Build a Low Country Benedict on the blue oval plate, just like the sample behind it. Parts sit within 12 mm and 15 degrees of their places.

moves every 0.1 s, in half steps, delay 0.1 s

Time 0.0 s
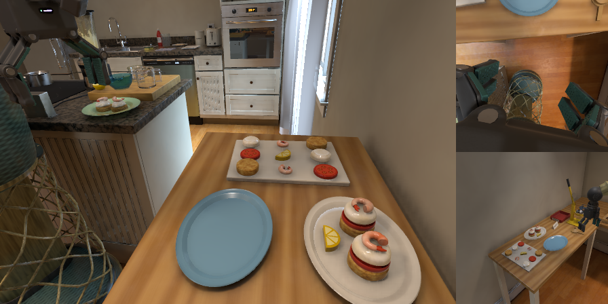C529 R431523351500600500448500414112e329413312

hold
B504500504
B513500516
B526501532
R509504502 B537502546
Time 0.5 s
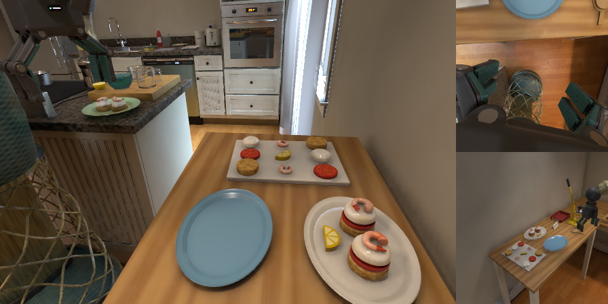C529 R435522354501600500451500413112e333413312

B547502557
R505502503 B553503563
B557504569
B558504569
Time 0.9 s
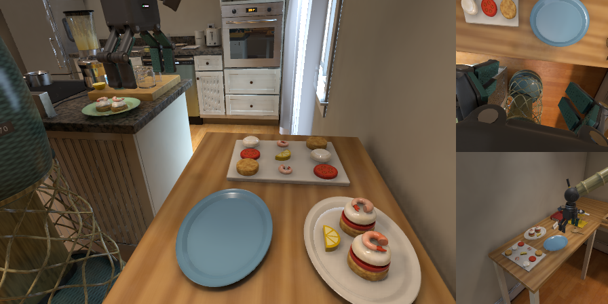C529 R467523375501600500470500404112e378413313

B555503565
B549503558
B540502548
B529501534
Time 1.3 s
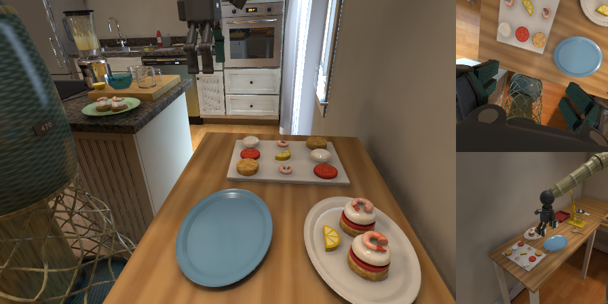C529 R490523398500600500488500401112e413413321

R496498498 B516501518
hold
R493496495
hold
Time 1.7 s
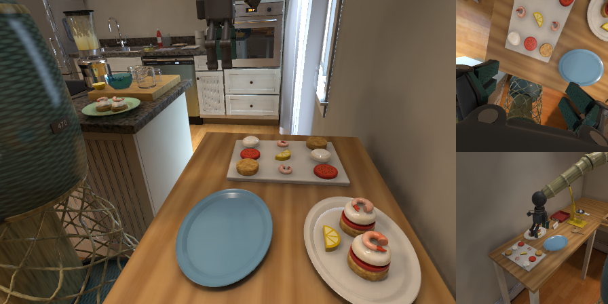C529 R494523401500600500491500400112e420413322

hold
hold
hold
R498498502
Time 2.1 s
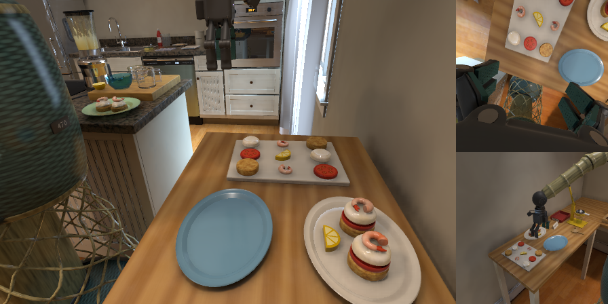C529 R494523401500600500491500400112e420413322

hold
hold
hold
R514516500500492500493 B500500500
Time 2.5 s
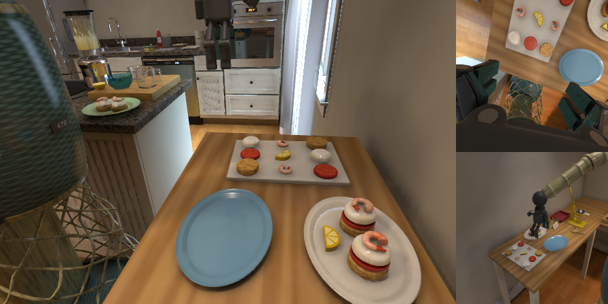C529 R494523402500600500491500400112e420413322

R532536500500484500477
R552556501500476500500
R562566503500468500479
R564570503500462500500e579560495
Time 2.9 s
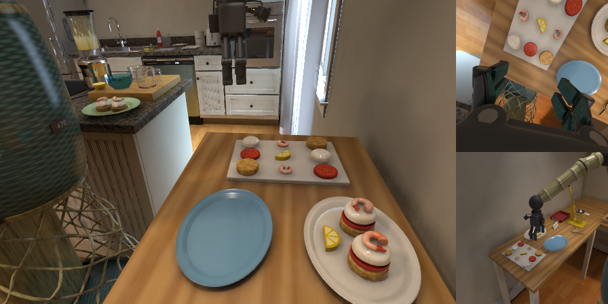C529 R502532402500600500505500400086e427418323

R564572501500458500482e580566491
R566572501500456498500e574568494
R566570501500456498500
R564570503500458498500
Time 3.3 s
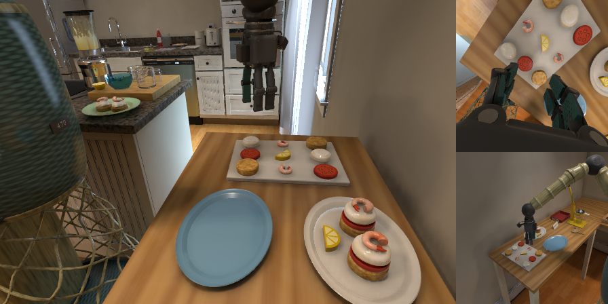C529 R516547402500600500536500407060e444432322

R564570503502460498500
R560568502502464498500
R554562502500468498500e548564503
R538548501500478498500
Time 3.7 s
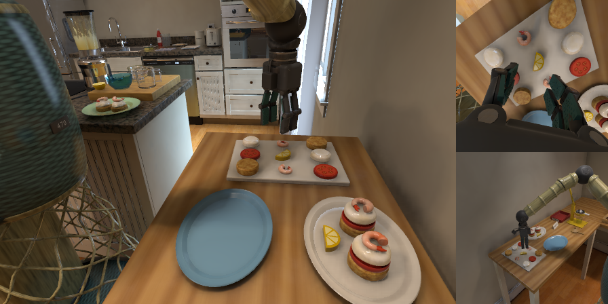C529 R531564402500600500563500422060e460451322

R522534501500486498500
R510516501
hold
R500498500500500500500
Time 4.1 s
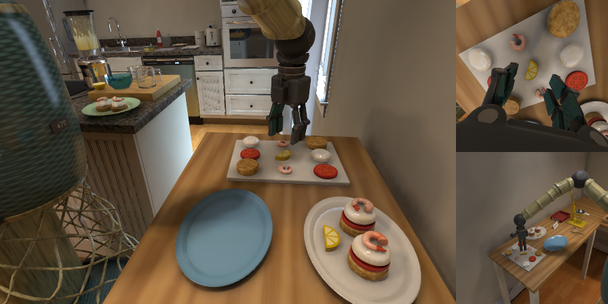C529 R534569402500600500567500426060e463455323

hold
R500504500500500500489
R500522500
R498544500500500500486
R500554500e517526506
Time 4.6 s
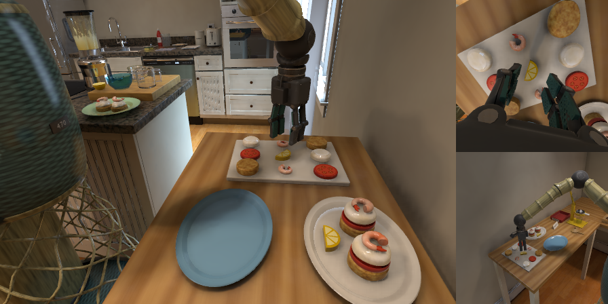C529 R534572402500600500567500426046e464457324

R500554500e517528506
R500542500e513522506
R498528502e509514505
R500512500e504506503
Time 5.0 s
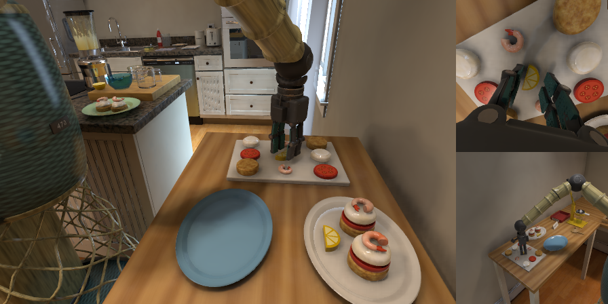C529 R534582402500600500568501426040e467462325

Re500500502
hold
R500498500500500500483
hold
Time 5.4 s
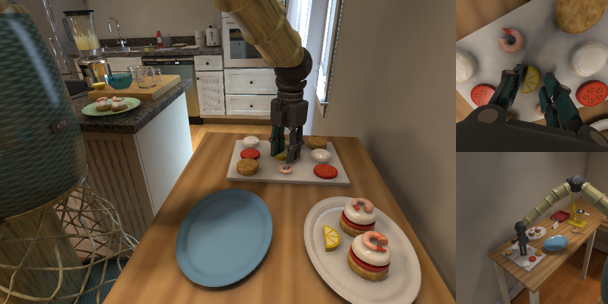C529 R534583402500600500568500426040e467462325

hold
hold
hold
hold
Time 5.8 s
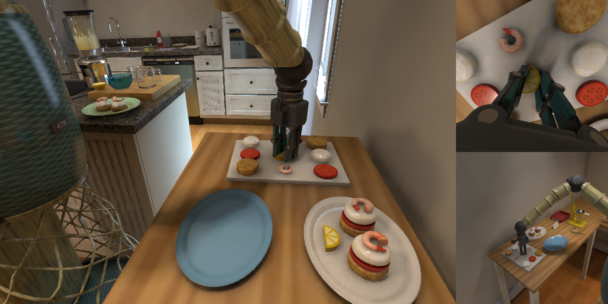C529 R534583402500600500568500426025e467462325

R496476497500498500500
R489454488500494500500e483474479
R468450465500488500500e472464454
R448464440500484500500e463462432
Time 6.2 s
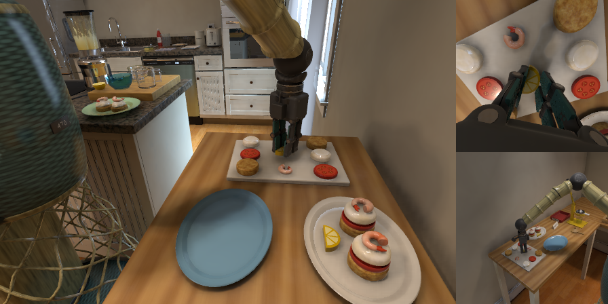C529 R533577400500600500570500428025e465459323

R440478425500482500500e458466422
R436492422500480500500e461474420
R434500422500478500500e459480420
R434500422500478502500e458484422
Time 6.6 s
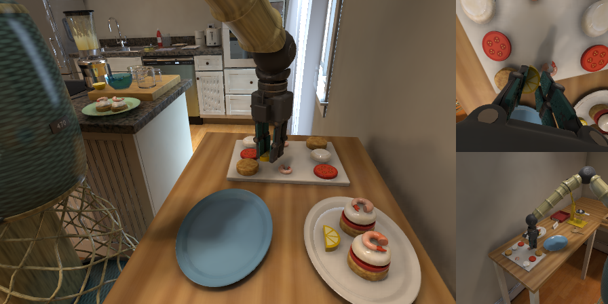C529 R518573382501600501581500441025e454450303

R432500420498478502500e455488419
R434498420498478502500
R434500422500478502500
R434500424500478502500
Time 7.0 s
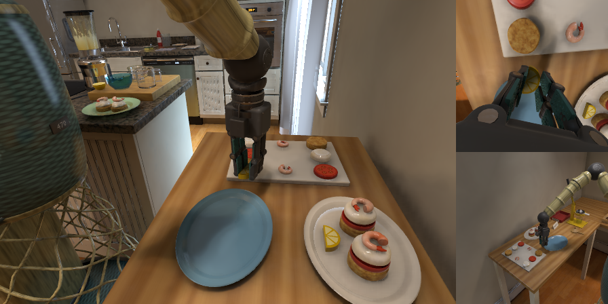C529 R504573365501600500589500455025e444448285

R432500422500478502500e445500418
R434502422500480500500e441504417
R440508425500484500500e444506426
R446514436498486502500e452510439
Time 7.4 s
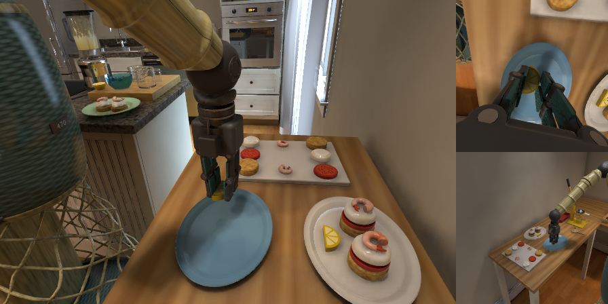C529 R491574350501600501595499467025e434447271

R465522459498488502500
R482528481
R495520493500498502500
hold
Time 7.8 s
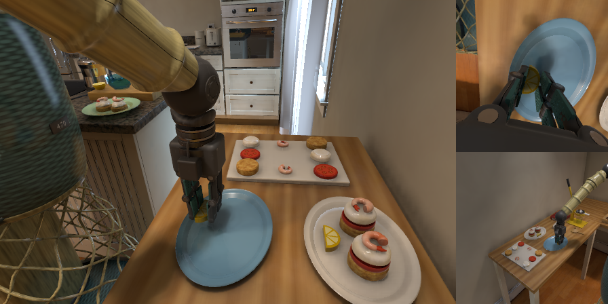C529 R484579342500600500597500474025e428450262

hold
R500498502498500500500
hold
hold
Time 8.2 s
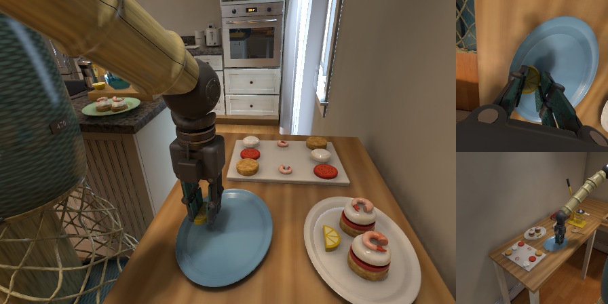C529 R484579342500600500597500474025e428450263

R500516498
R501530494500502500500
R501532496
R500522498500502500509
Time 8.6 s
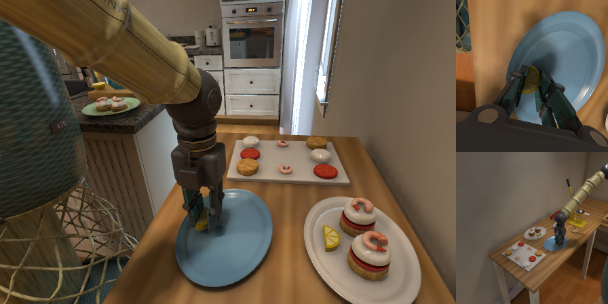C529 R485583341500600500596500473025e430451263

R498510500
R500502500
hold
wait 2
R500476502500500500503e488498488
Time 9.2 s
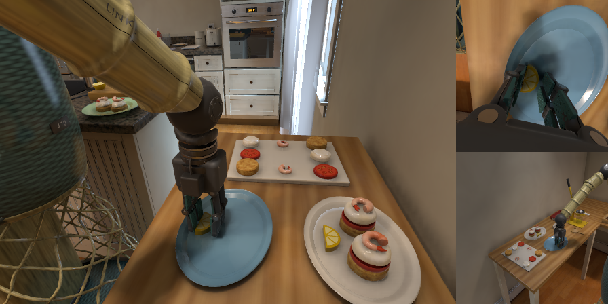C529 R485585341500600500596500473034e431452264

R503454508500498500515
R514444530500496500500
R526448556500494500515
R538464578500492500500e537488554
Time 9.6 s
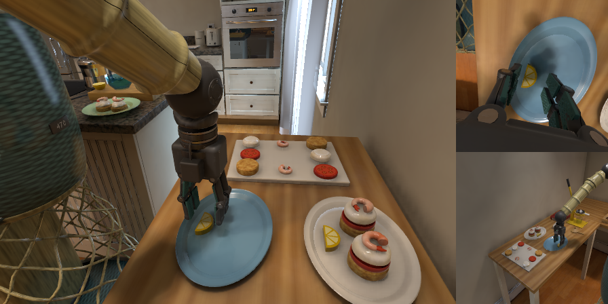C529 R487576345500600500597500475052e430448267

R542484587500492500514e554498564
R542496587500492500500e559504569
R542500587502492500500e557506571
R542500589502492498500e553508570
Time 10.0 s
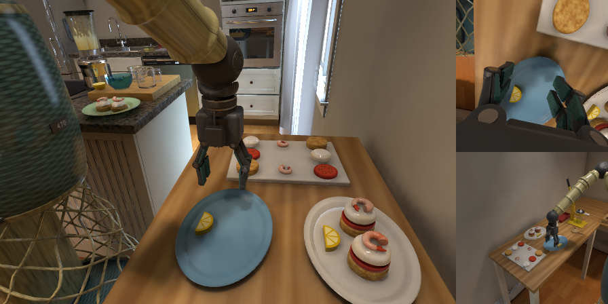C529 R494572361500600499598500480073e439448278

R542500589500492498500e551512570
R539502582500494498500
R536504574502494498500
R525508552
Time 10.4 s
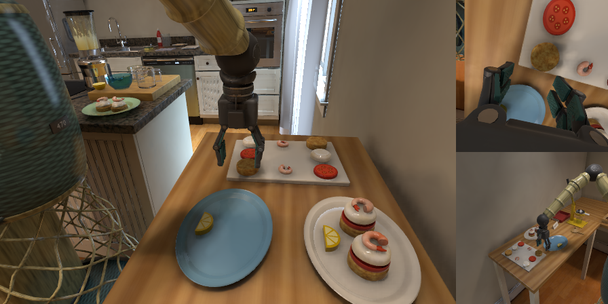C529 R504573382500600500599500486073e453451297

R516512532500498500500
R506510513500498500500
R503504505
hold
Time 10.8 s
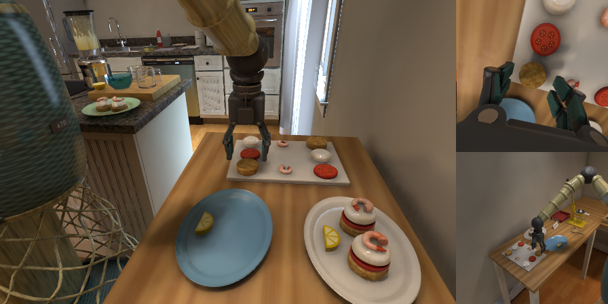C529 R507575388500600500599500488073e455452301

hold
R498520498e508512499
R500540498e514520502
R500542498e515520506
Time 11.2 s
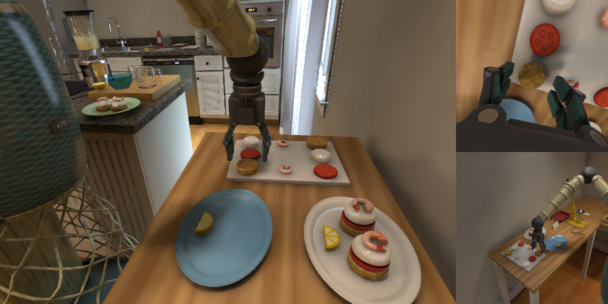C529 R507577388500600500599500488073e457455301

R500530500e511512506
R498514500e506506503
hold
hold
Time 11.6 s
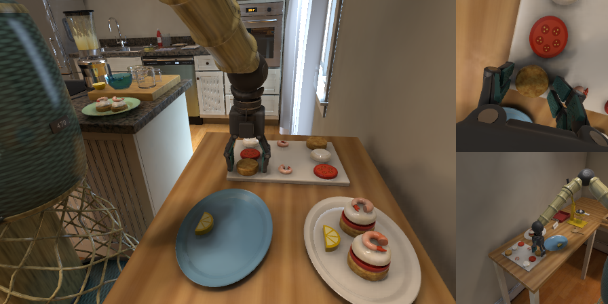C529 R507583388500600500599500488073e459456302

R500498500500500500483
hold
hold
R500500502500500500497
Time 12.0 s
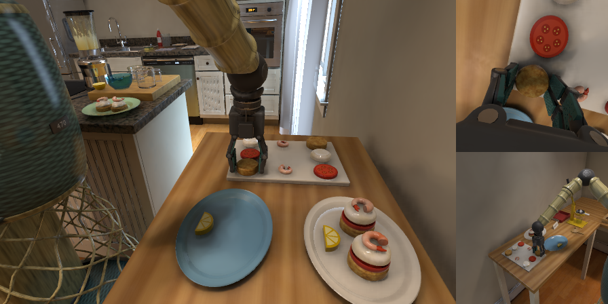C529 R507583388500600500599500488057e458456302

hold
R500500500500500500490
hold
R500502500500500500505
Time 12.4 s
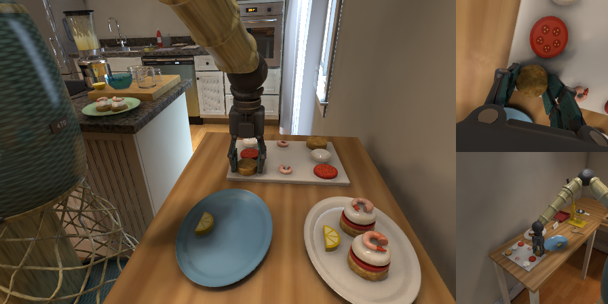C529 R507583388500600500599500488052e458456302

hold
hold
R500500500500500500497
hold
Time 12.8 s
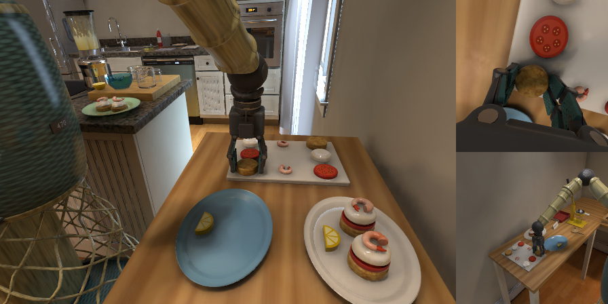C529 R507583388500600500599500488058e458456302

hold
R499476494
R495452481500498500500
R487452448500494498500e462478442
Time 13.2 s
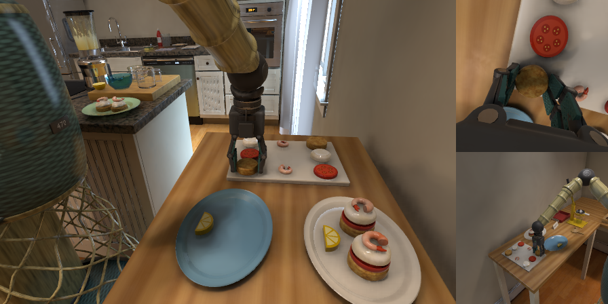C529 R507581387500600500599500488056e457455301

R479468416500492500500e453488417
R476486398500492500500e450498408
R474498393500490500500e450504410
R476502398500490500500e448508412
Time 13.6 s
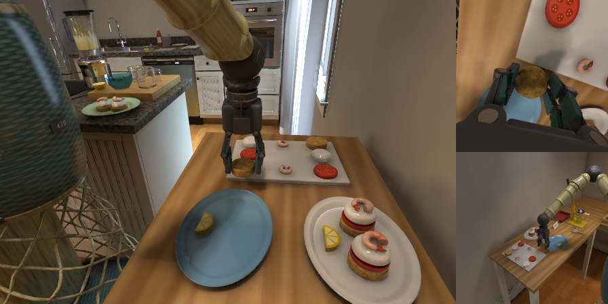C529 R503574371501600500600499493056e448452285

R474502395498490502500e445512414
R474502395498490502500e443514417
R476504398500490500500e439516419
R477506404500490500500e440518425
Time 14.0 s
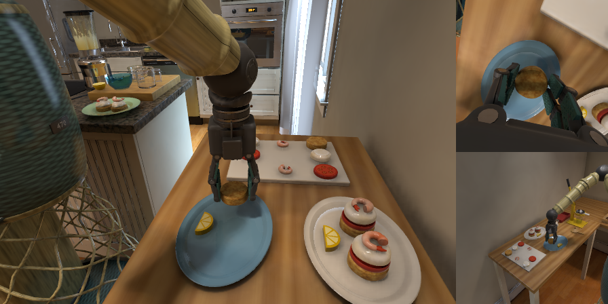C529 R498575345500600501600500502056e432456261

R478508410498492500500e445520434
R485514435498494502500
R491520464
R498514486498498500500
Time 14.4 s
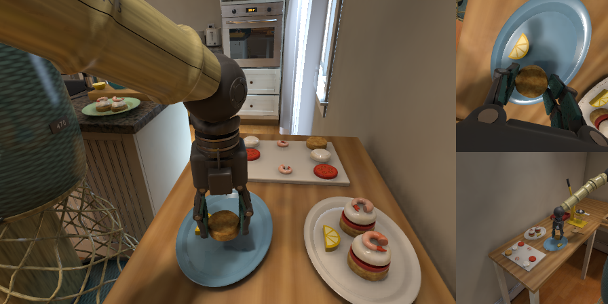C529 R494577329500600501600500507056e424459251

R500504498
hold
hold
R500516500
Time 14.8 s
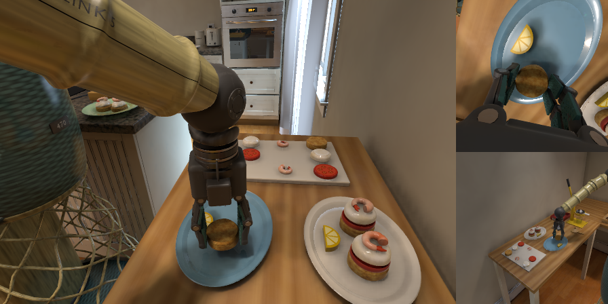C529 R493578327501600500600499508056e423460250

R500530500
R500530502
R500522502500500500513
R498512502
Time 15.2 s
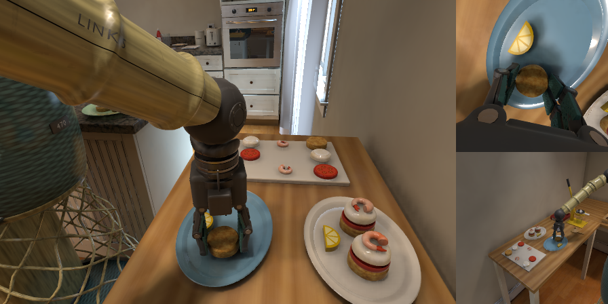C529 R493583327500600500600500508056e426461251

hold
hold
hold
hold
R504470503e489496494
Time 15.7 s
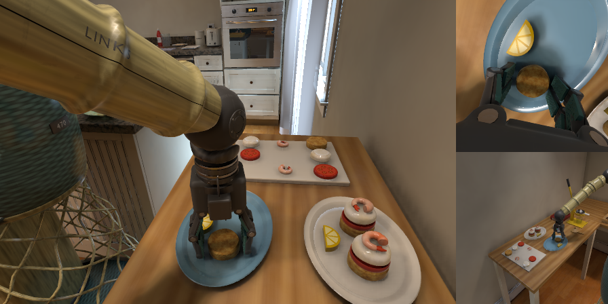C529 R493585327500600500600500508069e426462251

R509444511500502500500e486484500
R527440538500504500500e510474528
R547452567500508502500e543474556
R565474584500508502500e564482574
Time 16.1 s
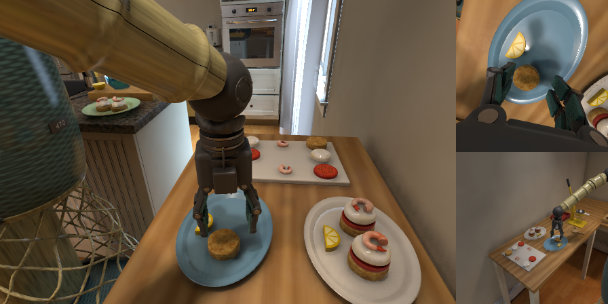C529 R497575333501600500600499506069e426459253

R568490590500510500503e573492581
R568498590500510498500e573498585
R566500590500510498500e569504584
R566500590500510500500e563508584
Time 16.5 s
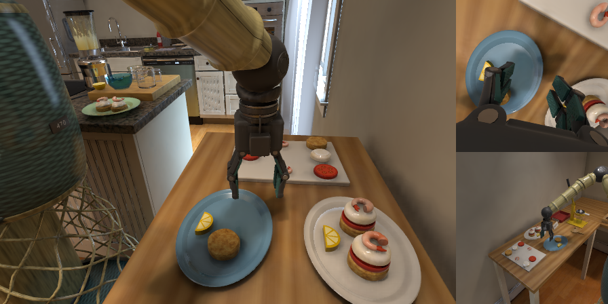C529 R512572352500600500600500498072e441456270

R568500590500510500500e561510585
R568502588500512498500e557514585
R568500590500512498500e553516584
R568500590500512498500e551520586
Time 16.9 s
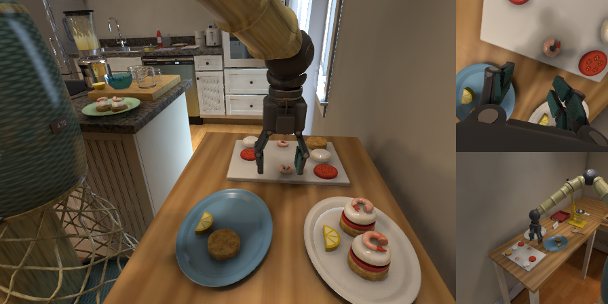C529 R526572371499600500600501490072e454458289

R568500590500510498500e546524587
R566502588500510498500e542526587
R566502588500510498500e540530590
R568500590500510498500e538534592
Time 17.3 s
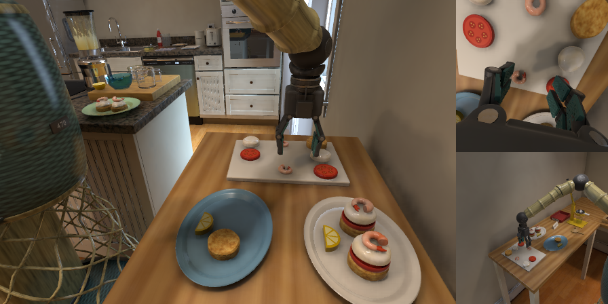C529 R542572393499600500598501481072e467466314

R568500590500510498500e536540592
R567502586500508498500
R562504579500508498500
R544508559
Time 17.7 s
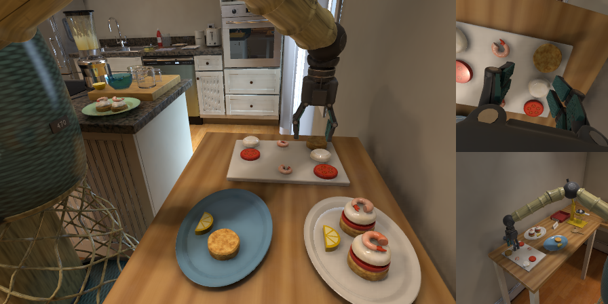C529 R556573412499600500597501475072e474475334

R529512538501504496500
R516508514
R506502503
hold
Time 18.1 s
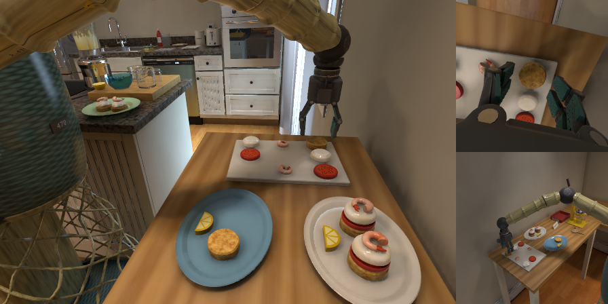C529 R560574417500600500596500473072e476478341

hold
R500520498500522500500
R500540498500540500500e505516507
R500544498500530500500
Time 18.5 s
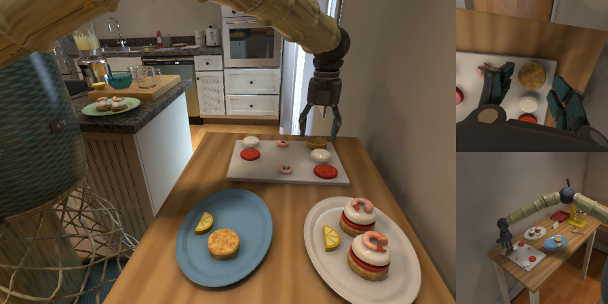C529 R560577417500600500593500463072e476479341

R500532498500512500484
R500514500500502500500
hold
R500500500
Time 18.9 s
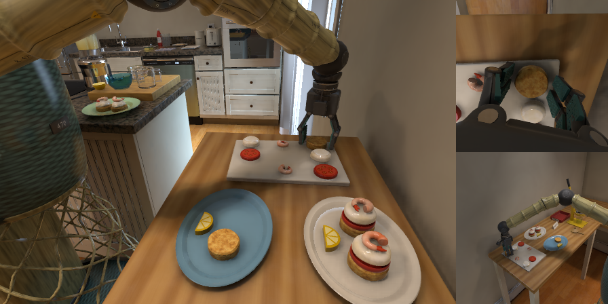C529 R561583417500600500589500455072e477482342

hold
hold
hold
hold
R496474497
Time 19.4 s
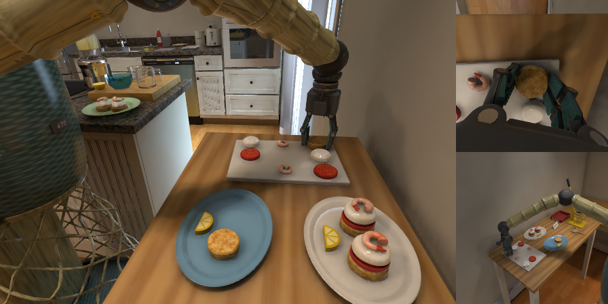C529 R561583417500600500589500455057e477482342

R491448491
R470440468500502500500
R449452442500504500500e471438429
R436472426500504500500
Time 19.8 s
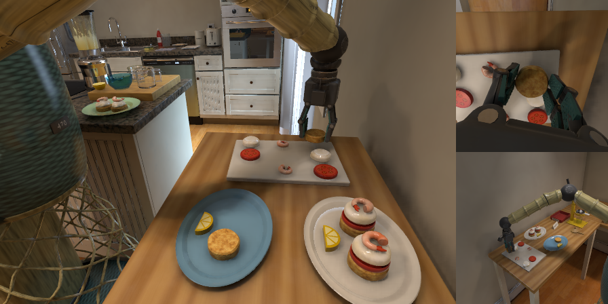C529 R556573412500600500589500454057e474475338

R430492420500504500500
R428502421500506502500
R428502421500506502500e463460418
R428502419500504502500e461464418
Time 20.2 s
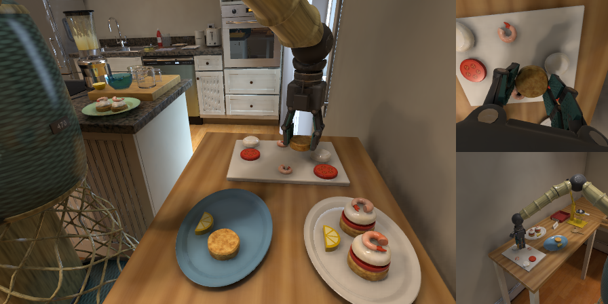C529 R539572394501600500587499450057e464460316

R427502415500506502500e458464421
R429502417500506502500e454466425
R428502421500506502500e453470429
R428504421500506502500e451472431
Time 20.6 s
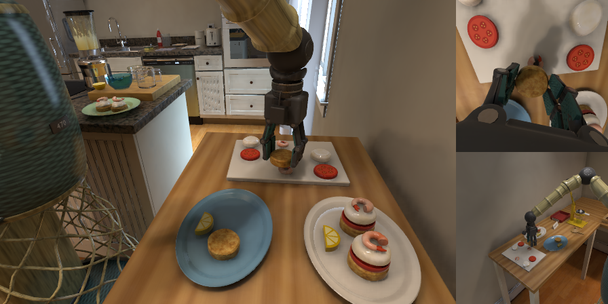C529 R524572376501600500585500447057e454452299

R428502419e449474432
R428502421500504502500e447476432
R428504421498506502500e445480434
R434508426
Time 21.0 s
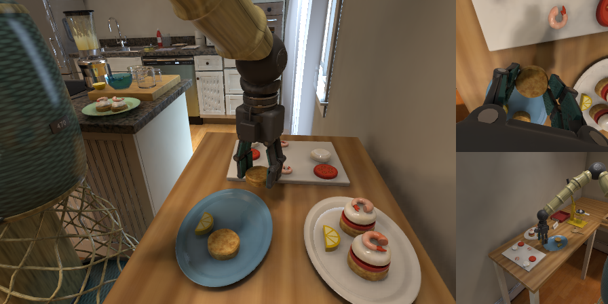C529 R510573360501600501583500444057e445448288

R441514433500504502500
R460522454
R479530475
R493520493
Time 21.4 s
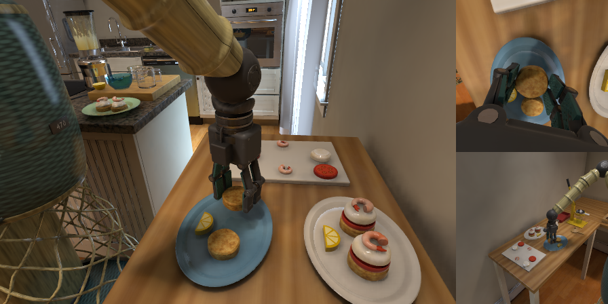C529 R500577348500600501582500442057e436446277

hold
hold
R500500500
hold
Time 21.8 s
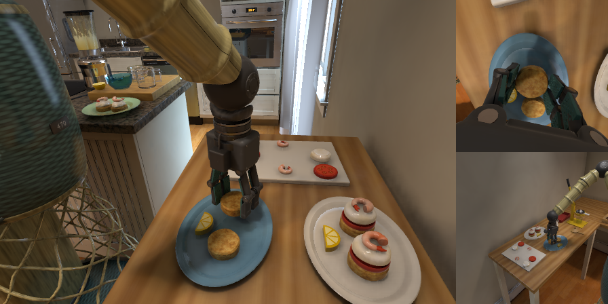C529 R499578347500600500581500442057e437446277

hold
hold
R500514502
R500530502e518512504
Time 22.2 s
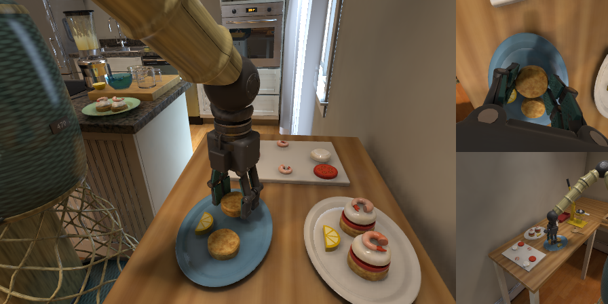C529 R499579347500600500581500442057e437446277

R500532500e518514504
R500522500500502500512e512508504
Re506504503
hold
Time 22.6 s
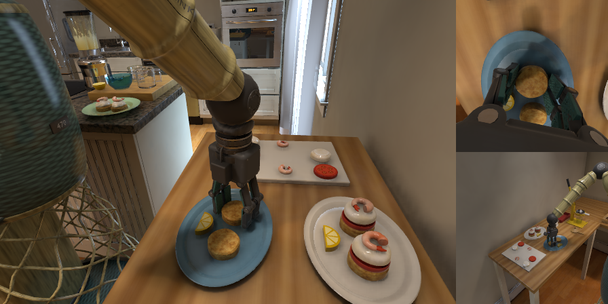C529 R499585348500600500581500441068e440449278

R500500500
hold
hold
hold
R502474502
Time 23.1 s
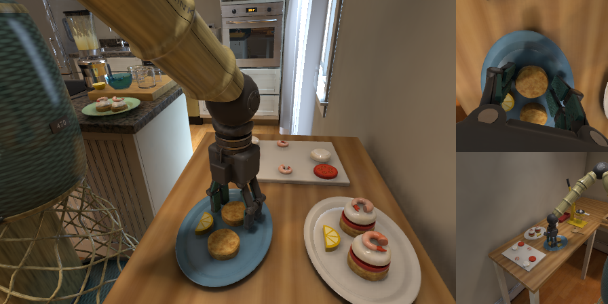C529 R499585347500600500581500441069e440449278

R507452505
R531442521e493488505
R558448536e515500522
R577470545e537512539
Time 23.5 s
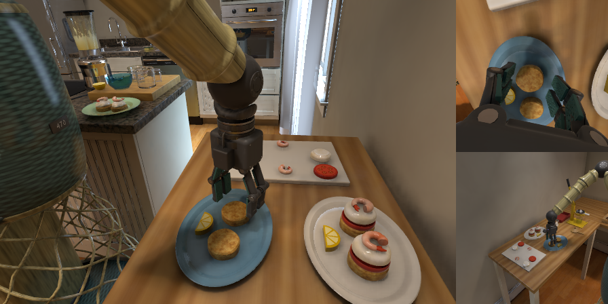C529 R504575350500600500581500441069e439446279

R586488550498500500503e549520551
R588498553e555526556
R590500553e555530556
R588500553e553532556
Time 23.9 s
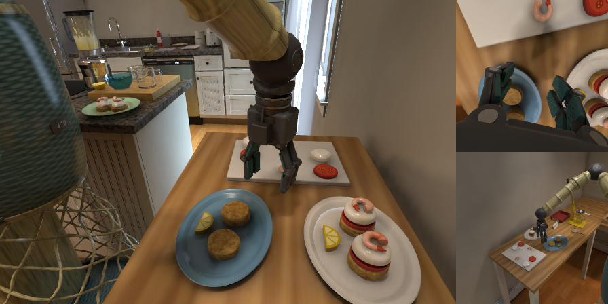C529 R520572360500600500581500441072e448450288

R588500553e551536558
R586502552500498498500
R588502553
R582502548
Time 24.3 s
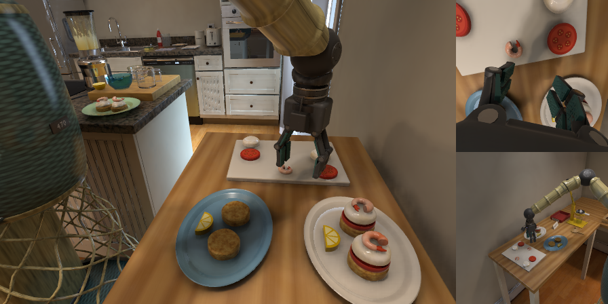C529 R538572371499600500581501442072e459458301

R573504544
R554508532e529536538
R535512521
R517508508
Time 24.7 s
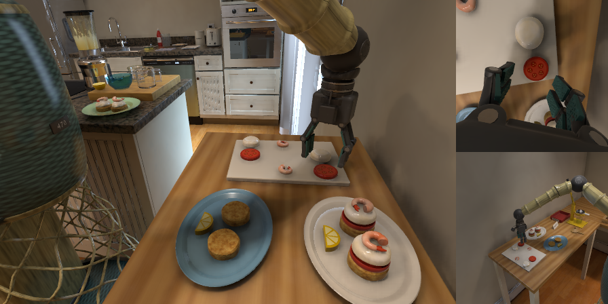C529 R554573380499600500582500442072e467467313

hold
hold
R500500500
hold
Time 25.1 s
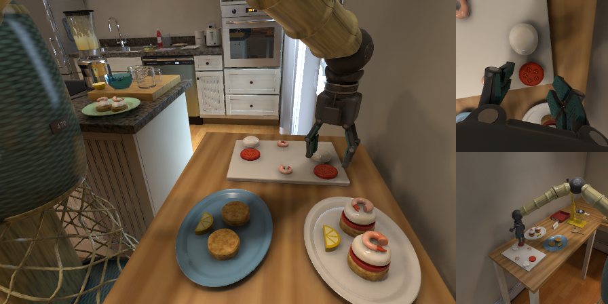C529 R556574381500600500582500442072e469468314

R500514500
R498534502
R498546502
R498540500
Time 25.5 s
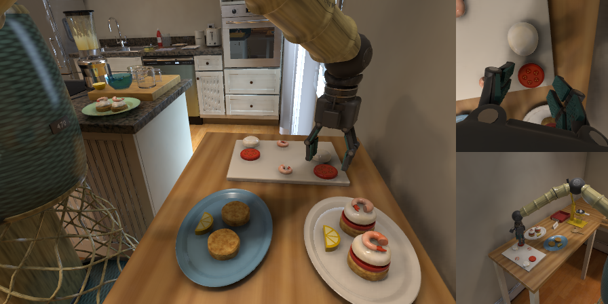C529 R556578382500600500582500442072e470470315

R498524500
R498510502
hold
hold
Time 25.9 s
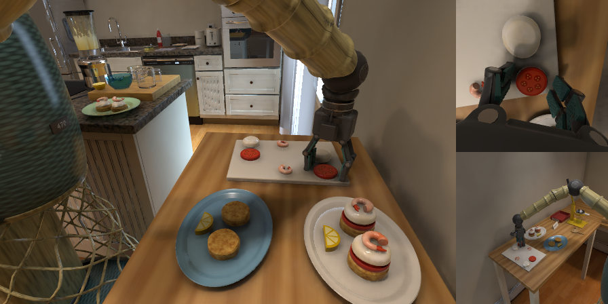C529 R556584382500600500582500442072e471472316

R500498500500500500482
hold
hold
hold
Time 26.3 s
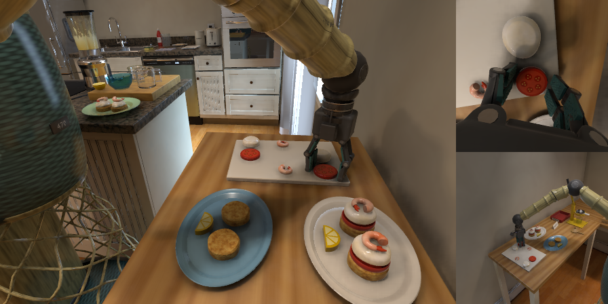C529 R556584382500600500582500442054e471472316

hold
hold
R496474497e493488489
R491448493e483472479
R468442471
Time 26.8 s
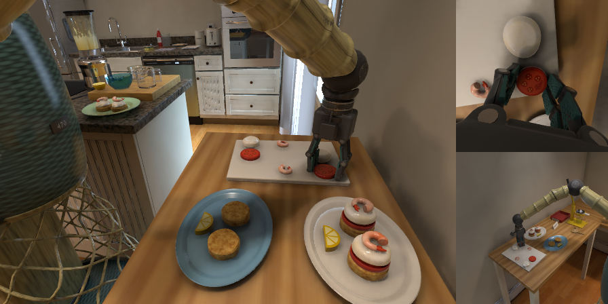C529 R556582381500600500582500442054e470471315

R442452450
R426472435
R419490432e448458422
R417500430e448468422
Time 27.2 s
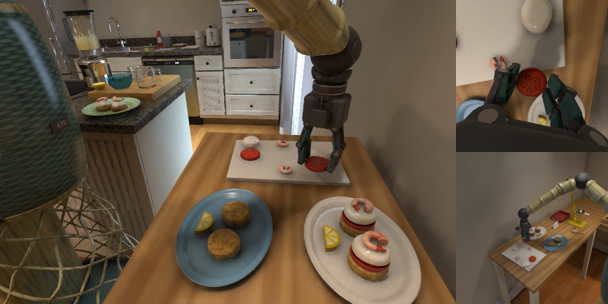C529 R545572372501600500582499442054e462460304

R419502430e448470426
R419502430
R419502430
R419502432
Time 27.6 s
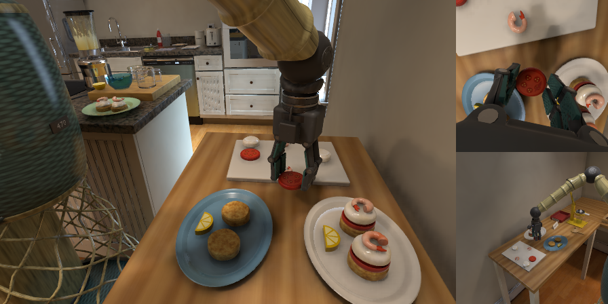C529 R528572357501600500582499442054e450453288

R417502430e437482429
R419502430e435488428
R421502430e433488432
R424502435500500502500
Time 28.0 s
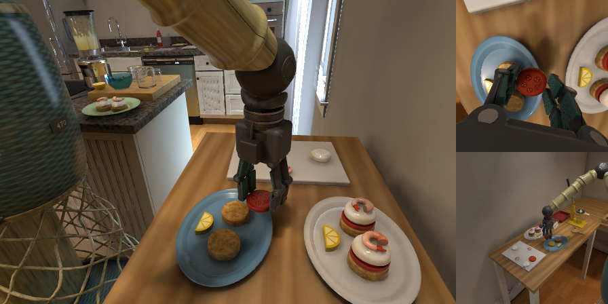C529 R508573340501600500582499442054e433448269

R427504441
R446510454
R466514471
R486510486
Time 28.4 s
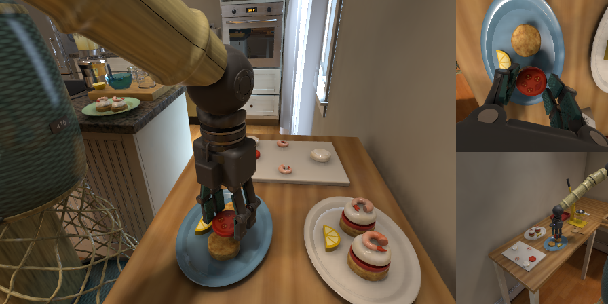C529 R495574329501600500582500442054e423447261

hold
hold
hold
hold
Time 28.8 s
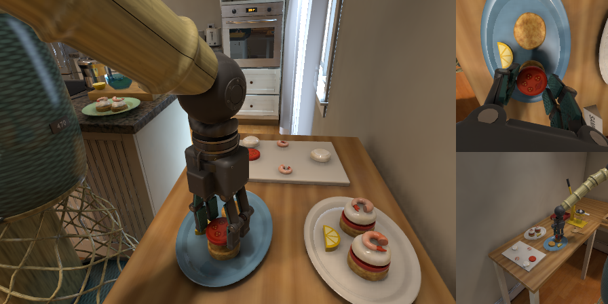C529 R493575327500600500582500442054e422447260

R500514502e508510497
R500526502
R500526500500502500500
R500518500500502500512
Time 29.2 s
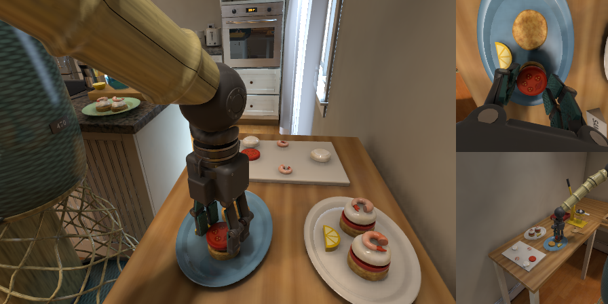C529 R493580327500600500581500442054e425449260

R498510502
hold
hold
hold
hold
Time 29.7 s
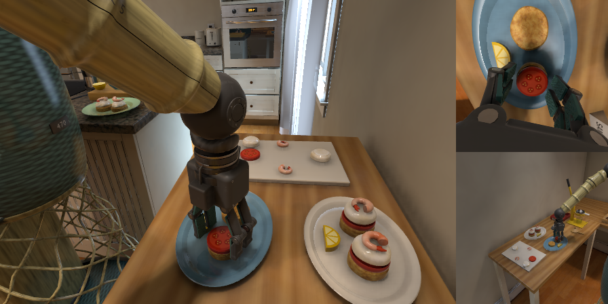C529 R493581327500600500581500441066e425449261

R501476508
R505456521
R511456550e508480527
R517472581500500500503e534484549
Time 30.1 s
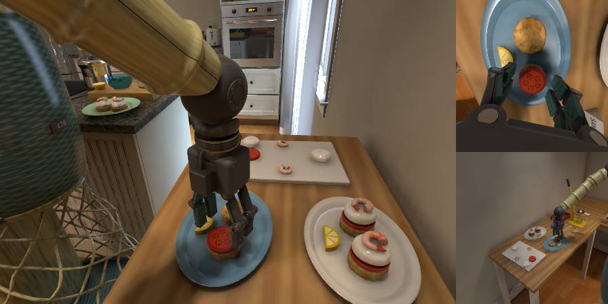C529 R494575330500600500581500441066e424447262

R523486598e549486567
R522496600e554490574
R520498600e554492576
R520498600e552496576
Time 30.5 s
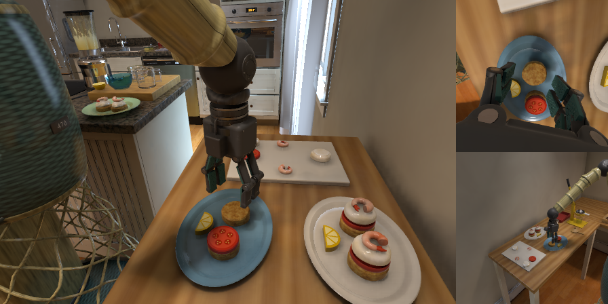C529 R498572351500600500581500441069e433444275

R520500600e550500576
R522500602e546502577
R520500600e542504577
R521500598e540506576
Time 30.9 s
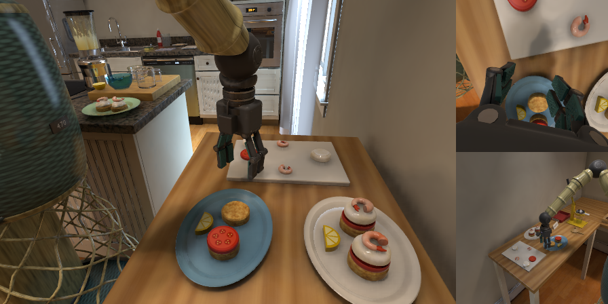C529 R503572373500600500581500441069e444443293

R521500598e538508576
R520500600e536512578
R519502594e532514573
R519502583e527514566
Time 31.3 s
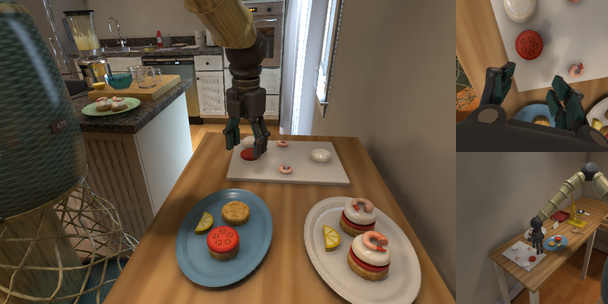C529 R507572395500600500581500442069e453445310

R513506562e521512549
R509512540e516512532
R504510517
R501502504
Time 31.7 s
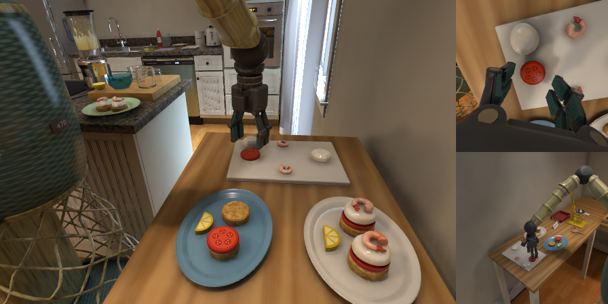C529 R510574407500600500581500441069e458448322

hold
hold
R500524500
R502544498
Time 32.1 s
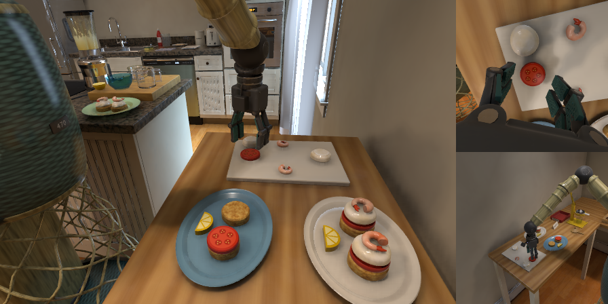C529 R510576407500600500581500441069e459449323

R502546498
R502534500
R498516500
R498504500
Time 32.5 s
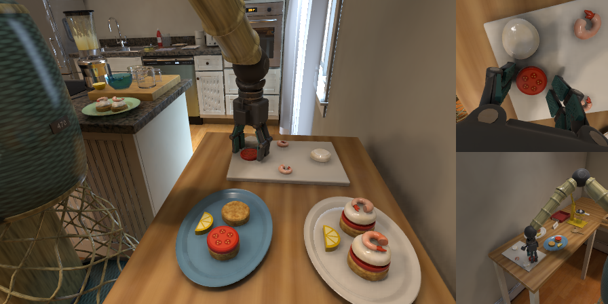C529 R510583406500600500581500441069e461452325

R500500500
R500500500500500500485
hold
hold
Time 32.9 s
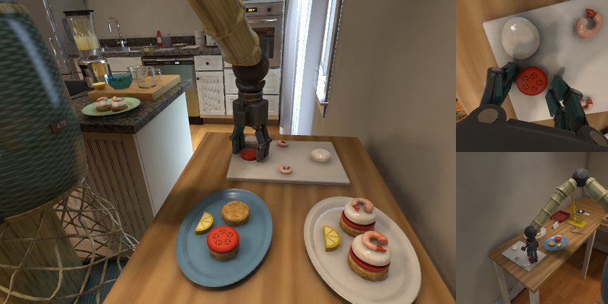C529 R510584406500600500581500441055e461452325

hold
R500500502500500500497
hold
R500500500
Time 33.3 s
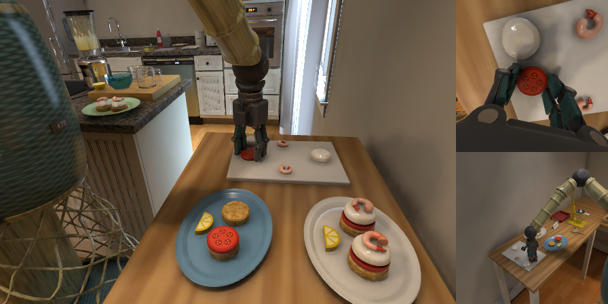C529 R510584407500600500581500441053e461452325

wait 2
R498474498e492492487
R498448488e482478473
R492440456500498500500e469468449
R484450425e462470428
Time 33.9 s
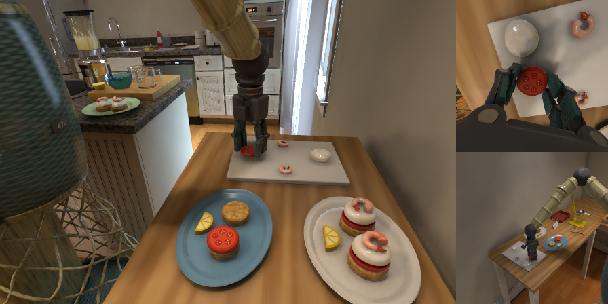C529 R510578405500600500581500441053e459450322

R481472402500496500500e461480416
R480490396e462488412
R478498394e462494414
R478500396498498502500e461496416
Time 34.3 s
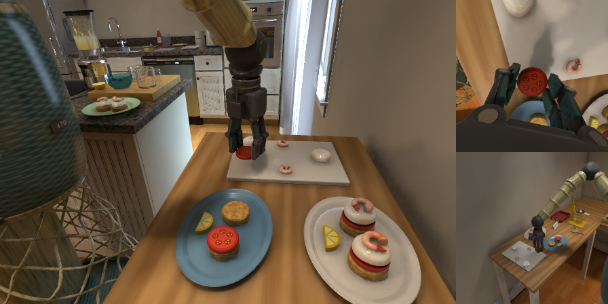C529 R507571386501600501582500443053e450444304

R480500394498496502500e459498418
R480502394e455500417
R480504398500498500500e455504421
R482506409498498500500e459506432
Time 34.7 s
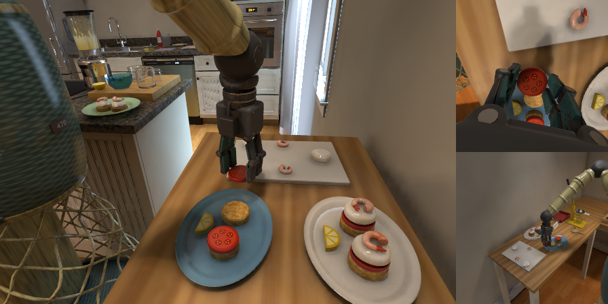C529 R502572363500600500583500445053e441444286

R487514436
R493522463498498502500
R498516486
hold
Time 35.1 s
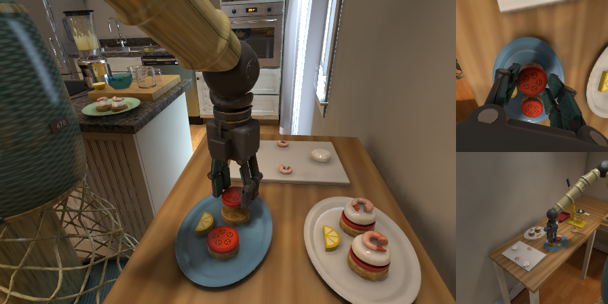C529 R499575348500600500584500446053e435446274

hold
hold
hold
hold
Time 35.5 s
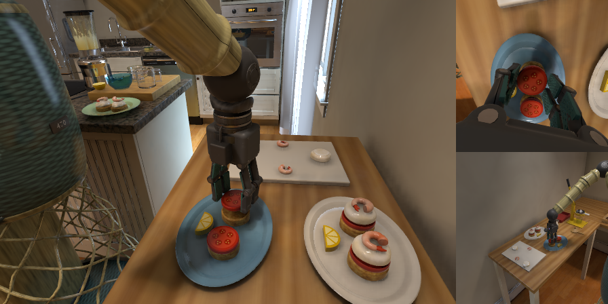C529 R499575347500600500584500446053e435446275

R498512502
R498526502
R500528502
R502520500500500498513
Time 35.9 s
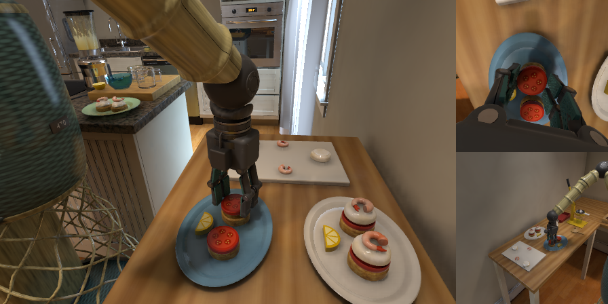C529 R499579348500600499584500446053e437447275

R500508500
hold
hold
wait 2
R501474510
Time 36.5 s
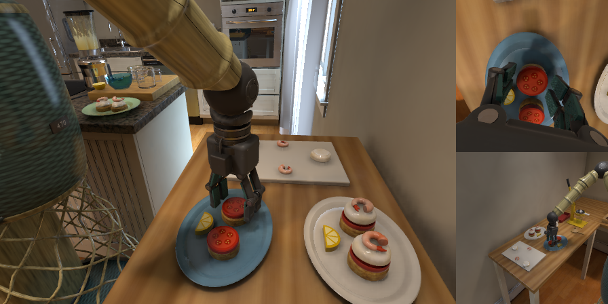C529 R499581348501600500584499446066e438448276

R505454525e489486505
R510456560e510488530
R516474591500500502503
R519490608
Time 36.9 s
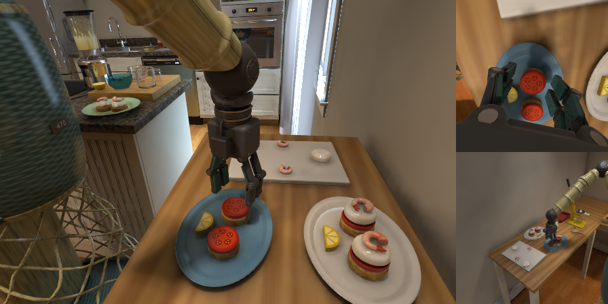C529 R500573354501600500584499446066e438445279

R519496612e547498585
R517498609e545504581
R517500607e543508583
R519502610e539508584
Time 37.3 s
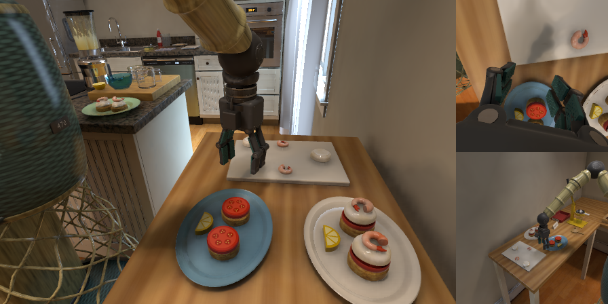C529 R504572377500600499584500446069e448444298

R519500612e537510584
R517498609e533512583
R517500607e529514585
R518504601e527518581
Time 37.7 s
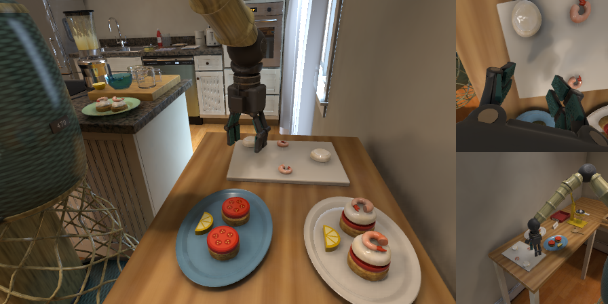C529 R508572401500600499584500446069e456447317

R517502595e524520574
R512508572
R508512547
R503508519
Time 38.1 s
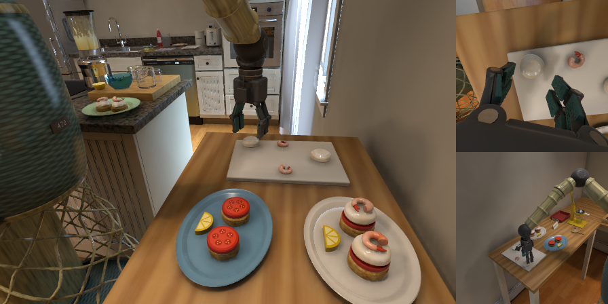C529 R511574422499600499584500446069e462452335

R501502504
hold
hold
R500524500
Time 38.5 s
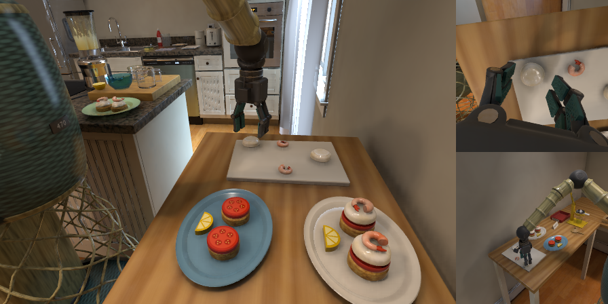C529 R512574424500600500584500446069e462452336

R500544498
R500546498
R500532500e512518504
R498516500
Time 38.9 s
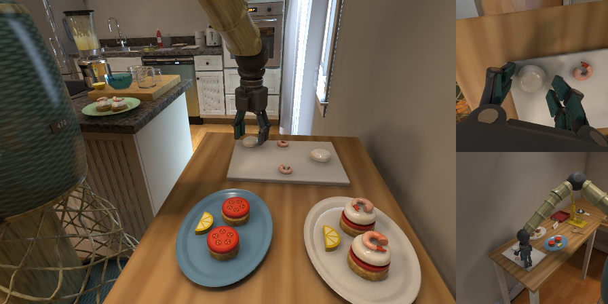C529 R512582424500600500584500446069e465456338

hold
R500500500
R500500502500500500478
hold
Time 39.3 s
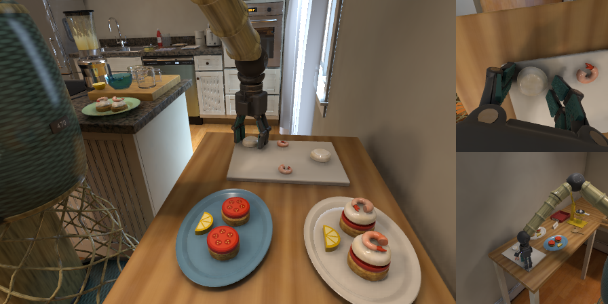C529 R512583424500600500584500446069e465456337

hold
hold
hold
hold
R499472496
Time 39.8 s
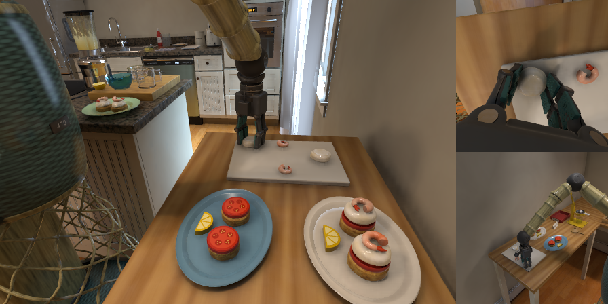C529 R512583424500600500584500446048e465456338

R498444488
R492436456
R482450423e468464423
R482472401e469472407
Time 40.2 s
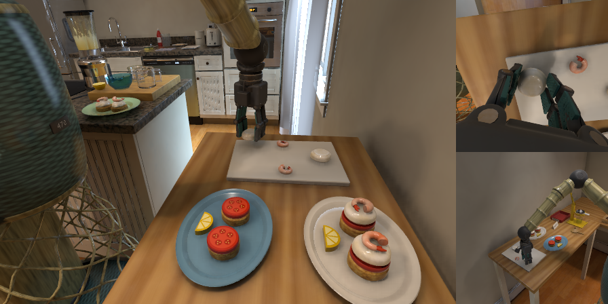C529 R511573417500600500584500446047e459449327

R480490394e468480409
R479496392e466484410
R476498394e466486410
R479500392500502500500e462488412
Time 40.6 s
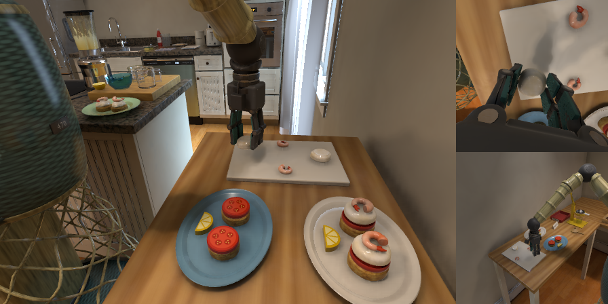C529 R506571394500600500584500446047e452445307

R479500392e459492416
R479500392e457496415
R479498392e453496415
R477498392e451500416
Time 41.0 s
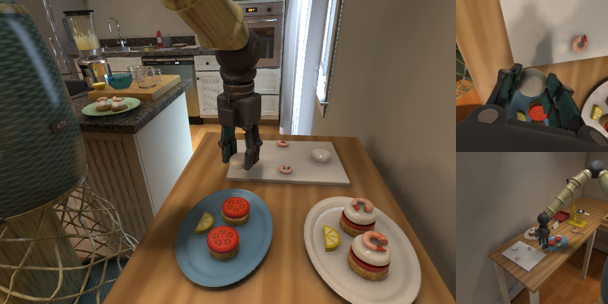C529 R502571371501600501584500446047e442444288

R478498394e449502418
R480498394e447506420
R480500394e442510421
R480500398e442512425
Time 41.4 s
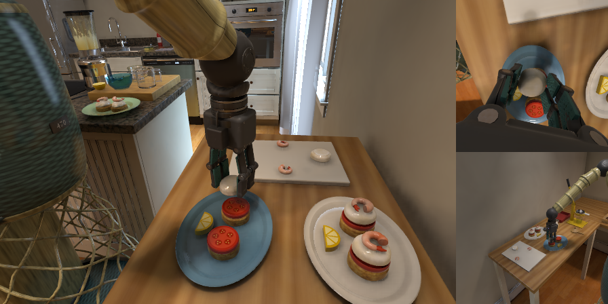C529 R498571350501600501584500446047e433444274

R481502406e447514434
R486506429
R492510454
R497508479
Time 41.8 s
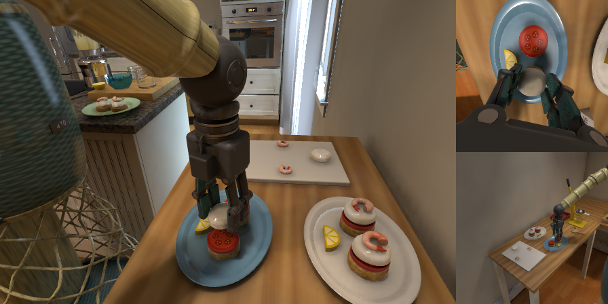C529 R494571330500600501584500446047e422447259

hold
hold
hold
R502512500
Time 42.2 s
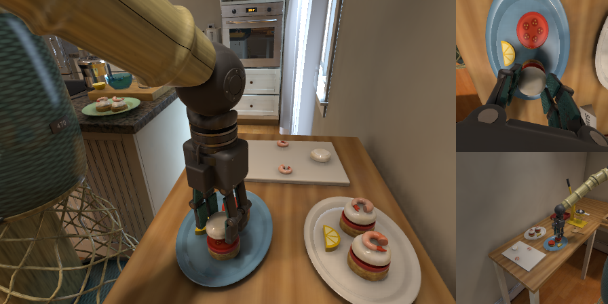C529 R493573327500600500584500446047e421448258

R502526500
R500526502
R500518502500498500518
hold
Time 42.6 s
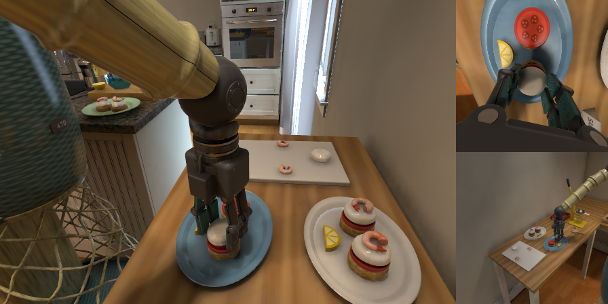C529 R493577327500600500584500446047e423449259

R500502500500500500500
hold
hold
hold
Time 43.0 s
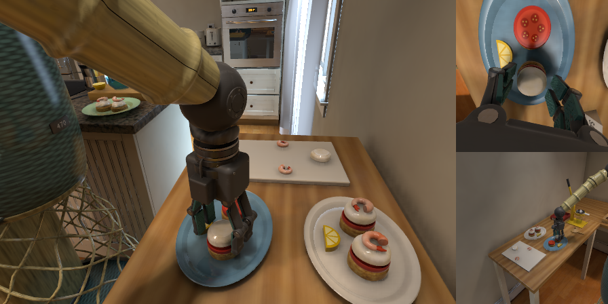C529 R493578327500600500584500446065e424449259

R503474505e490496497
R510450514e486488500
R533448539e513484526
R556466562e545488553
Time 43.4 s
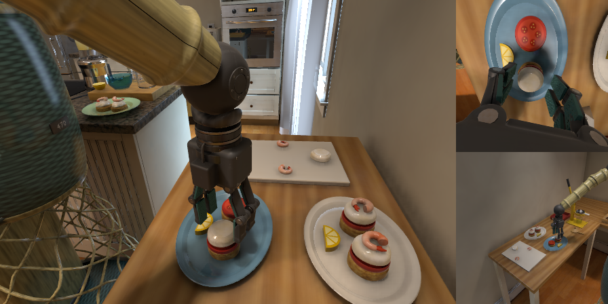C529 R496570331500600500584500446065e423447261

R570486578e565498568
R572500581500500500503e571506571
R572504579e571512571
R572504579e569516572
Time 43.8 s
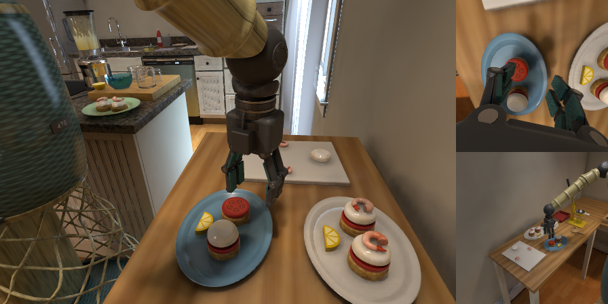C529 R512568348500600500584500446068e438448276

R573506583e566520574
R572506581e561524573
R572506579e558526575
R572506579e556530574
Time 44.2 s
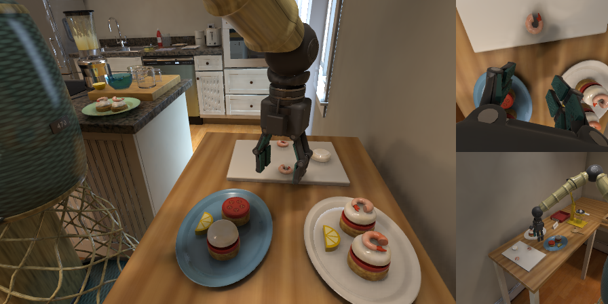C529 R525569363499600500584501446069e449451289

R574506581e554532576
R574508581e552536578
R574506581e549538580
R572506579e546542577
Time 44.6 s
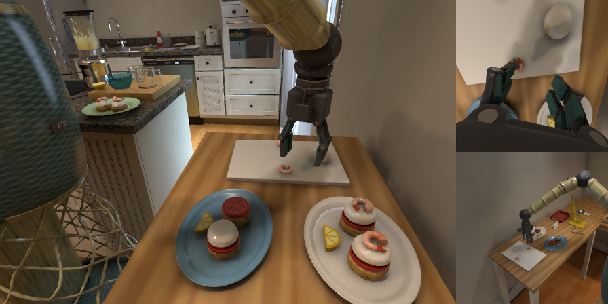C529 R543571383499600500584501446068e464461310

R568506576e542544577
R563508569e536544574
R547512551
R530514532
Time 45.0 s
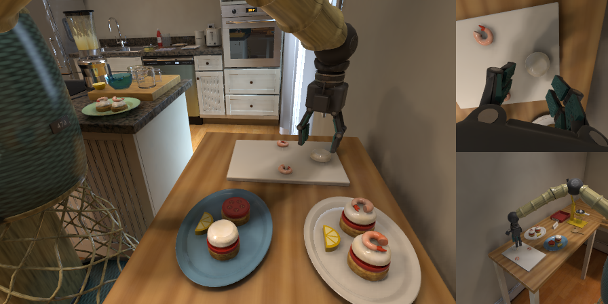C529 R556573398499600500584501446068e471470325

R516510514
hold
hold
hold
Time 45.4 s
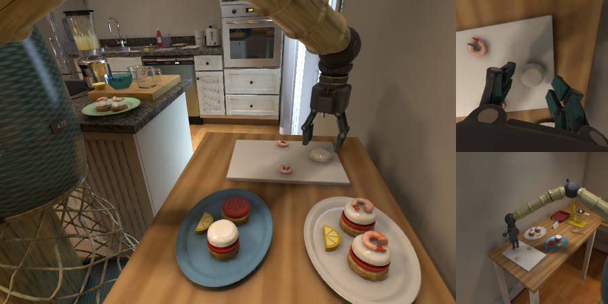C529 R558574400500600500584500446069e473472327

hold
R500522500
R500542500
R500546500
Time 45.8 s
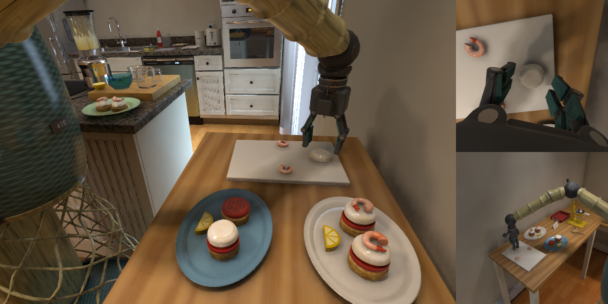C529 R558577400500600500584500446068e473473328

R500532498
R498516498
hold
hold
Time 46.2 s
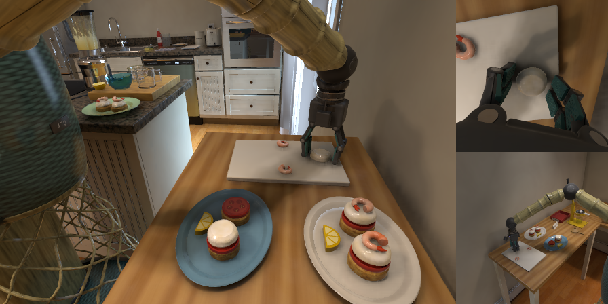C529 R558583399500600500584500446069e474476328

R500498502500500500479
hold
R500500500
hold
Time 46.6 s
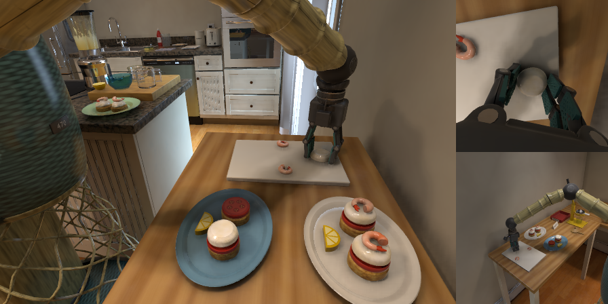C529 R558583399500600500584500446048e474476328

R500500500500500500497
hold
hold
hold
R498474498e495488493
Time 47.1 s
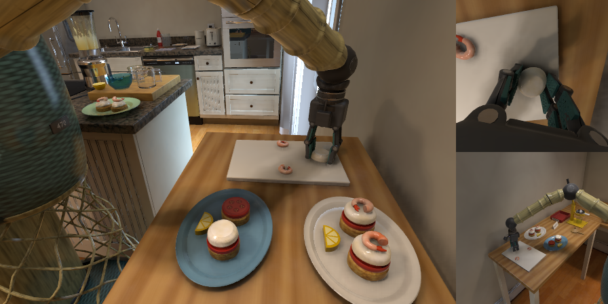C529 R558583399500600500584500446046e474476328

R493450493e488474484
R471440476500502500500e475454464
R448448456e465442445
R432464440500502500500e459440430
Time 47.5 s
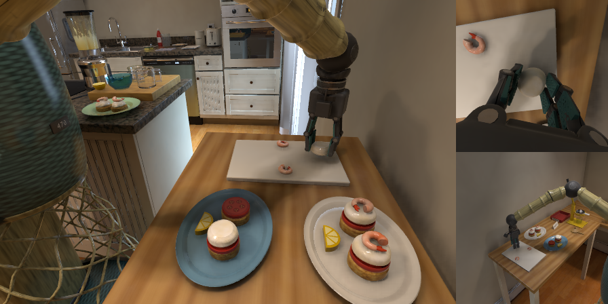C529 R556575397500600500584500446046e471470324

R425486433e458448427
R421498432500502502500e457456429
R423498433e455462431
R421498432500502502500e453464431
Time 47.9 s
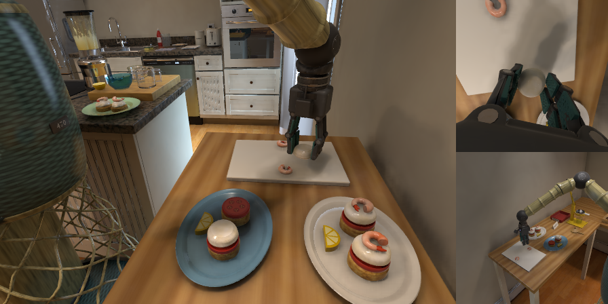C529 R538571382501600500583500444046e459456305

R421500430e453466433
R421498430500502502500e451468435
R421500432e447472434
R422500435500502502500e446476436
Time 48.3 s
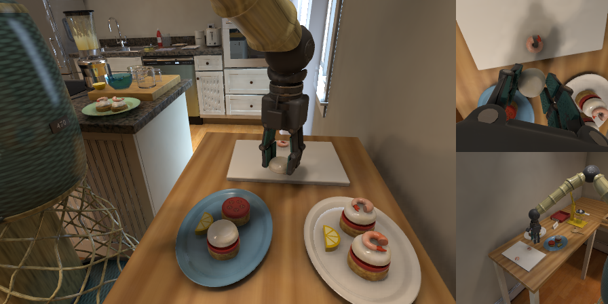C529 R521570367500600501582500443046e448449291

R423500433e444478438
R428500437498502502500e446480442
R435502444
R452508457
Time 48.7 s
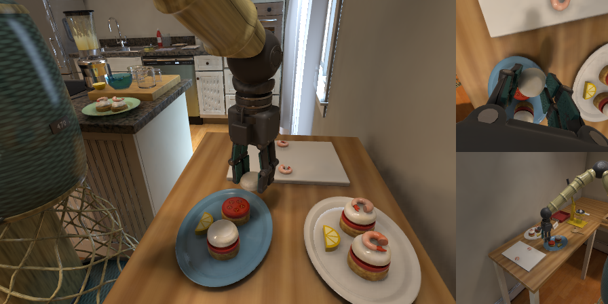C529 R505571353500600500582500442046e436445278

R467512473500502500500
R484508488
hold
hold
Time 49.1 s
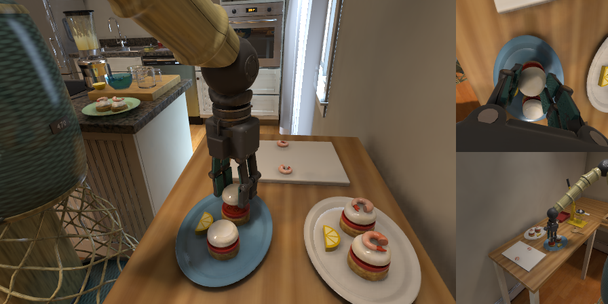C529 R499572348501600500581500442046e433444275

R502500500
hold
hold
R500512502
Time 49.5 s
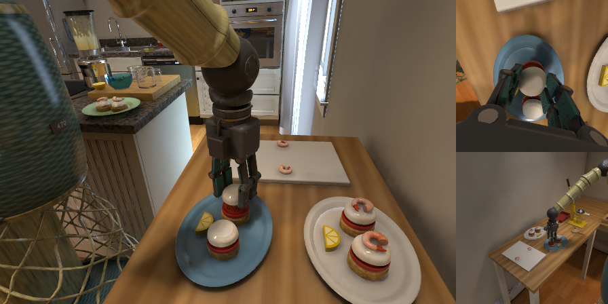C529 R499573347500600500581500442046e434444275

R500526502
R500528500
R500520500500500502519
hold
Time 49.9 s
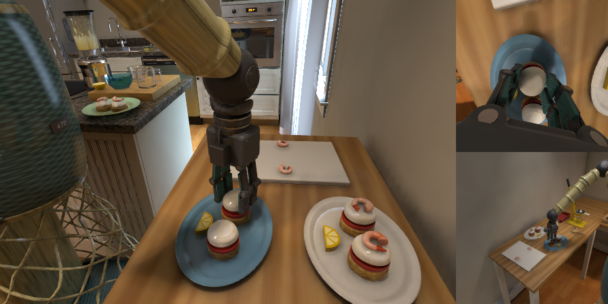C529 R499577347500600500581500442046e436446277

hold
hold
hold
hold
R501474504e489496490
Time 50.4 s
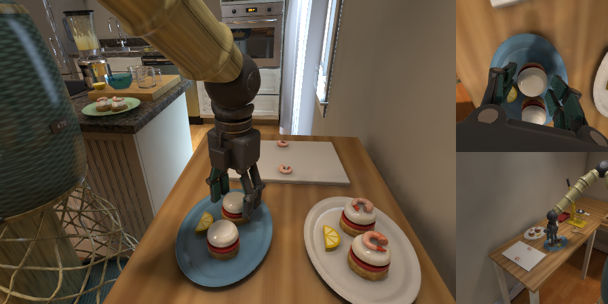C529 R499578348499600500581500442065e437446277

R509450511500500500495
R531450537
R554466564500500500490
R570488580e556510564
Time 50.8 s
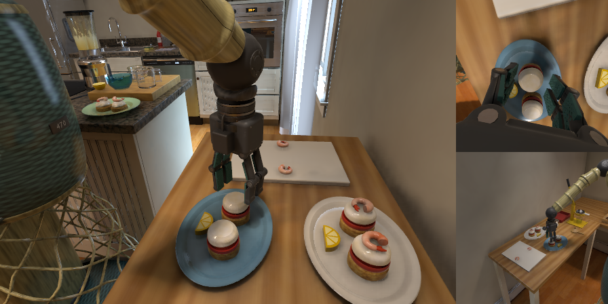C529 R504569353500600500581500442057e438444282

R572504581e561522567
R572510581500500498500e562526573
R570510578e556528573
R566512578e553530570
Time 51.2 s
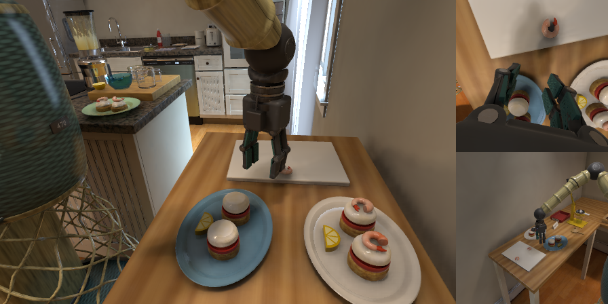C529 R517569368499600500581501442054e448448293

R561514571500500498497e546530563
R545516551
R530516532
R514510516
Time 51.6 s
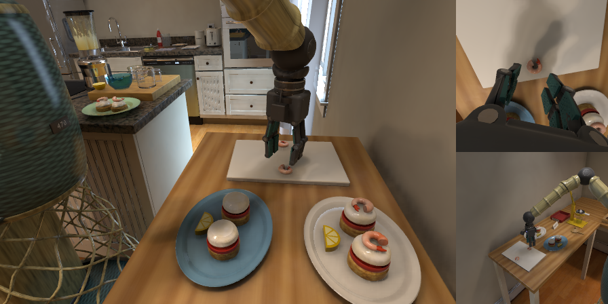C529 R530572383499600499581500442051e459454307

hold
hold
hold
hold
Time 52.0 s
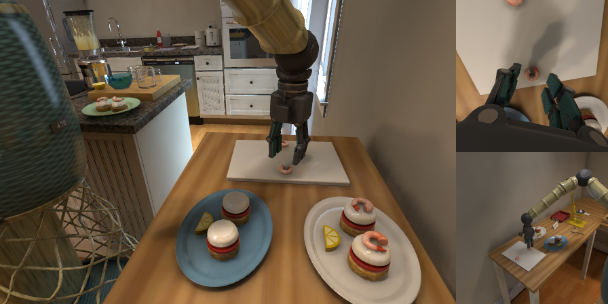C529 R532574385500600500581500442051e460455309

R500524500
R498546500
R498550500
R498536500
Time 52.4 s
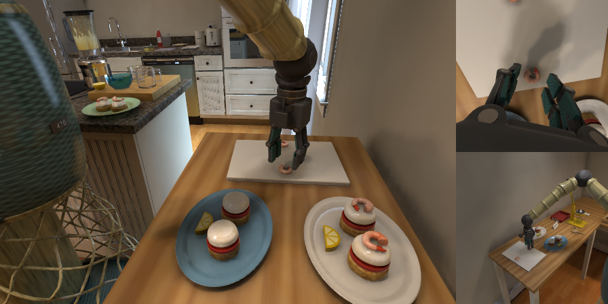C529 R531580385500600500581500442051e462458311

R498518500
hold
hold
R500500500500500500478
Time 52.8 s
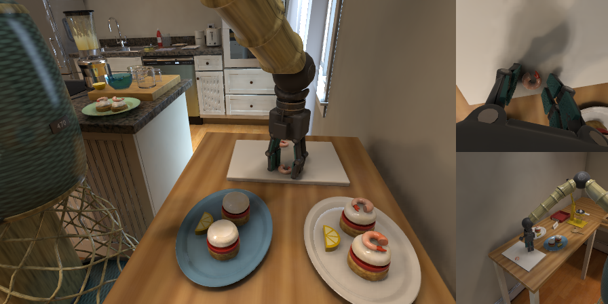C529 R531583385500600500581500442051e463459311

hold
hold
hold
hold
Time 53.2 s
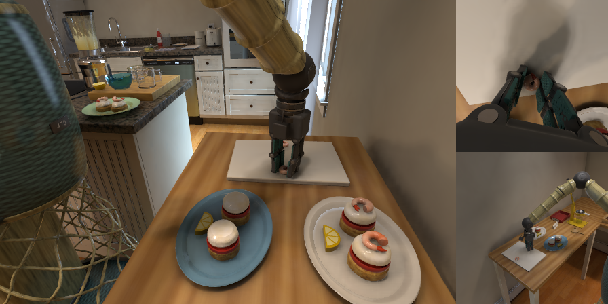C529 R531583385500600500581500442029e463459311

hold
R498474500500512500500e491488493
R495448493500526500500
R480436471500546500500
R463444448500562500500
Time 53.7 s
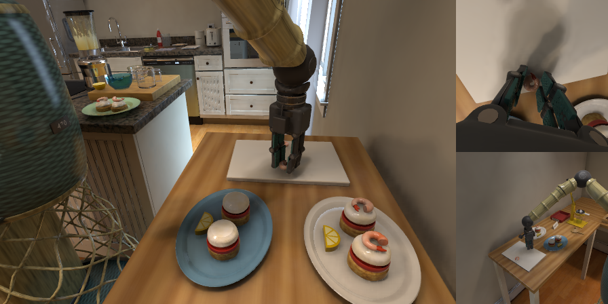C529 R531578384500600500575500434029e461456310

R455460433500570500500e441436472
R452478427500572500500e445444472
R454490427500574502500e448446483
R453492431500574502500e449448491
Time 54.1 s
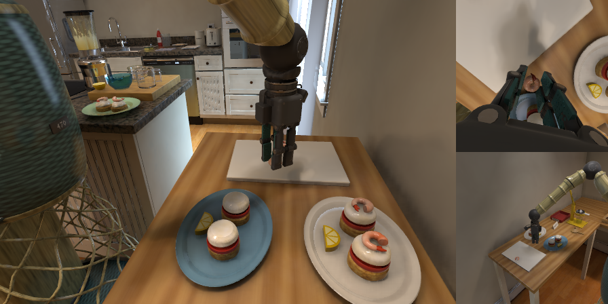C529 R522569371501600500535500406029e449442305

R455492435500572502500e450452497
R455492433498572502500e449452501
R455492431498572502500e449454505
R455492431500572500500e449456507
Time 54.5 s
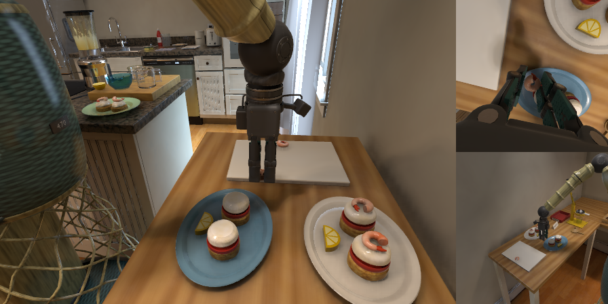C529 R511568354500600500473500404029e434429304

R453492431500574500500e448456509
R449492428498574502500e450458511
R450494426498568502500
R453496429500560502500
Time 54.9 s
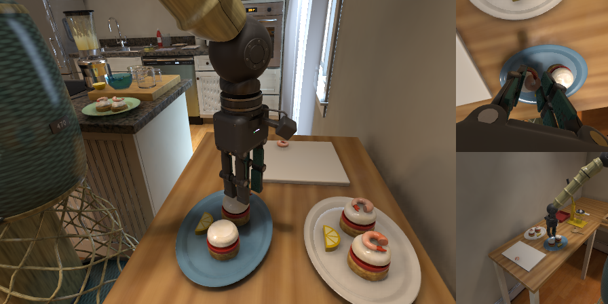C529 R502566340501600500431501427029e426422305

R463502446500546502500
R477508464498530502500
R490508484498514500500
hold
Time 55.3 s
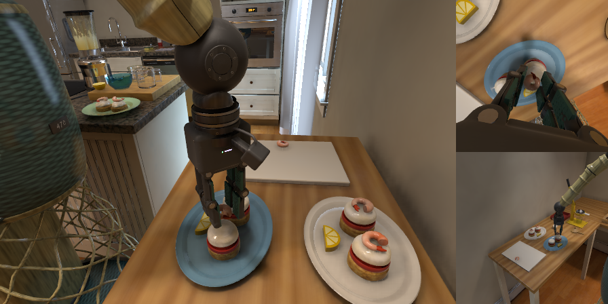C529 R493567328500600500410500457029e419417306

hold
R500514500
R500528500500500502500
R500528502
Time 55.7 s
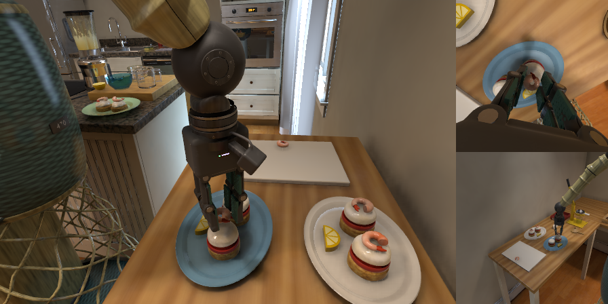C529 R493568327501600500410501457029e420417307

R500518500500500500518
R498508500
hold
hold
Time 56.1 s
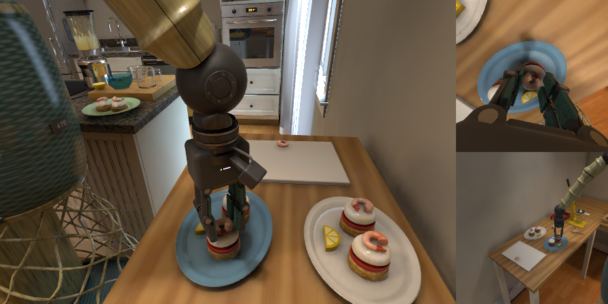C529 R493573327500600500409500458047e423419308

hold
hold
R503474508e484490498
R511450524e475482503
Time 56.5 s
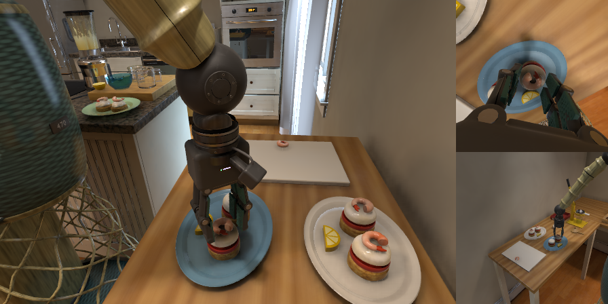C529 R493573327500600500409500458047e423419308

R525454554500502500500e494488527
R539476584500504500500e521500555
R547498599498506500500e539510568
R548506602500506500503e545516571
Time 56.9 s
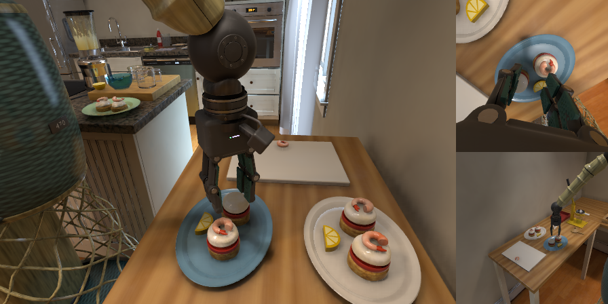C529 R498565338500600500409500459047e423417314

R546508601502504500500e545520571
R546508601500504500503e543522569
R546510601500506500500
R548510604500506498500
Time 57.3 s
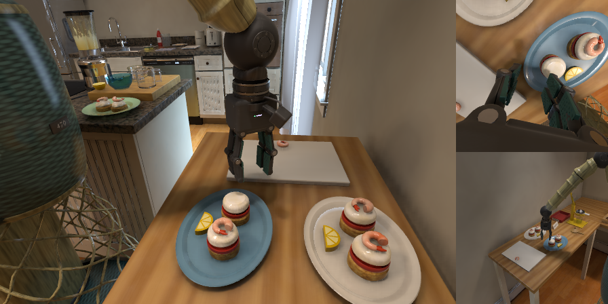C529 R508566360499600499407499462051e432421330

R546508601502506498500
R546508601502506498500e536532564
R547510599500506498500e536536564
R547510599500504498500
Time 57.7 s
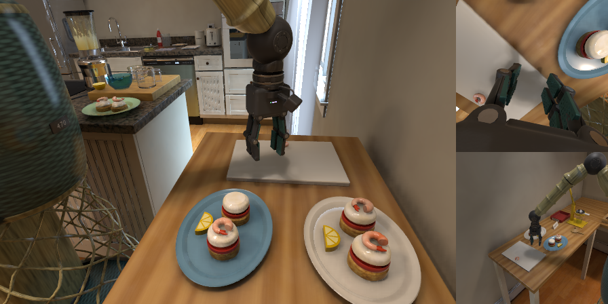C529 R519568383500600500406499467051e440427346

R546508601502504500500
R546508601502506500500
R547510597
R540512588500504498500e530546545
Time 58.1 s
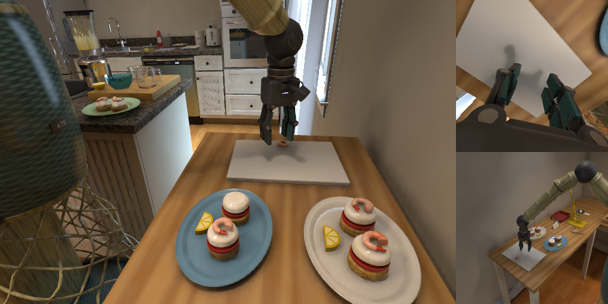C529 R530570407499600500404499471051e449439364

R529514569e532544517
R520516541e525532508
R510510518e511516506
R503504506e504504501
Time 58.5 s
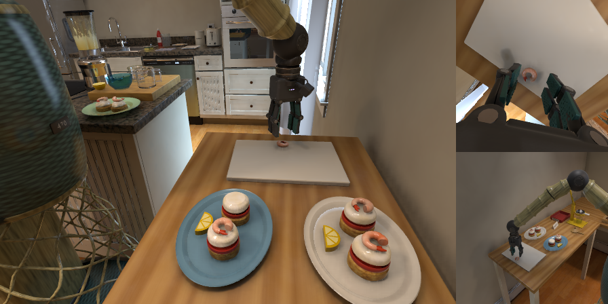C529 R536573420499600499404499472051e453445368

hold
hold
hold
hold
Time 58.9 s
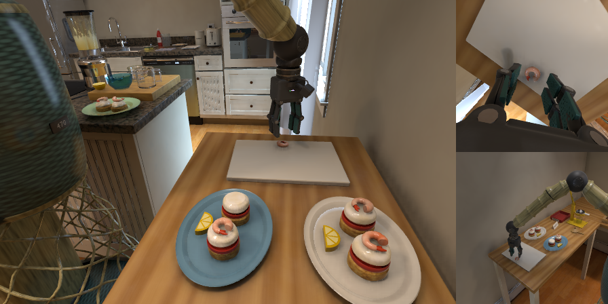C529 R536574421500600500404500472051e454446368

R498522500500504500500
R496546499500506500500e519524497
R498550502e525530483
R500536500e520522487
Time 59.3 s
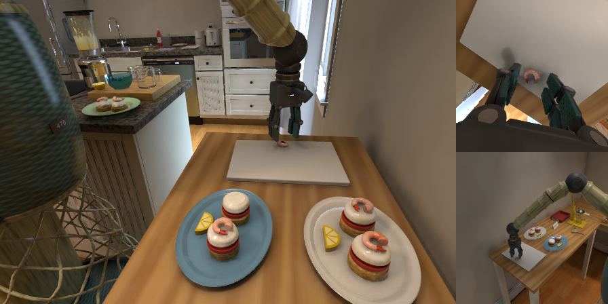C529 R536578421500600500403500474051e456448368

R498516500e509510495
hold
hold
R500500498500500500478
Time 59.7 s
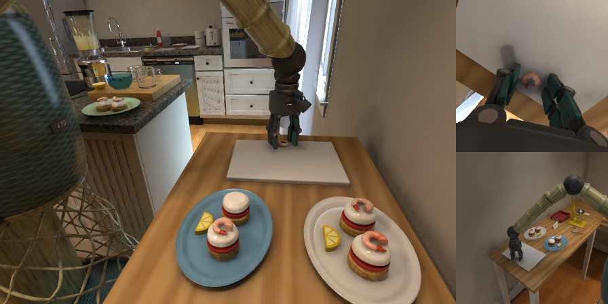C529 R535583421500600500403500475051e458451366

hold
R500500500
hold
hold
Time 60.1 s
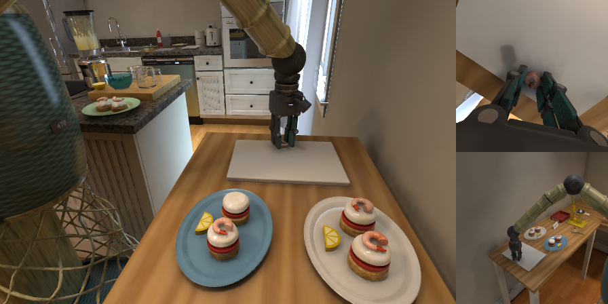C529 R536583421500600500403500475029e458451366

hold
R498474498500490500500
R495448493500476500500
R482436467500458500500
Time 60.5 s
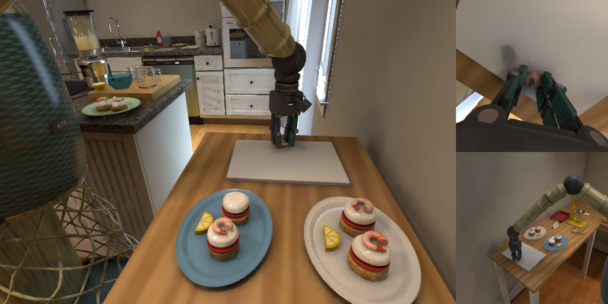C529 R536580420500600500405500470029e457448363

R470446439500442500500e482456413
R462464422500432500500e487464391
R459482418500430500500
R459490418500428502500
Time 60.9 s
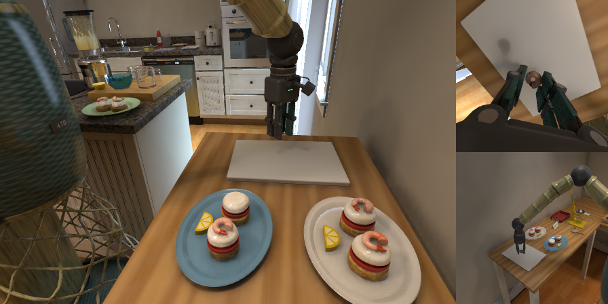C529 R530570409501600500423500437029e454442349

R458492422500428502500
R460494422500428502500e487498389
R462494422500428502500e487506389
R462494424500426502500e483508391
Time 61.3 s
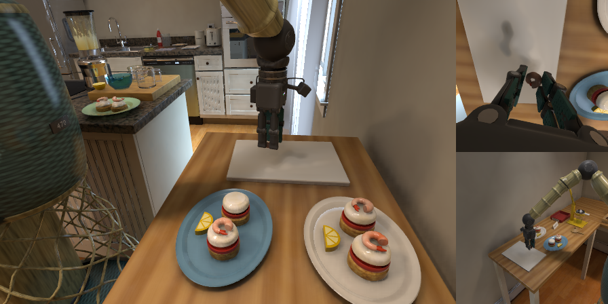C529 R521569392501600500467500406029e451439325

R460494426500426500500e478510394
R460494424500428500500e475514393
R459494420500428502500e471518393
R459494418500428502500e465520392
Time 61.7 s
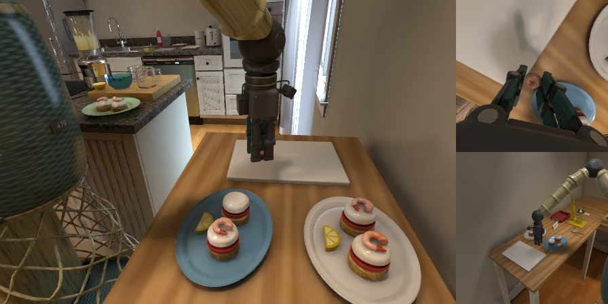C529 R513567375501600500521500402029e446441301

R457494417500428500500e458522393
R457494417500434500500e456524397
R460496424500442502500e458524411
R472504444498458502500e468522437
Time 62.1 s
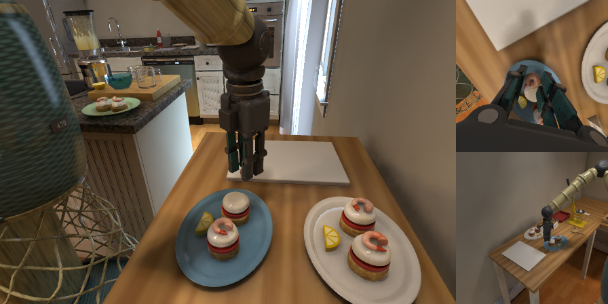C529 R503566355501600501571500430029e435447273

R481510465498472500500e481518461
R492508485498486500500e492508483
R497502495500496502500e501502496
hold
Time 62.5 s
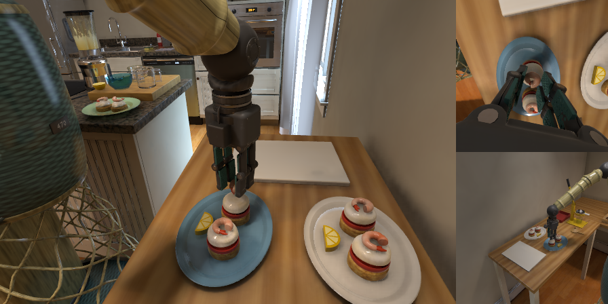C529 R499567348501600500583500444029e432449268

hold
R500514502
R500526502
R500528502
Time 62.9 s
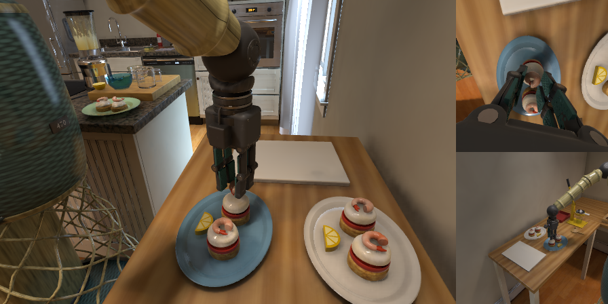C529 R499569347500600500583500444029e434450268

R502520500500500500517
hold
R500502500
hold
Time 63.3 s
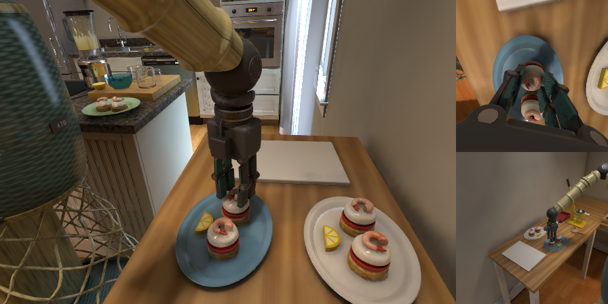C529 R500573348500600500583501444044e435451269

hold
hold
R498478502
R497454504500500500513e481486493
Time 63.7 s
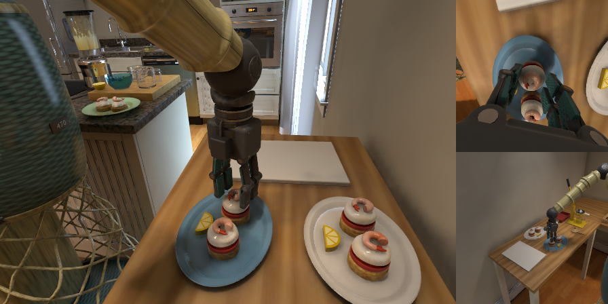C529 R499571348500600500583501444046e434450269

R494434517e476476499
R485430534500500500538e480468513
R478440556498500500500e490466529
R472454571498500500533
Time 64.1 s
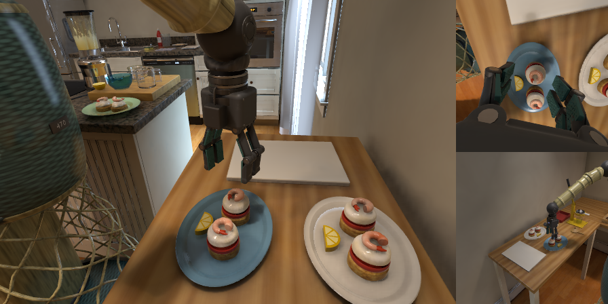C529 R496557354500600500583500444085e430444271

R472470573
R474478567500500500516
R479486552e508486529
R485490534
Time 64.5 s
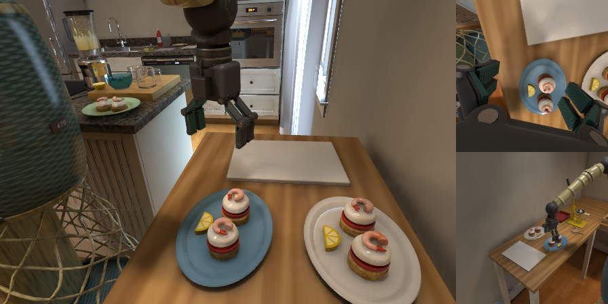C529 R491552369501600499583499444112e431438281

R492496517
R497498506
hold
hold
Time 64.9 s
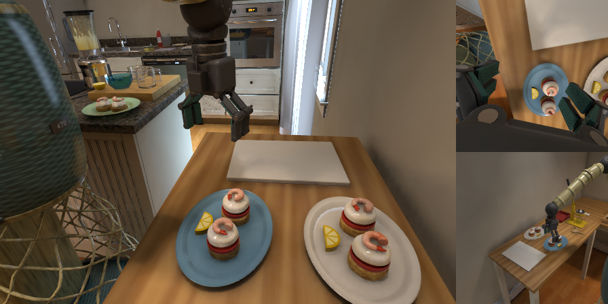C529 R490551371500600499583499444112e432437282

hold
hold
hold
hold
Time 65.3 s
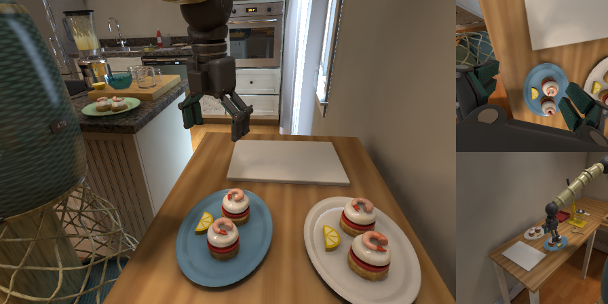C529 R490551371500600500583500444112e432437282

hold
hold
hold
hold
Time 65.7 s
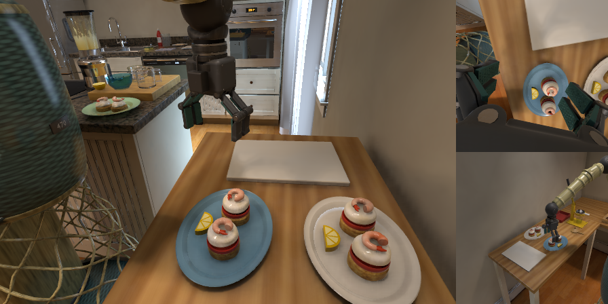C529 R490551371500600500583500444112e432437282

done
